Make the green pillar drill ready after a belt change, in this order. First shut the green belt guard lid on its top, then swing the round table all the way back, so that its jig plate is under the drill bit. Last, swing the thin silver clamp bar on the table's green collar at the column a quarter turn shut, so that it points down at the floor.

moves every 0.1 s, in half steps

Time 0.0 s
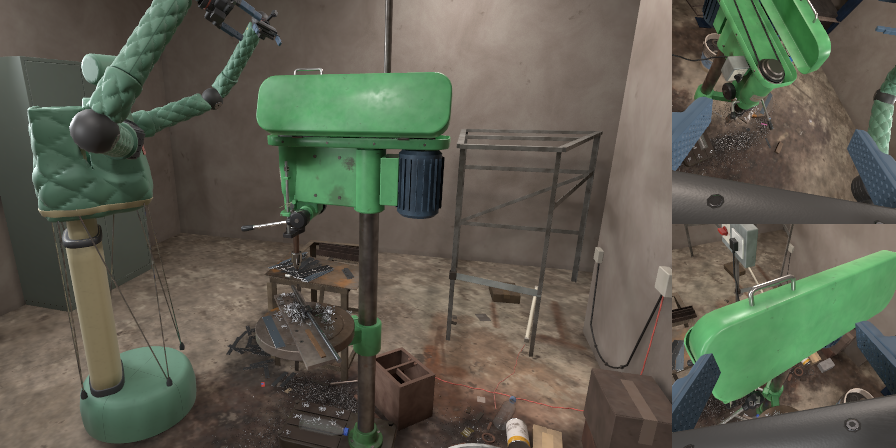C517 R428450619576549542562462432110e329523545 L419434800528549417421463451110e324502873

R496496501500500500487 L496498501
R494500506501502501500
R495508513504506504471
R501514521507514507500
R509516530511522512483 L493496501
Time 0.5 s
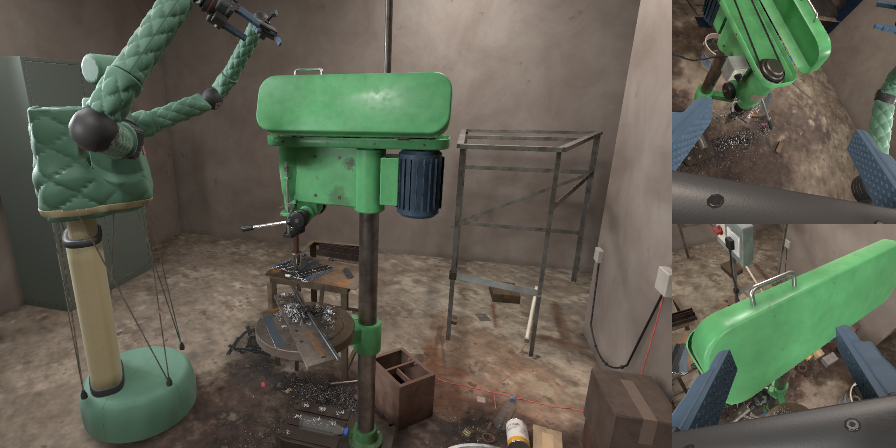C517 R429453622577551539559467426071e328522545 L419434800528549417421463451110e324502873

R515514533511522514500e549498517
R516512529510520513500e562504521
R518512522508520512500e534486515
R519510520507520513493e496452507
R516506520508522514500e465420503 L492496500
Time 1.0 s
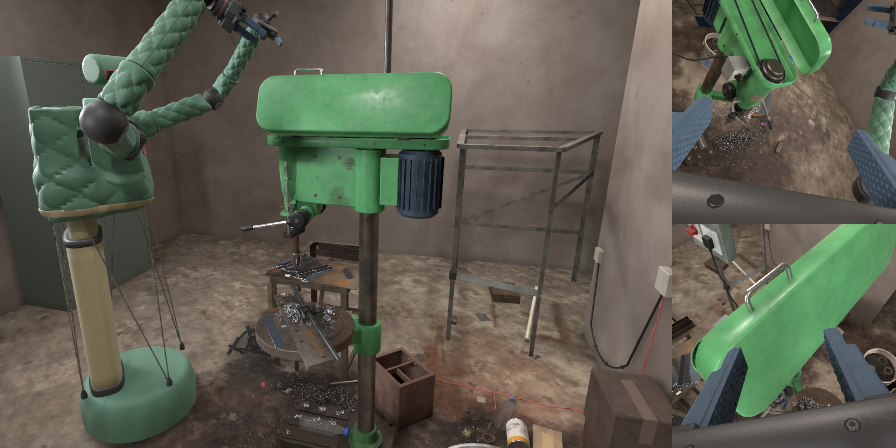C517 R435457628577558529547480414063e334517548 L420435799528549417421462451110e325502873

R518504525508522514495e456398509
R521504527508526514500e464394517 L490496504
R529508530509528516497e482396528
R536510532509528519500e496400537
R539510529511528520500
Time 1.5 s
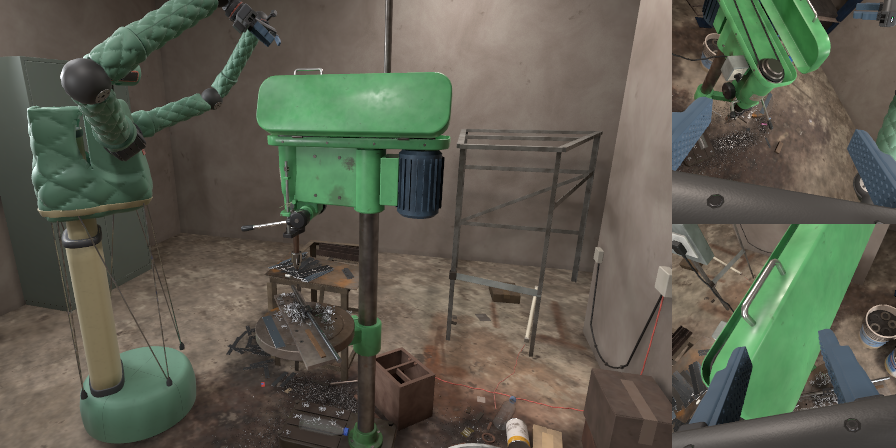C517 R443459636572568515527493404055e325491553 L419434800528549417421463451110e324502873

R536508526509530519500
R533504526509530519496
R529502528509528519500
R529502528509528519500
R532504528508530520500
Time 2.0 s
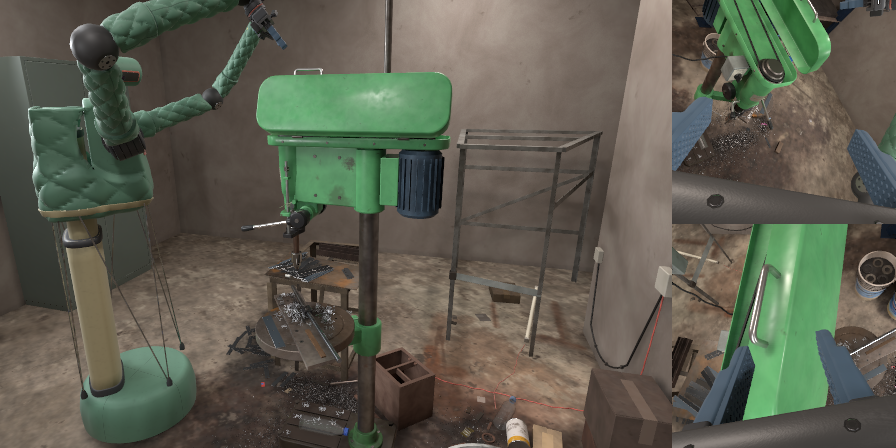C517 R453462642561579504501504400051e326468565 L419434800528549417421463451110e324502873

R536504529508530520500
R539504529508530520500
R537504528508528517500
R536512524507524516500
R535524519505520514500
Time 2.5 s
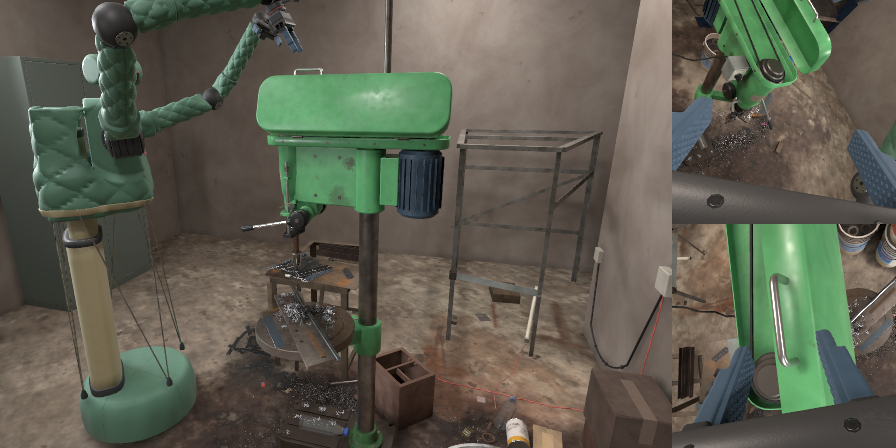C517 R464465649547588496475508403051e334452582 L419435800528549417421462451110e324502873

R535542511504514510500
R532554505503508506500
R530558499501504501500
R521548499
R514534500e535514508
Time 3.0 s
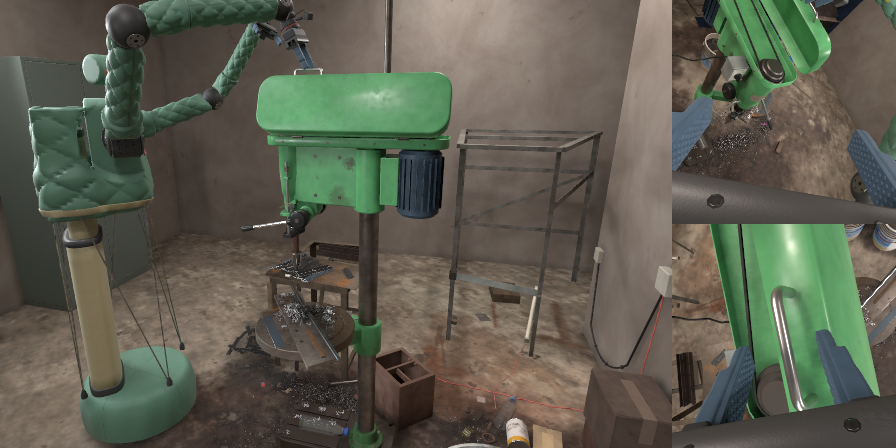C517 R472478650543590495470509405051e341452586 L419434799528549417421463451110e324502873

R508524500e532512508
R504514502
R499504501
hold
R494496500500500500460
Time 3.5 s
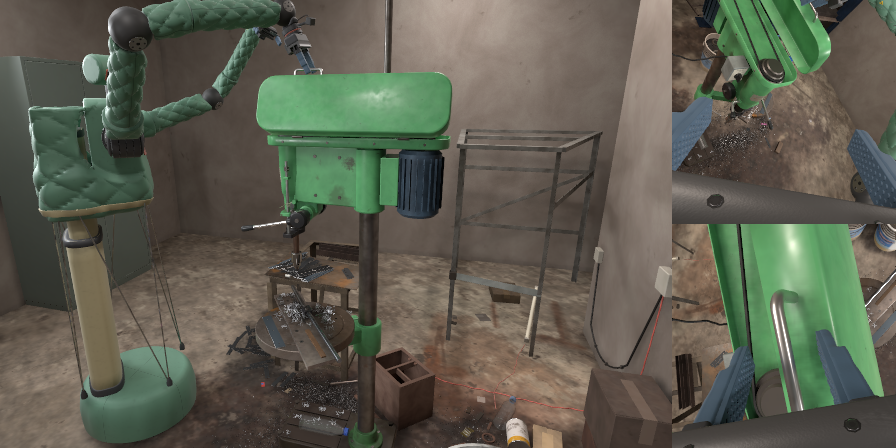C517 R474482650543590495470509405051e343454585 L419434800528549417421462451110e324502873

R494496500500500500460
R496496501500500500460
R496496501500500500468
hold
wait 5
R493492504
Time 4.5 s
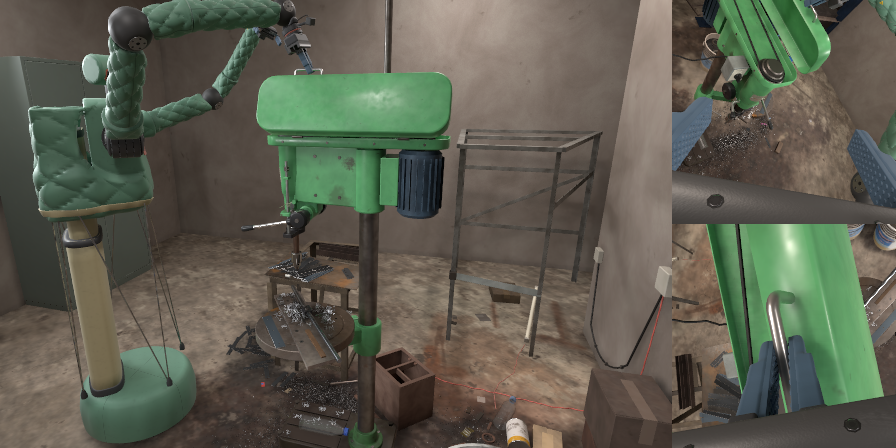C517 R474482650543590494469509405010e343454585 L419434800528549417421462451110e324502873

R490490504
hold
hold
hold
R495494515496500501500
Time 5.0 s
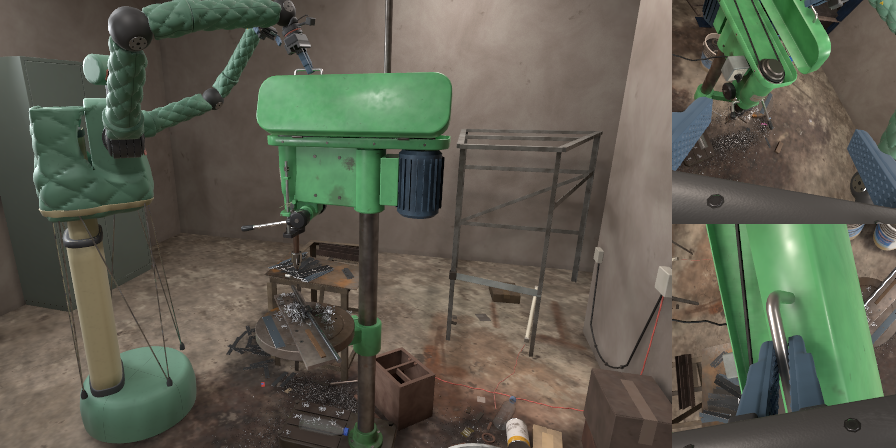C517 R474482650543590494469509405010e343454585 L419435800528549417421462451110e324502873

R499498528491500503500
R504504548489498503500
R508512561487498504500
R512522574486498505500e562476574 L496498504
R514530578484498507500e579496569
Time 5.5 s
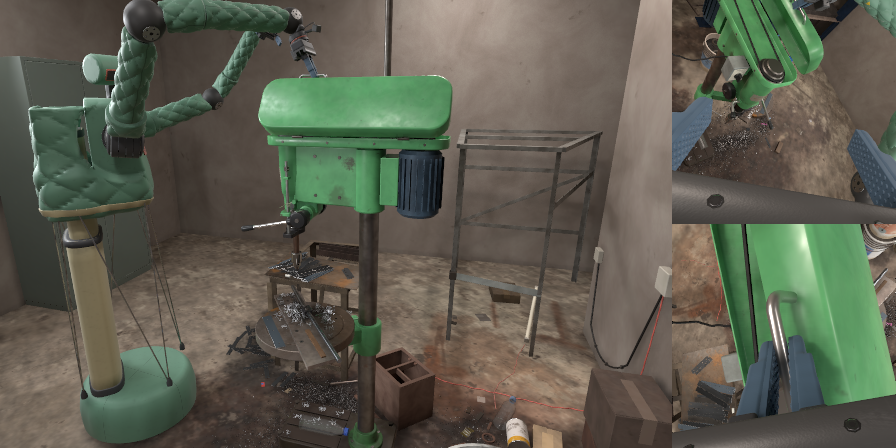C517 R478487662540590483469495405010e349446598 L419435800528549417421462451110e324502873

R512536574484498507500e583510564
R511542570483498508500e589522562
R510548565483498508500e593534558
R510554562483498508500e590532560
R508560558484498507500e586536559
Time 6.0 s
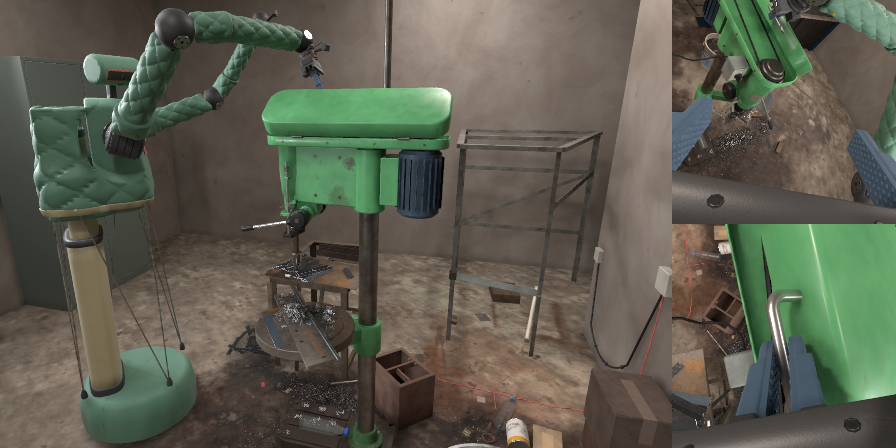C517 R483500679535588467469478407010e366450610 L419435800528549417421463451110e324502873

R506564552483498508500e579532563
R504570548483498508500e575532564
R502570542483498508500e575538559
R498564532486498508500e567538553
R495556524488498508500e554526554
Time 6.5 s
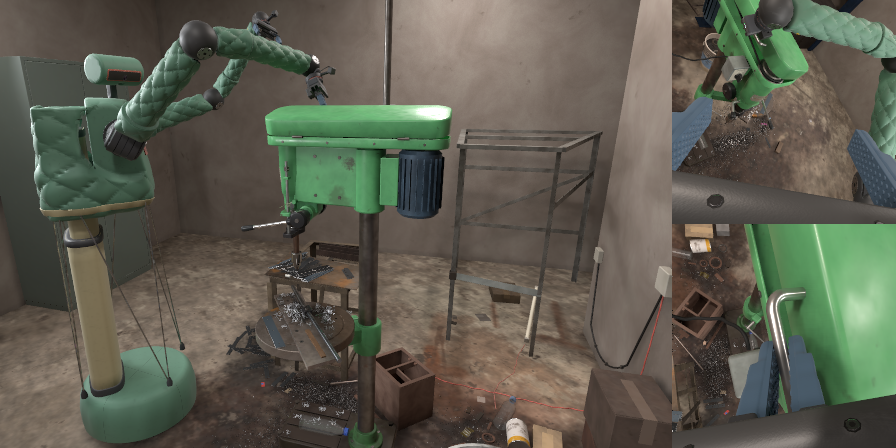C517 R486519689531583454471462412010e380457620 L420435800528549417421462451110e324502873

R494544517490498507500e543520551
R493536513491498505500e544530538
R493528510494500506500e543538528
R491522508496500504500e540534525
R491514505e533526526
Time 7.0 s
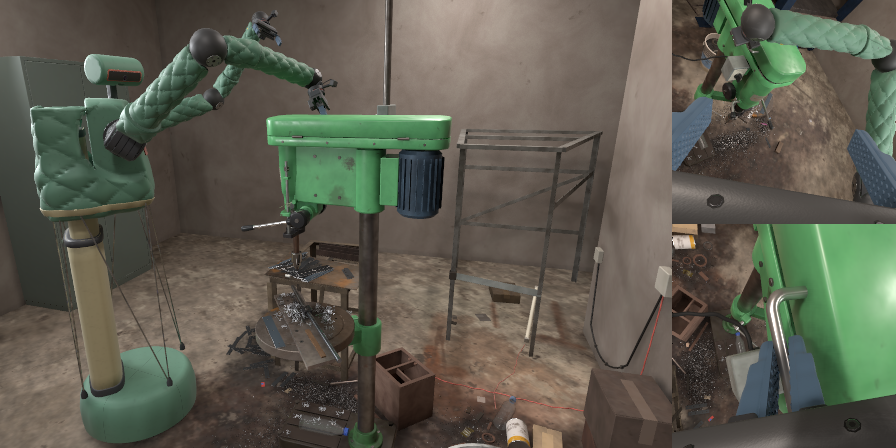C517 R487528691529580448472455415010e386462624 L419435800528549417421462451110e324502873

R490510504497498503500e528518526
R490508504
R490506504498500504500
R490500504
hold
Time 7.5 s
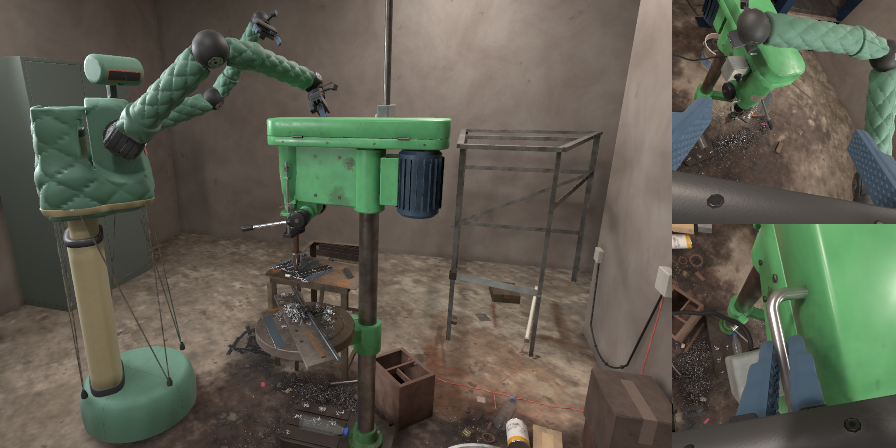C517 R487531691529580447472454416010e387463625 L419434800528549417421463451110e324502873

R489500503500500503500
hold
R489500503500500503517
hold
hold
hold
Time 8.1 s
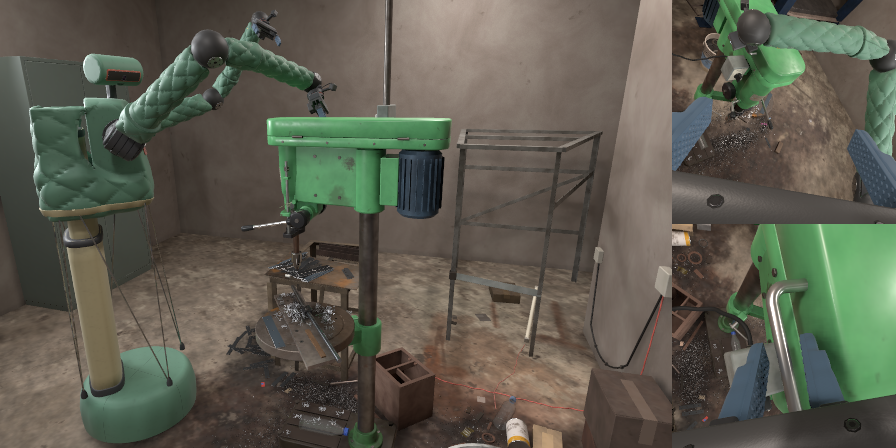C517 R486531692528580446473453416027e388463625 L419434800528549417421463451110e324502873

R499494501
R496486507
R490470515
R481448524503498497500
R478434523507496496500
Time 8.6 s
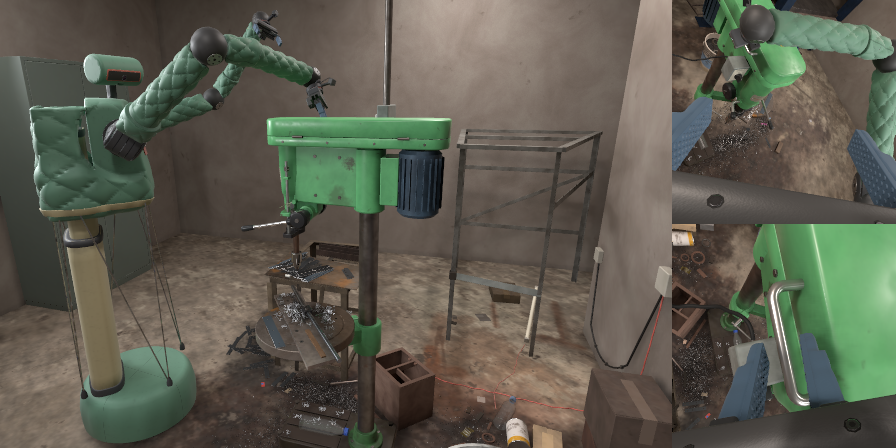C517 R485524695529580448473455415027e386460627 L420435800528549417421462451110e324502873

R480438502513494493500
R489448474519492488500e488516453
R500466445524490485500e485538420
R509478428530488482500e481554402
R511484421532486481500e476562396
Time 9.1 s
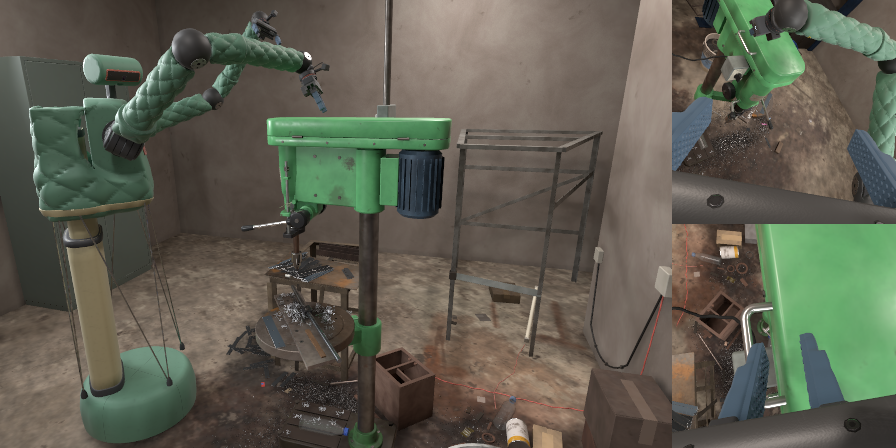C517 R484515685542585468477476406027e379465607 L419434800528549417421463451110e324502873

R509484422532486481500e474572397
R508482424532486481500e473584399
R506482425532486481500e473594405
R503482422532484481500e471602409
R502486415532484481500e468614411
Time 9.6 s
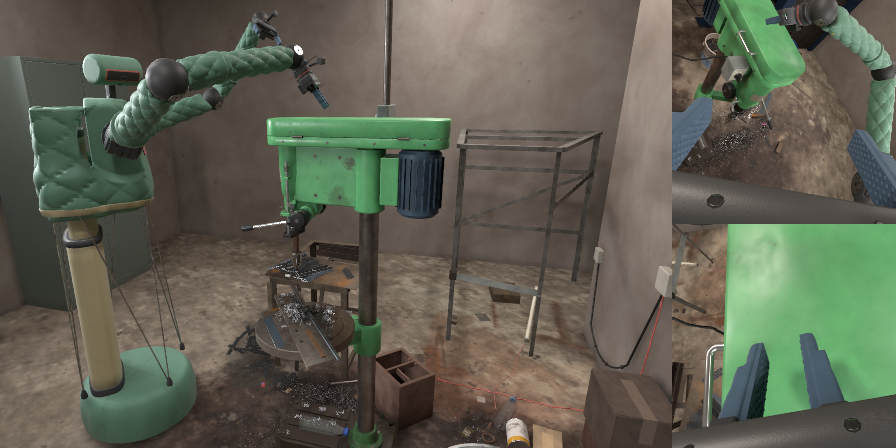C517 R487511664559581499489507401027e368489577 L419434800528549417421462451110e324502873

R502490407529484481500e470624421
R503494401530484482497e472634433
R503496398529484484500
R501500397527484485500
R498502397524484485500
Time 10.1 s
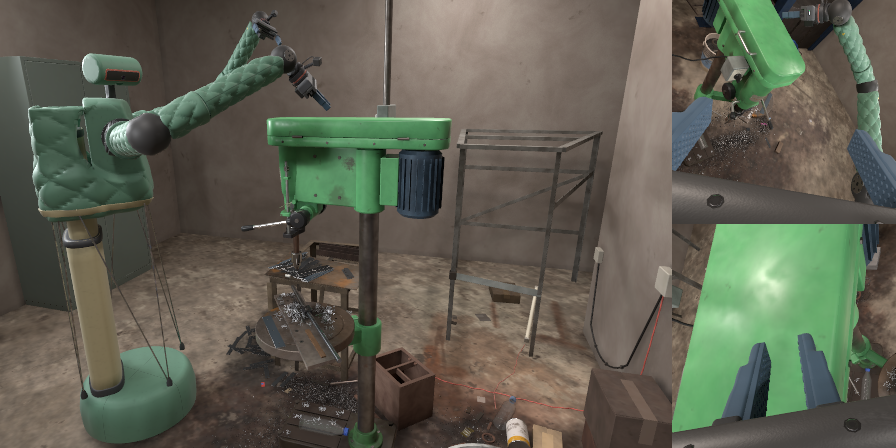C517 R489511637568568528506533406024e358526559 L419434799528549417421463451110e324502873

R496506394523486486500
R493508397517486489500
R493514394514486492497
R492520392513486493500
R490524394510488493500e486562500
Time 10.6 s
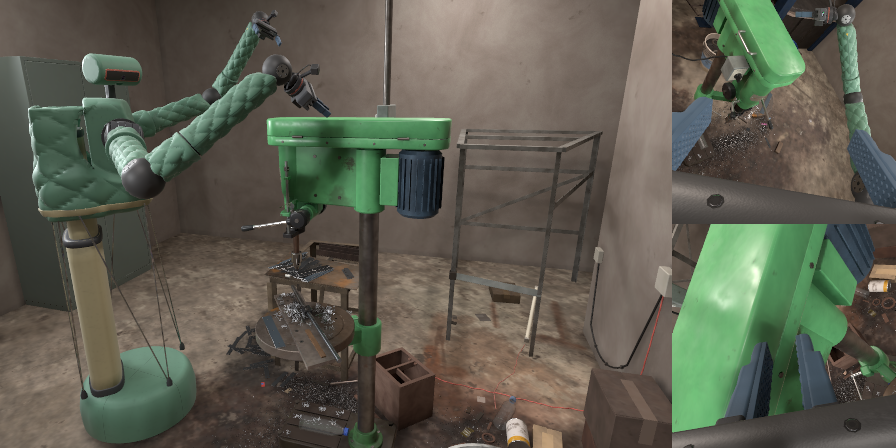C517 R488516609568557546520546413021e352557555 L419434800528549417421462451110e324502874

R490528394504490496500
R489532395501490499496
R487536396500490500500
R486540398497492500500
R484544399494494503500
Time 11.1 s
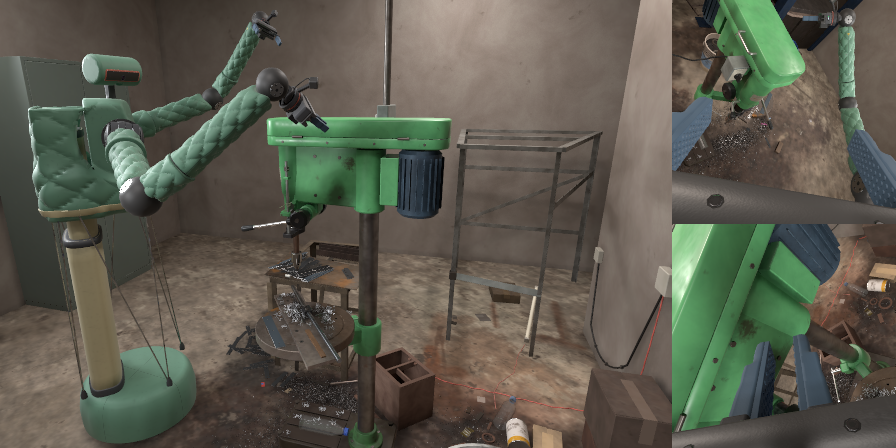C517 R486526581565556552528546416017e349570556 L419434800528549417421463451110e324502873

R484546399490494504496
R484552396489494505500
R483556398486494505500
R481558402483494508500
R480560403480496508496
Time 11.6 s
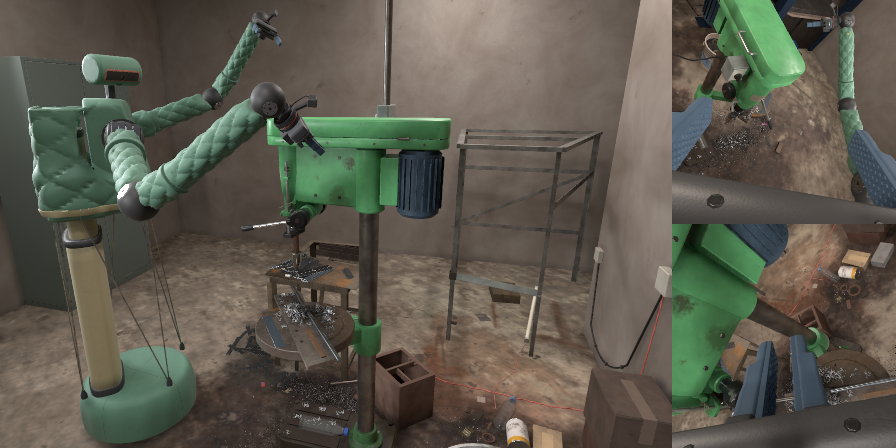C517 R482541554558565549531537413007e347573556 L419434800528549417421463451110e324502873

R480562403479498509500
R478566405476498509500
R477566406474498511500
R477570406473498512500
R478572407473498512500
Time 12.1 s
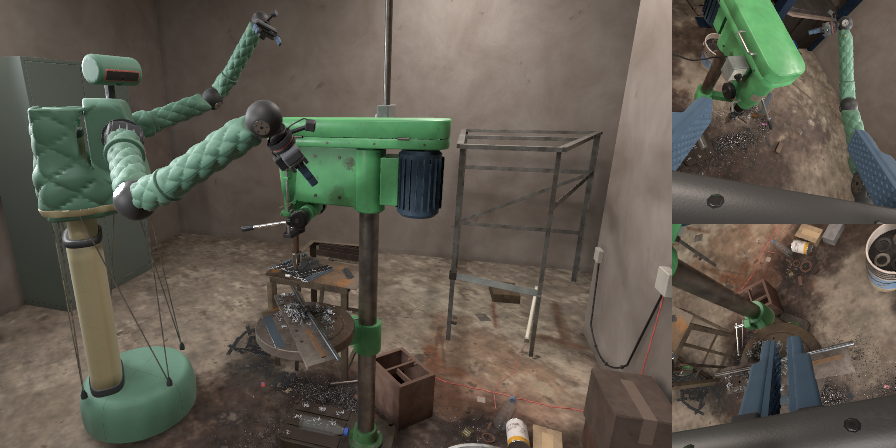C517 R478560529551579534531521407008e345572555 L419434800528549417421463451110e324502873

R477572409470498512492
R478568419471500511500
R479560429473500509500
R483548444479500509500
R487528466484500507500
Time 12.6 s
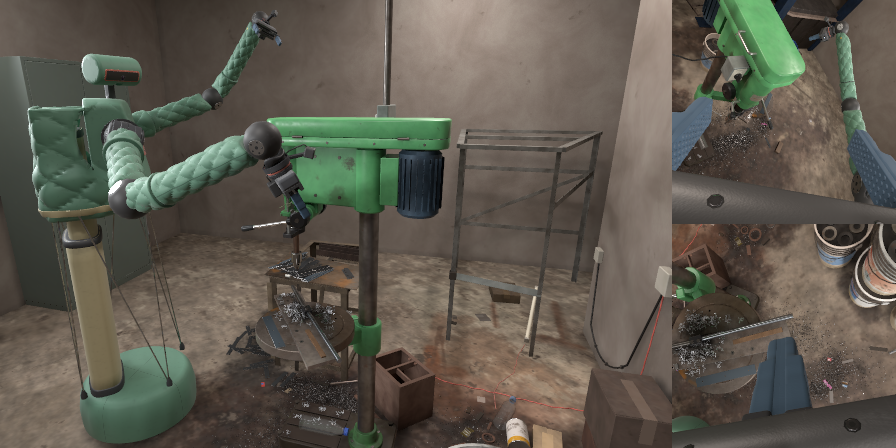C517 R474576510543589517530503405000e342571553 L419434800528549417421463451110e324502873

R491512484
R494502497
hold
R497494503
hold
R497500503 L494500500
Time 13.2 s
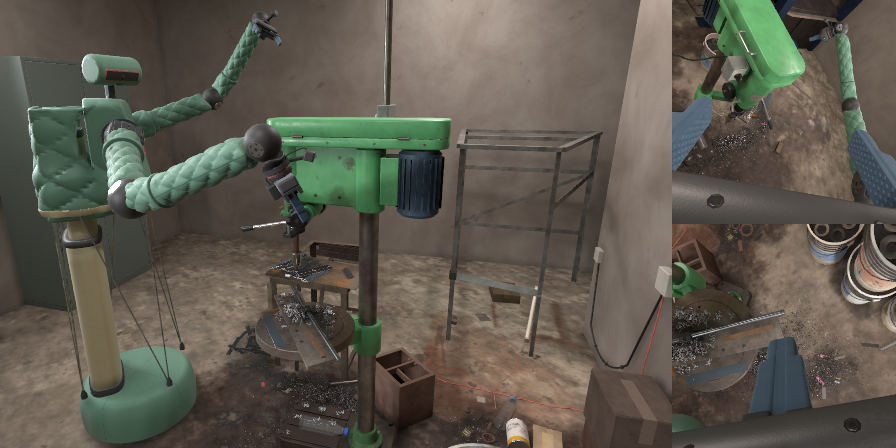C517 R473577509542589515530501405000e342571553 L419435800528549417421462451110e324502873

R497506503e507492499 L494508500e513510488
R494514503e507500499 L494516503e513518488
R494522503e508512500 L496524504e512526486
R497528503e510518502 L496528501e512530486
R497536503e510526502 L496536501e512538486
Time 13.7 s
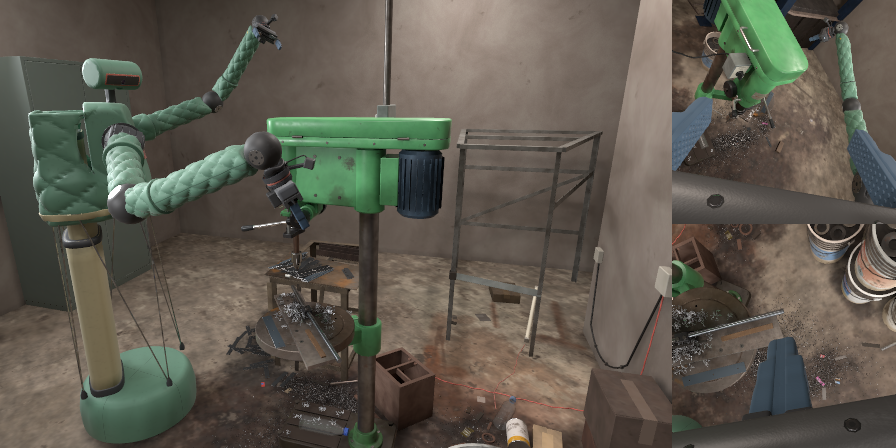C517 R473583509542589515530501405000e342575553 L419440800528549417421463451110e324508874

R497542503e510532502 L496542501e513546488
R496550504e507536502 L494550503e513552490
R496548504e507534502 L494550500e512550492
R494542503e508530500 L493544501e510544490
R496538501e510530502 L493542501e512544489
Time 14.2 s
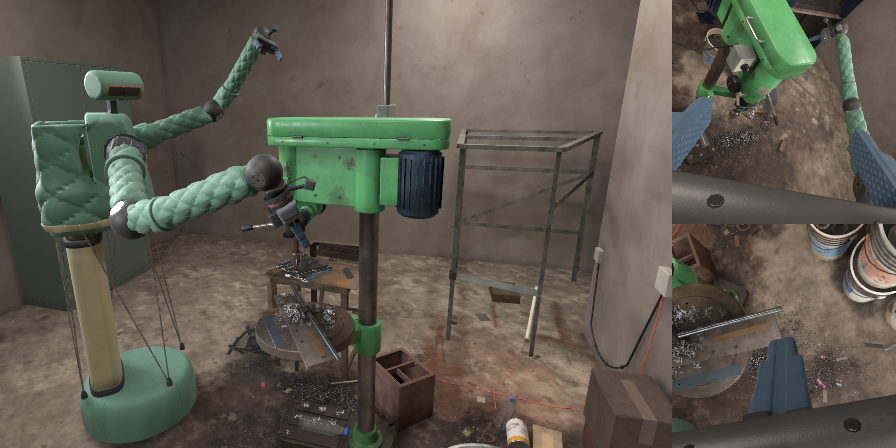C517 R473596509542589515530501405000e341587553 L419453800528549417421462451110e324520874

R497538503e510530502 L494540503e513542488
R497540503e510530502 L496540501e513542488
R497538503e510530502 L496540501e512542486
R496538501e510532502 L496540501e512542486
R494540503e510534502 L496542501e513546488
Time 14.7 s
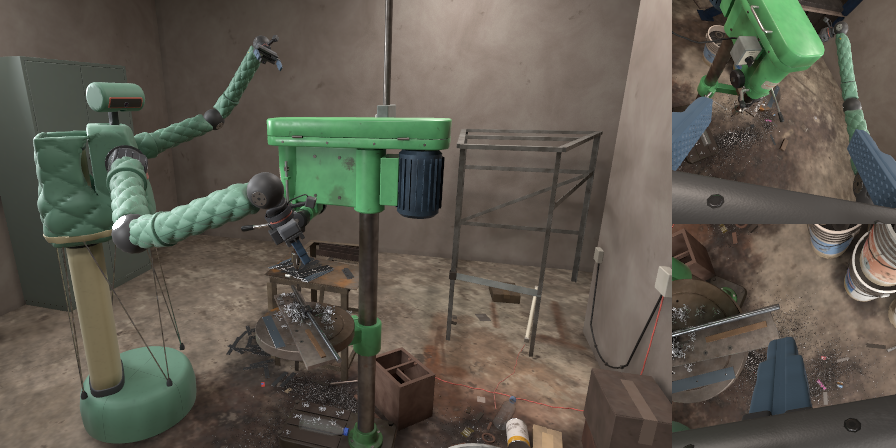C517 R473607509542589515530501405000e341598553 L419464800528549417421462451110e324531874

R494540503e510532502 L496540501e513542488
R497536503e510528502 L496538501e512542489
R497536503e510528502 L494538503e512540489
R497532503e510526502 L494534503e512538486
R497536503e508530500 L496538501e510542488
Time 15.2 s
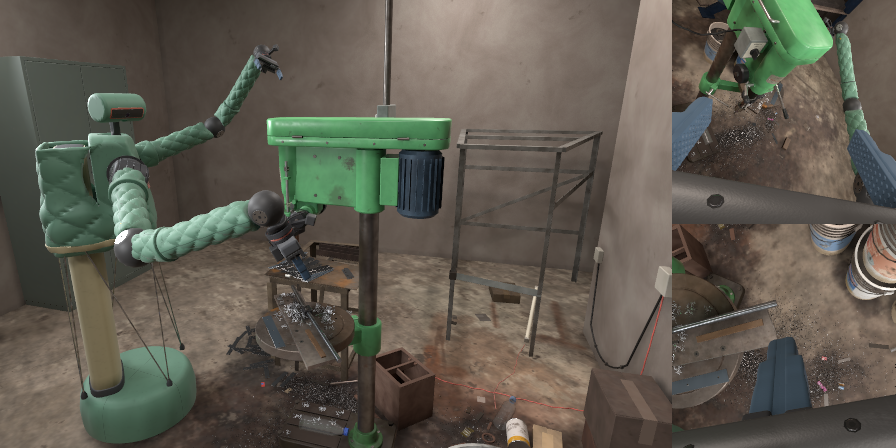C517 R473617509542589515530501405000e341609553 L419475800528549417421463451110e324542874

R497542503e508534500 L494544500e512546489
R496542501e510534502 L496544501e512546489
R496538501e510532502 L496538501e512542489
R496536501e508530500 L496536501e512540489
R497536503e508530500 L494538500e512540489
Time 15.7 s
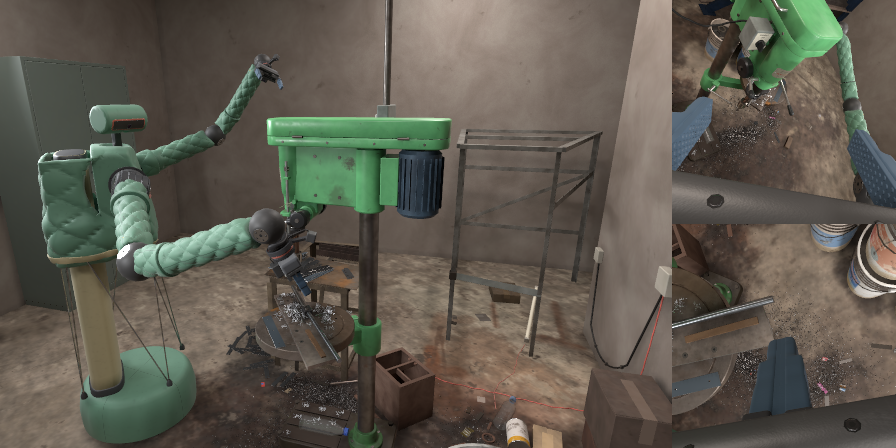C517 R473629509542589515530501405000e342620553 L419486800528549417421462451110e324553874

R497538503e508532500 L496540501e512544489
R497538503e508532500 L496538501e512542489
R496540501e507534502 L496542501e512544489
R496540501e508534500 L496542501e512546489
R496542501e508536500 L496544501e512546489
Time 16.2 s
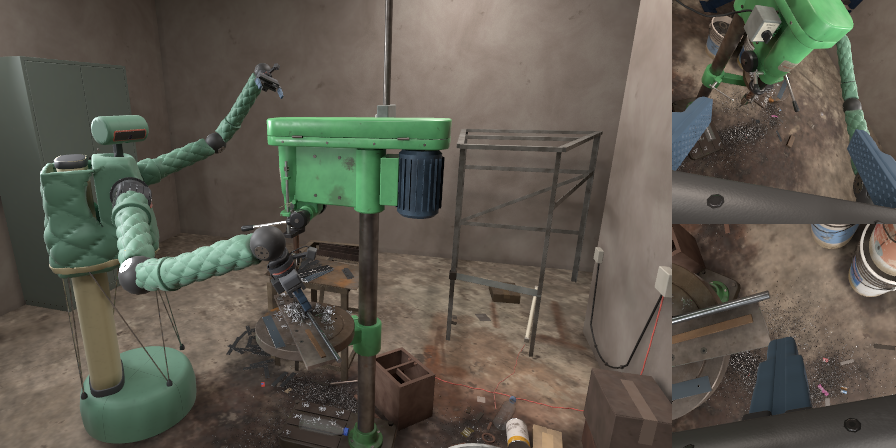C517 R473640509542589515530501405000e342631553 L419497800528549417421463451110e324564874

R497542503e508536500 L496542501e512546489
R497540503e508534500 L496540501e512544489
R497540503e507534502 L494542503e510546490
R497540503e508534500 L496542501e510544490
R496540501e508534500 L496542501e510544490
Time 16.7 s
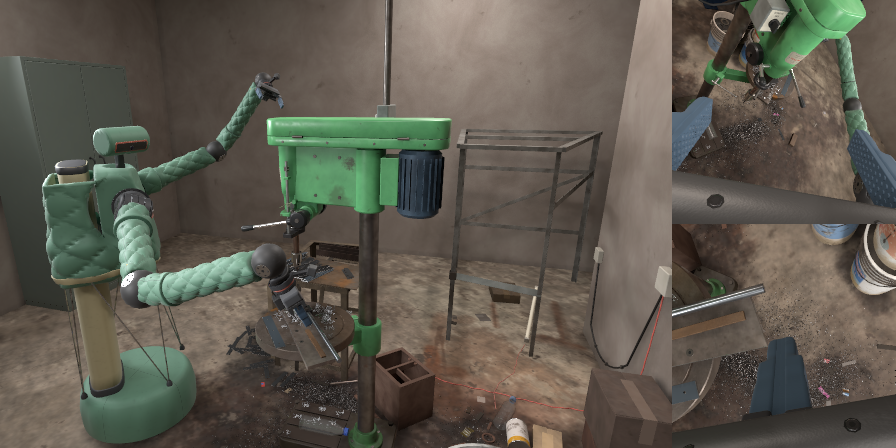C517 R473651509542589515530501405000e342643553 L419509800528549417421463451110e324576874

R496538501e507534502 L496540501e512544489
R496536501e508532500 L496538501e512542489
R497534503e510532502 L496536501e510540488
R497534503e510532502 L496534501e510540488
R497528503e510528502 L496528501e512534486
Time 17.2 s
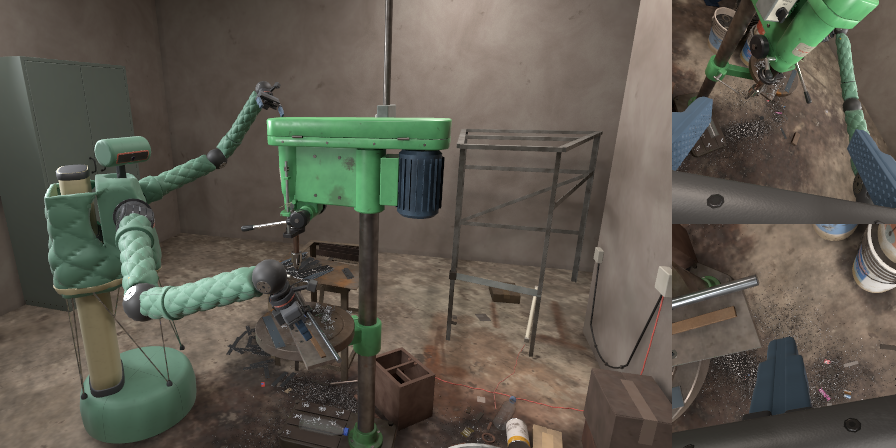C517 R473662509542589515530501405000e342654553 L419519800528549417421462451110e324587874

R499518501e508518500 L496520501e512526486
R497512500e508508500 L496514501
R496504501 L496506501
hold
hold
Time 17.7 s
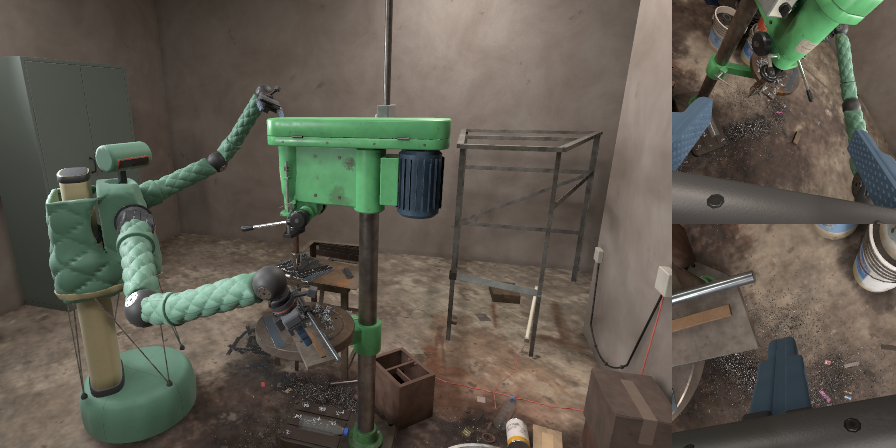C517 R473665509542589515530501405000e342658553 L419522800528549417421463451110e324590873

L496500501
hold
hold
R500506503
R503520506
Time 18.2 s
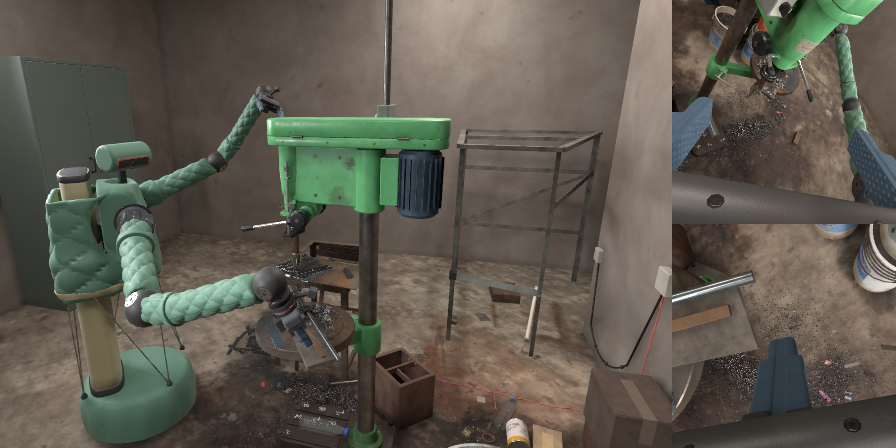C517 R473667509542589515530501405000e342658553 L419523800528549417421463451110e324590873

R508540509
R514558512
R518578513
R521590516
R519586517
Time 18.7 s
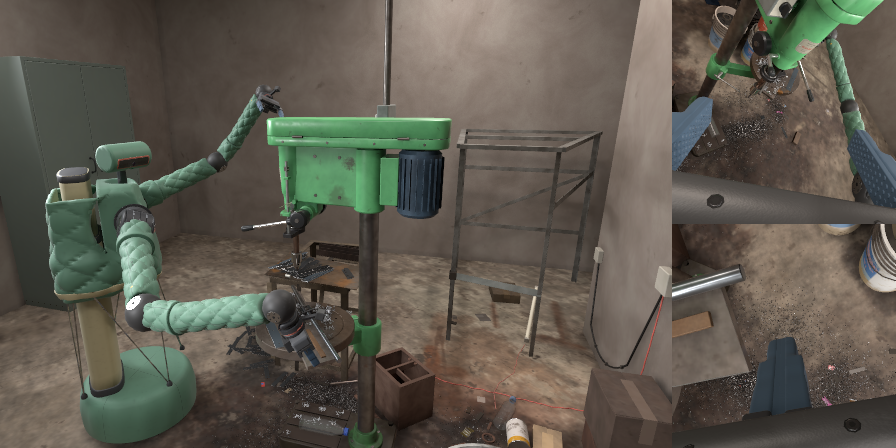C517 R478686512542589515530501405000e342662554 L419523800528549417421463451110e324590873

R516576520
R505550528
R495530538
R488512539
R484502535501502499500
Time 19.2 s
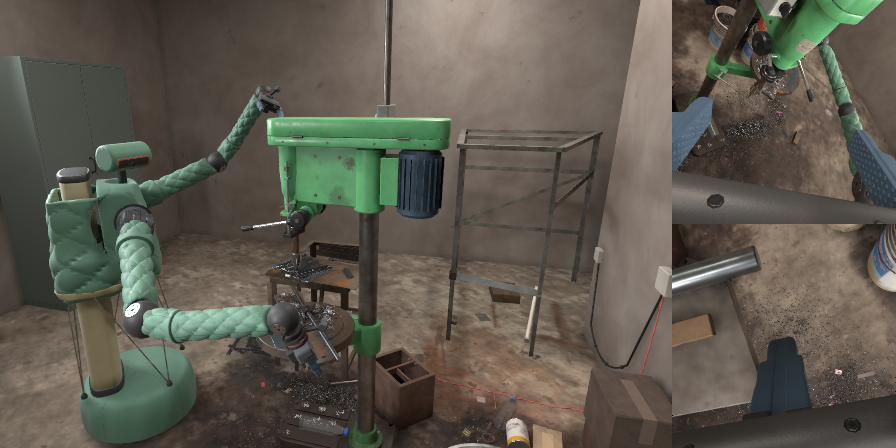C517 R479697520542589514530501405000e339668554 L419523800528549417421463451110e324590873

R477498531502504496500
R470496523504506493500
R457496522506508492500
R440496532509510489500
R427498542509512486500
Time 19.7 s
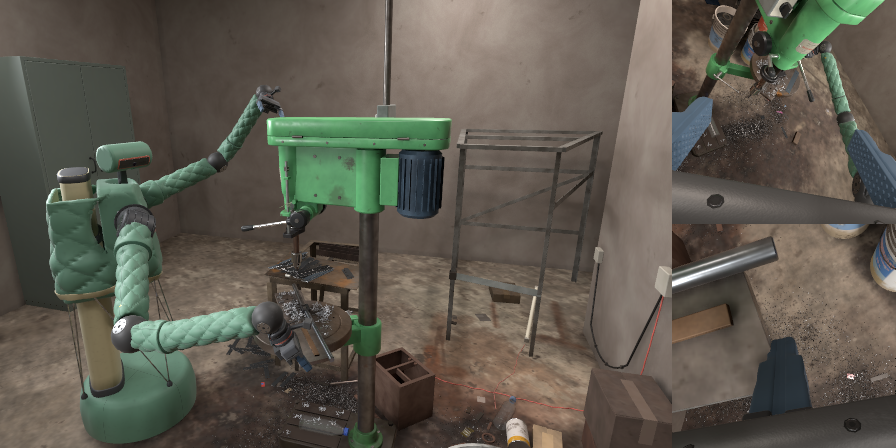C517 R470696525551585514522502403000e328681555 L419523799528549417421462451110e324590873

R420498549509514483500
R417498554509514483500e421594530
R418498559509514483500
R422498560509514483500
R425498560508512479500
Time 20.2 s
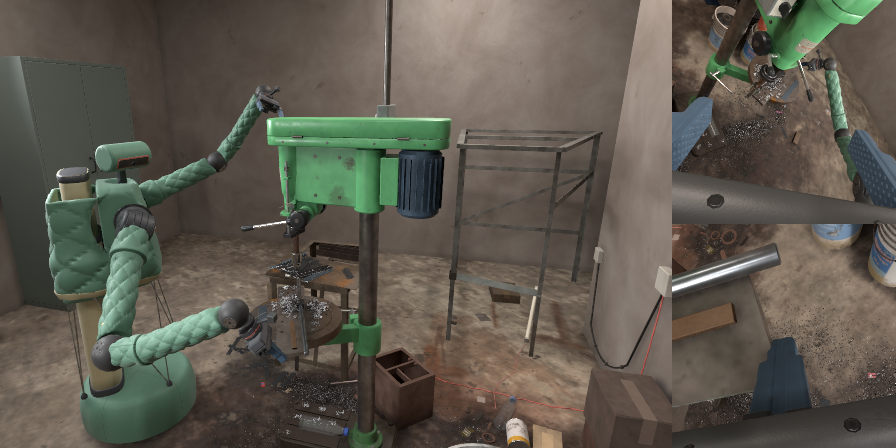C517 R451695536564576508507504400000e306703561 L419523800528549417421462451110e324590873

R425498563508510476500
R426500567508508476500
R430500569508506476500
R430502572506506475500
R432502573505506473500e434586582
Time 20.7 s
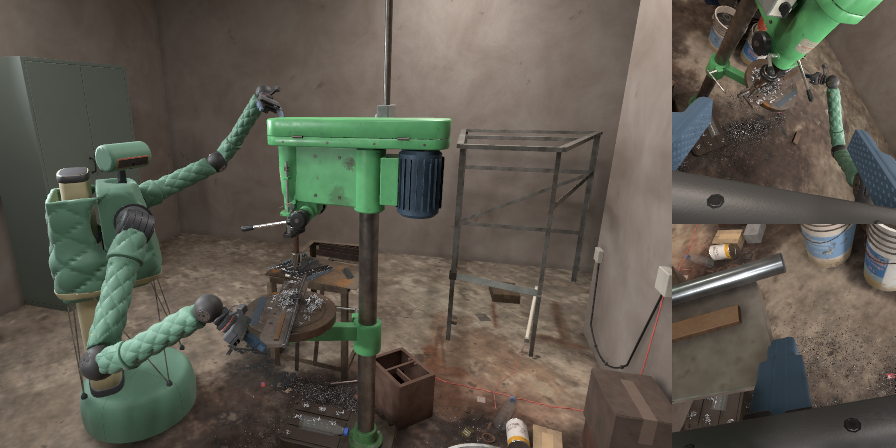C517 R434694551577564499493506400000e287720574 L419523800528549417421462451110e325590873

R437504573503506475500
R442504572503506475500
R449500568502504482500
R459500561502502487500
R466498554502502490500
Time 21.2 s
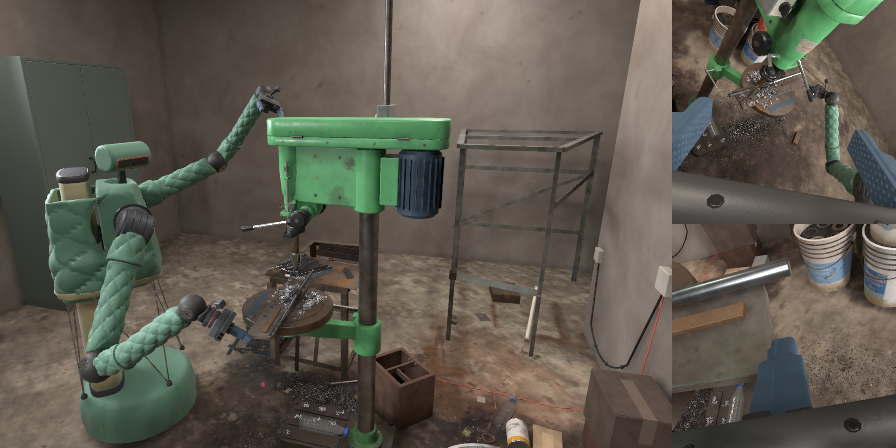C517 R422695564586550491486507401000e274737592 L419523800528549417421463451110e325590873

R473498545502502493500
R479498536500500494500
R484498532502498496500
R486498529502496496500
R488498528503496497500
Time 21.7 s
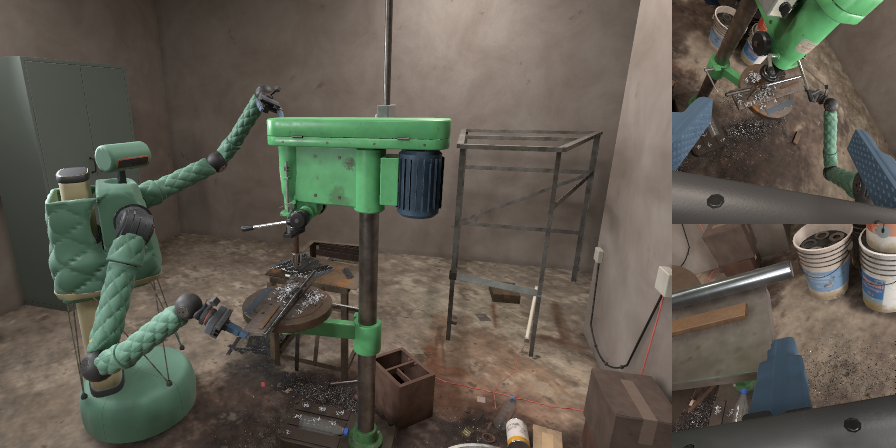C517 R418695570588545488482507402000e269742601 L419523800528549417421463451110e325590873

R488498525501498499500
R491498522
hold
R497498514503494500500
hold
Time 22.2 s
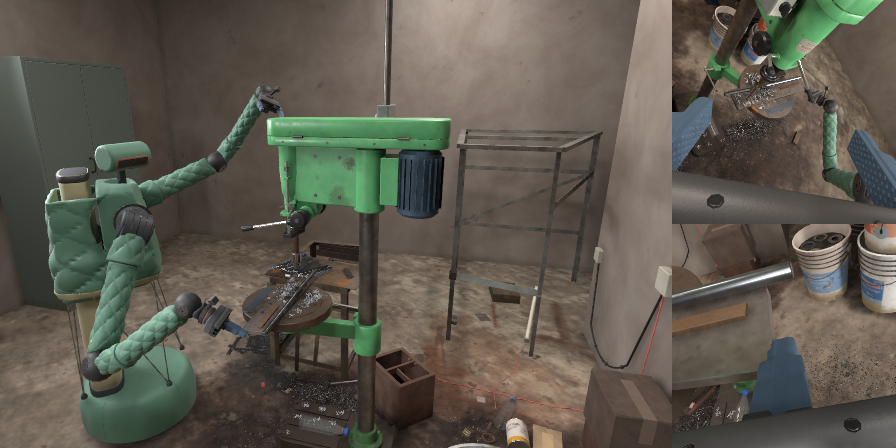C517 R417695571589544487481508402000e269743603 L419523800528549417421463451110e325590873

hold
R490496504
R479496492
R468500478501496499500
R467508468500498497500
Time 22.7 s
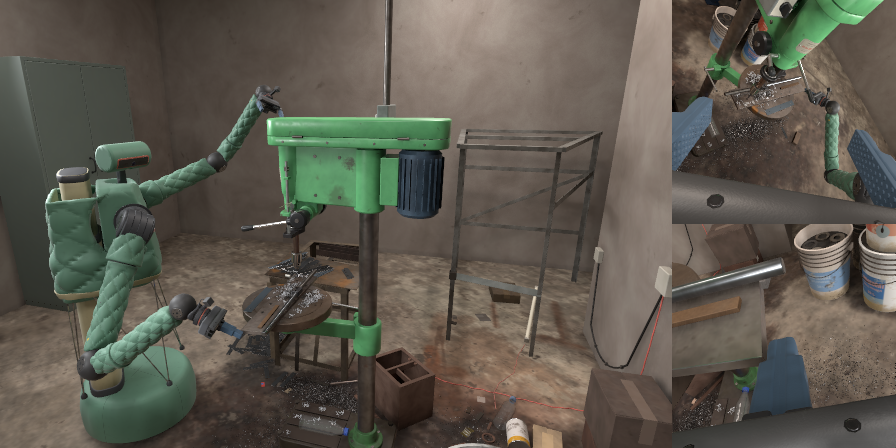C517 R413695569589544488483508402000e265742603 L419523801528549417421462451110e325590873

R479522484497496494500
R495534510496496490500 L499498499
R510552540495496486500
R521560563493496484500
R525566573493496481500
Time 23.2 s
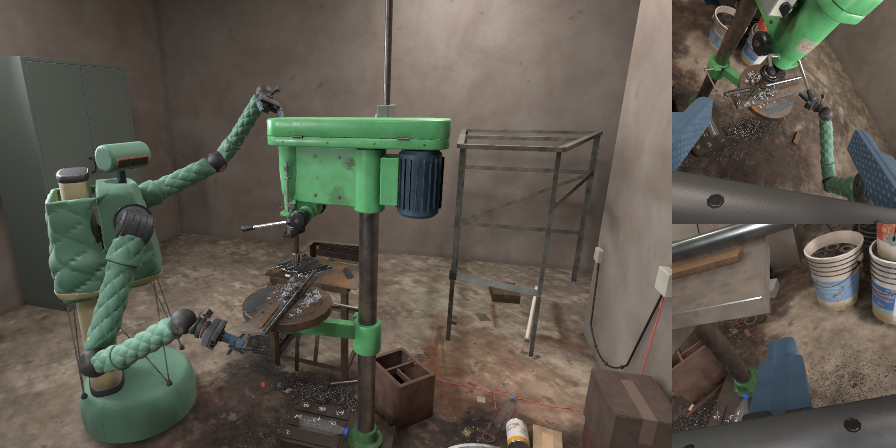C517 R414707576593534490487505401000e258748615 L419523800528549417421462451110e325590872

R529570580493496479500
R530570581495498477500 L494496500
R533566584495498477500
R536564587498498477500e495522579
R536560587498498477500
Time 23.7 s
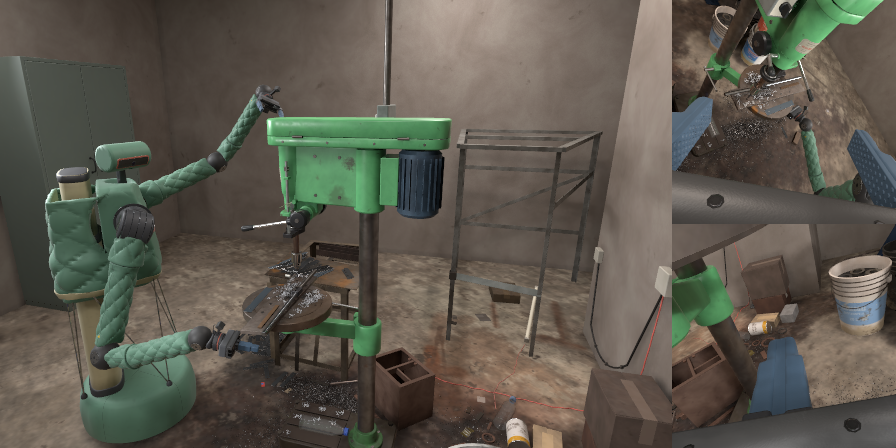C517 R423726598599514491490504401000e256756639 L419523800528549417421462451110e325590872

R537558589499498476500 L496498498
R540552589501500475500
R544546590504502472500
R546542592504502472500
R546536592506504472500 L496496501
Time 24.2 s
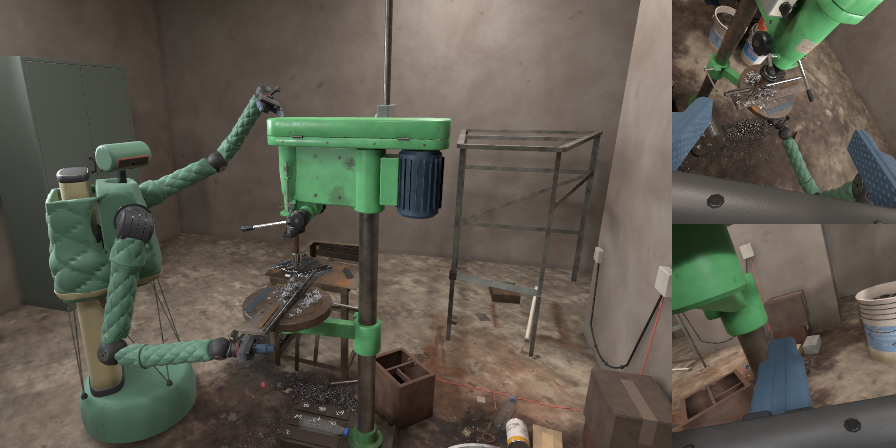C517 R434739621599491489490508401000e257759650 L419523800528549417421462451110e325590872

R550532596509504469500
R551522595511504468500e552510500
R554516592514506468500e566514512
R556508593516508468500e578518530
R557502589519508468500e585516540
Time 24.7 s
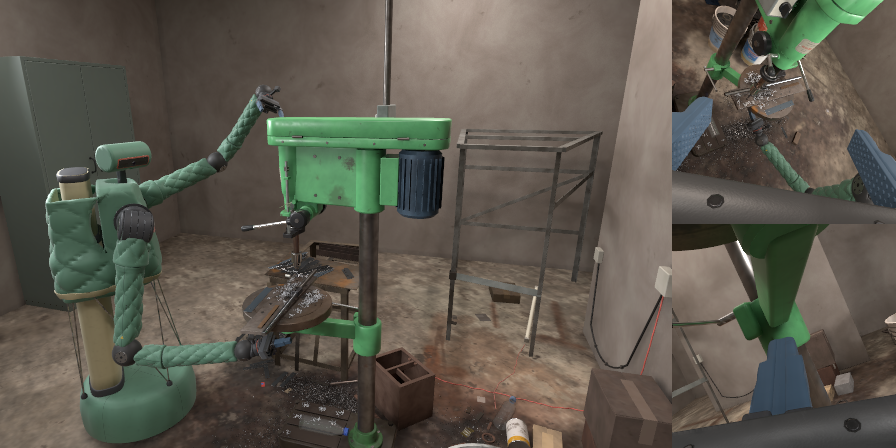C517 R449744645592465481488523403000e270762653 L419523800528549417421462451110e325590872

R556494585521508467500e589514553
R554486581522508468500
R552482575522510471500
R550476571525510471500
R551472568526508472500
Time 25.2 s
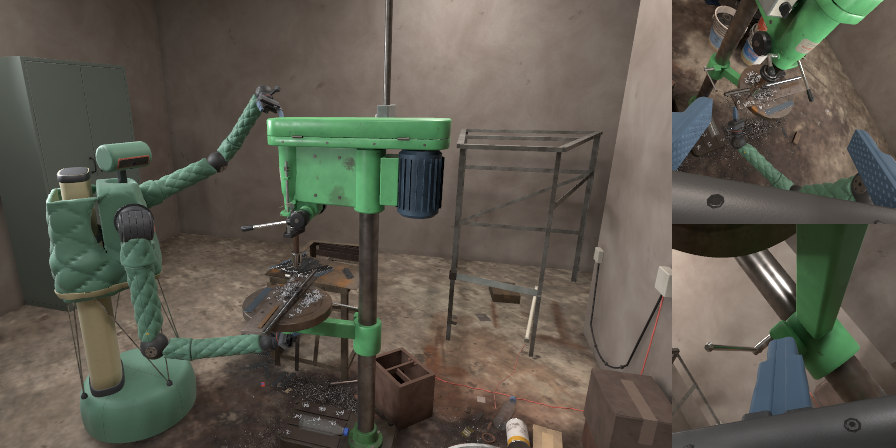C517 R463741665577447465490545411000e293764669 L419523800528549417421462451110e325590872

R549470566526508472500e596492580
R549466561528510474500
R549462561529510472500
R548460556528508474500
R548458554529508475500
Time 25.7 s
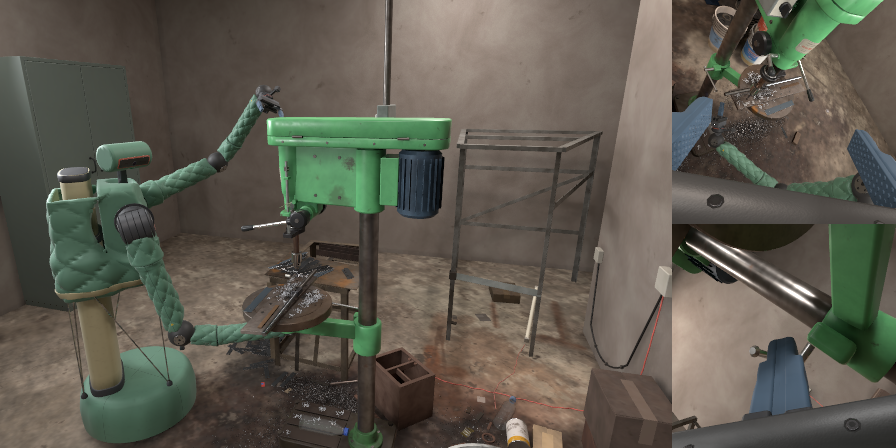C517 R476733681560442446497567425000e316760688 L419523800528549417421462451110e325590872

R548454554530508477500e594462585
R548450554530508477500e594454587
R547450549530508477500e594450579
R546450545529508478500e592448570
R544450532526506481500
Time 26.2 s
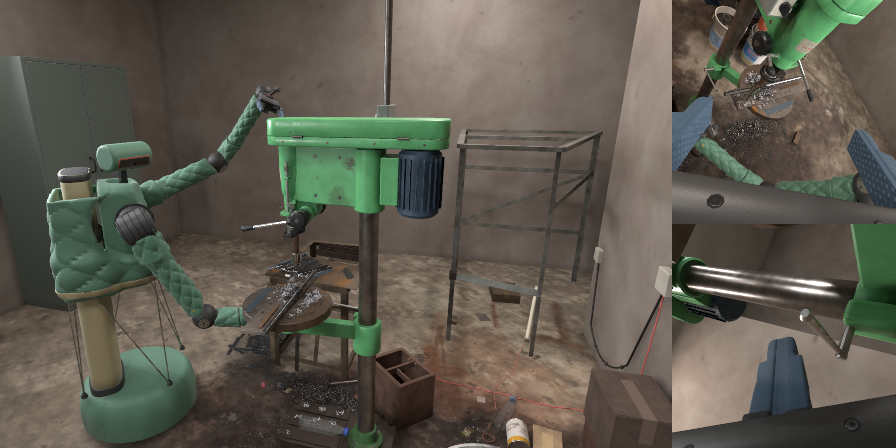C517 R488721694544448427508583445000e338750708 L419523800528549417421462451110e325590872

R539452512519504488500
R530460491513502493500
R522470477506502497500
R512482478
R506492489500500500500
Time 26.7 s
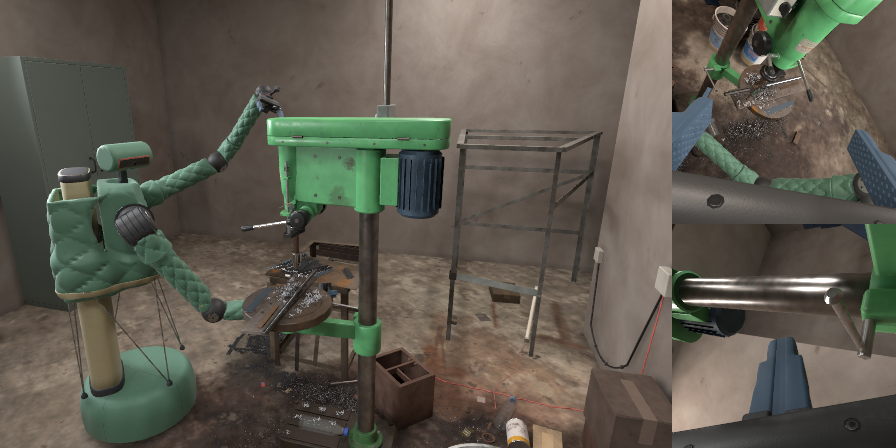C517 R494714692540451423511587451000e348744712 L419523800528549417421463451110e325590873

R500496497
hold
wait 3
R502498496
hold
R502498496
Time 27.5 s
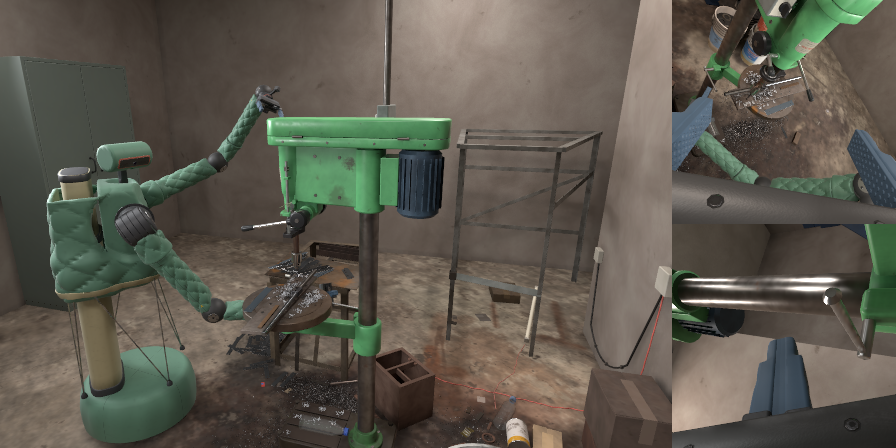C517 R495714691540451423511587451000e348744712 L419523800528549417421462451110e325590872

hold
hold
R502492487
R508488473
R512484455
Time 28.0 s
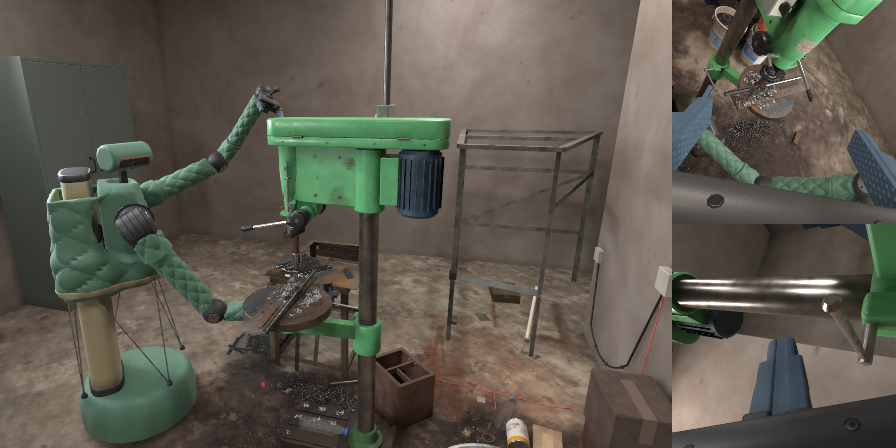C517 R496713687540451423511587452000e349744710 L419523800528549417421462451110e325590872

R514484448e520494478
R507496449e513498479
R498510460
R492522474503498497500
R491528484507498496500
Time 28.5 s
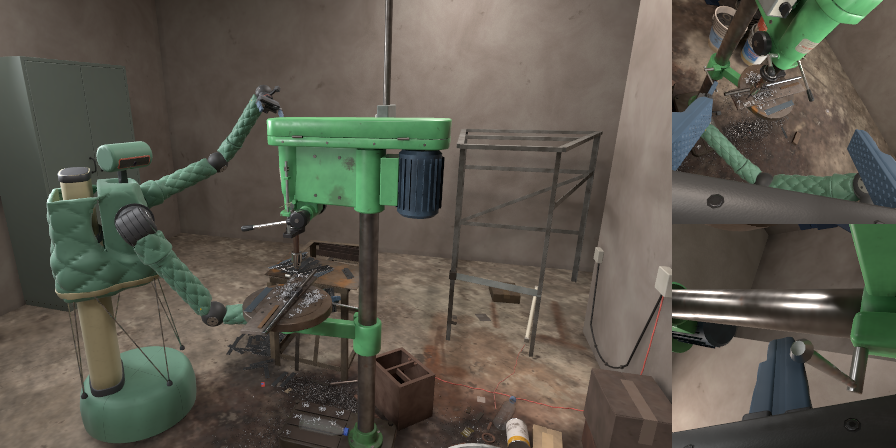C517 R497714678541452422513587453000e350745705 L419523800528549417421462451110e325590873

R489538491513496493500
R488558490519496491500
R491572484523494486500
R495580480527494485500e506496506 L499498496
R501582475527494485500e513492505 L499496496
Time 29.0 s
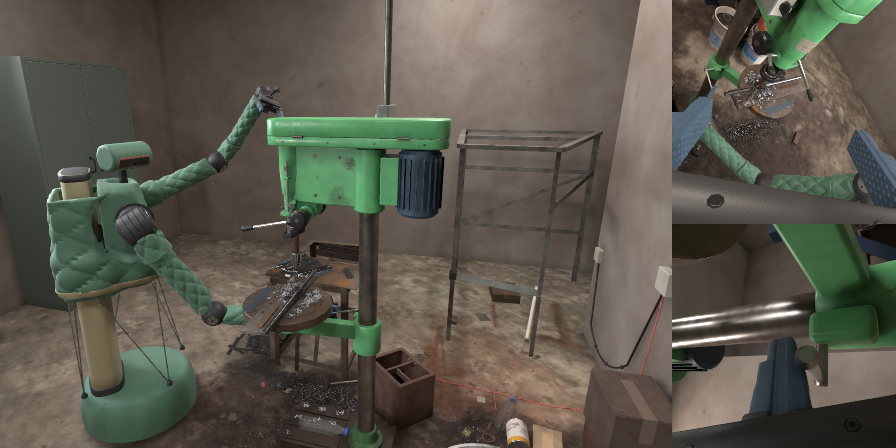C517 R497728676540462416525592470000e349745706 L418523801528549417421462451110e325590873

R508582470527496485500 L499496496
R518580472526496484500
R526574472526496484500
R535572473527498485500 L502498496
R540568470527498485500
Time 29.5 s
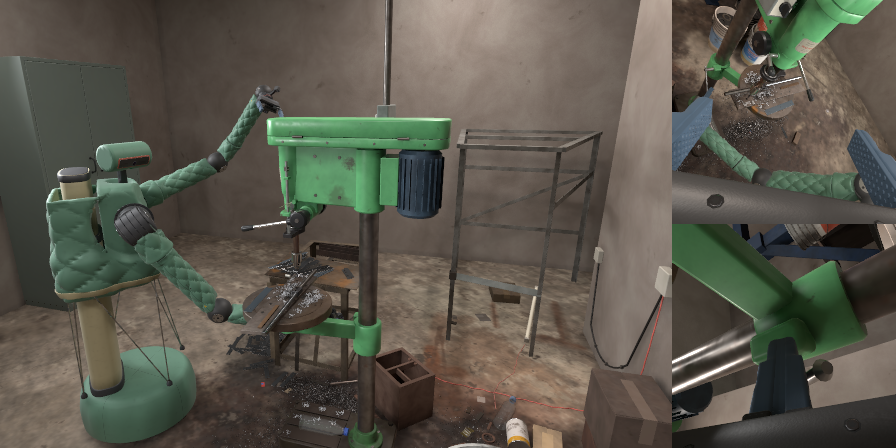C517 R503745670537475411540591492000e357741705 L419523800528549417421462451110e325590872

R546556470526500484500
R552552470526500484500
R553548469524500485500
R553542472519500488500
R549536473516502491500
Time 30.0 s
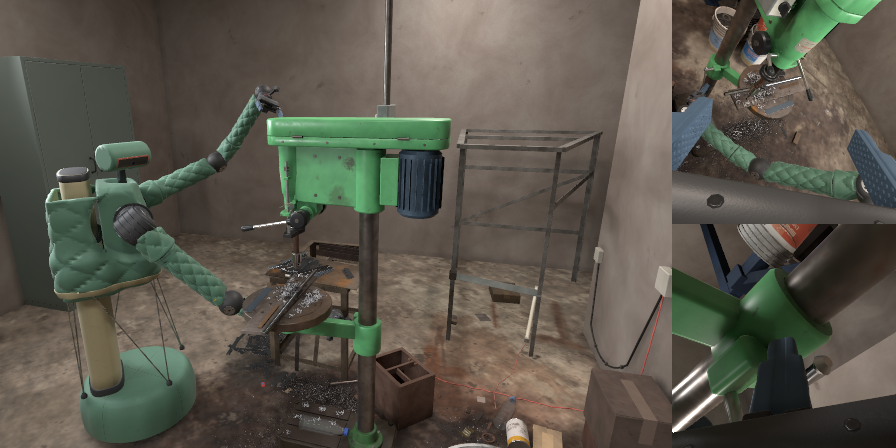C517 R514753666535487407554584509000e372730703 L418522801528548417421463451110e325590872

R542530474513502493500
R536526477511502495500
R533522477509502497500 L502498496
R532520478507502499500
R529520478507502499500
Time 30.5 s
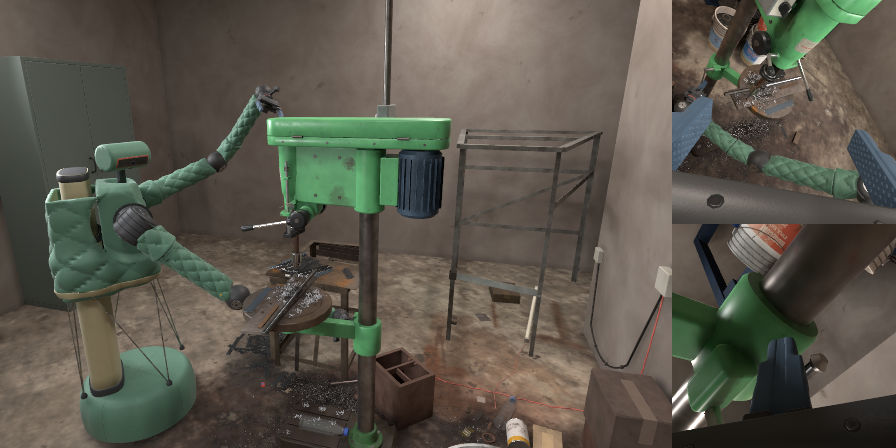C517 R519755665534492406559579515000e381723701 L418523800528549417421463451110e325590872

hold
R520516481
hold
hold
R507516485
R492516491
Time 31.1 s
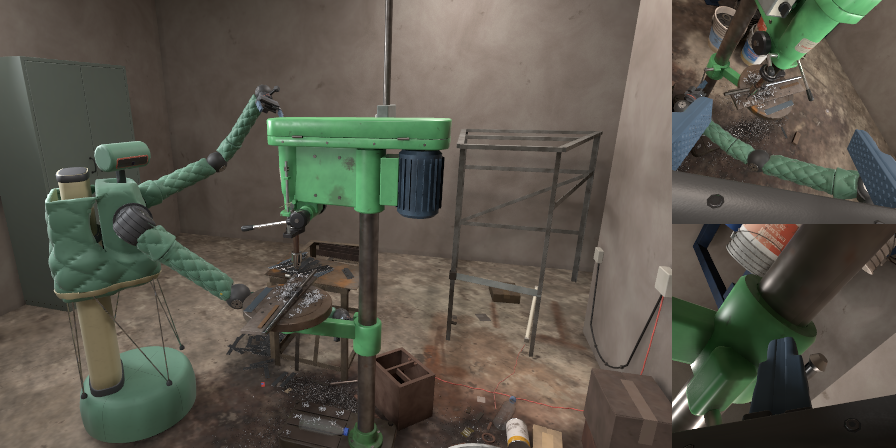C517 R519755665534493406560578516000e382722701 L418523801528549417421463451110e326590872

R465516503e464530517
R439516520500500503510e436548531
R423502540499500501506e423552540 L490494498
R418484556499500501519
R407480550
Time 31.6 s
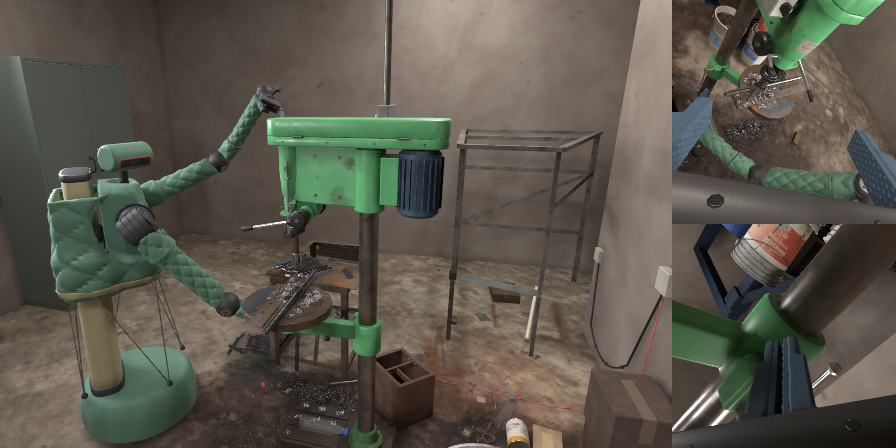C517 R506758671534494406558580517003e363736710 L419523800528549417421462451110e325590873

R406474526499502499540
R404468500
R407462481500502500522e410540516 L504500496
R414462474e419534513
R423464477499500499508e430526511 L497498497
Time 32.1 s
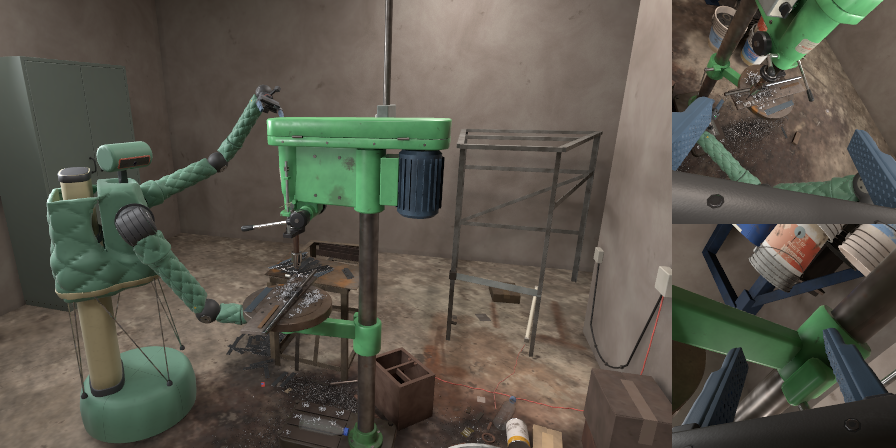C517 R482750672534495406558580517062e338747716 L419523800528549417421462451110e325590872

R441474481e450518500
R461482488e472514485
R480490494e492510480
R492498497
hold
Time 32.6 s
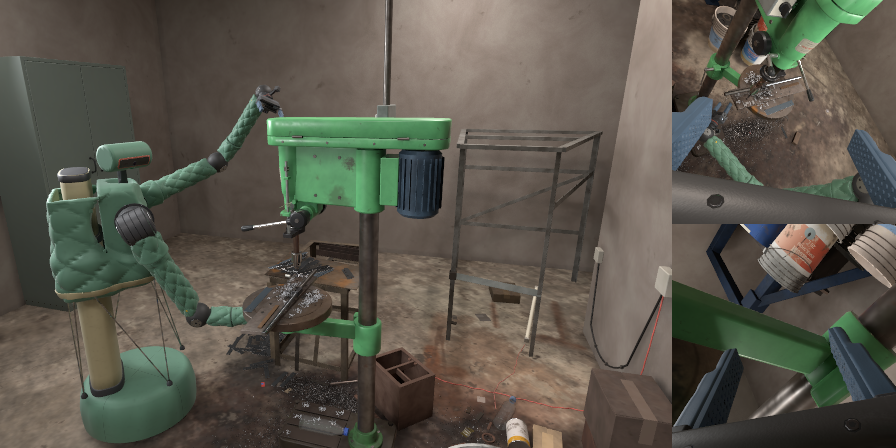C517 R473746669534494406559579516070e328751715 L419523800528549417421462451110e325590872

hold
hold
hold
hold
R500498500
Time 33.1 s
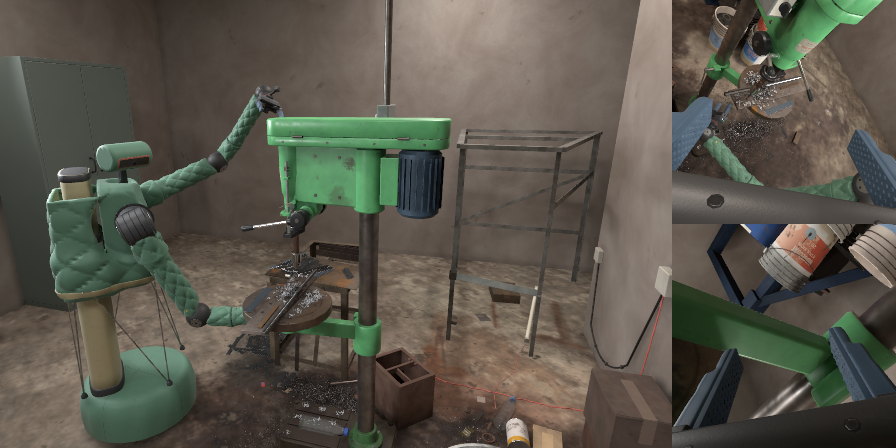C517 R473746669534494406559579516070e328751714 L419523800528549417421462451110e325590872

hold
hold
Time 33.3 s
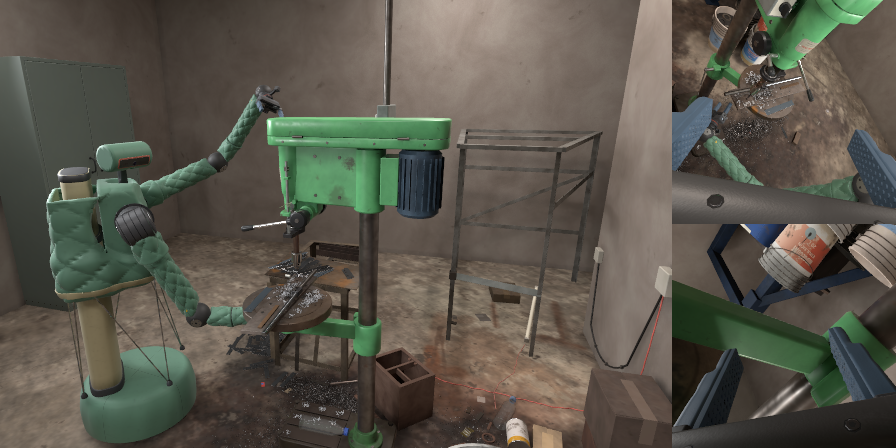C517 R473746669534494406559579516070e329751715 L419523800528549417421462451110e325590872

hold
hold
hold
hold
hold
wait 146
done
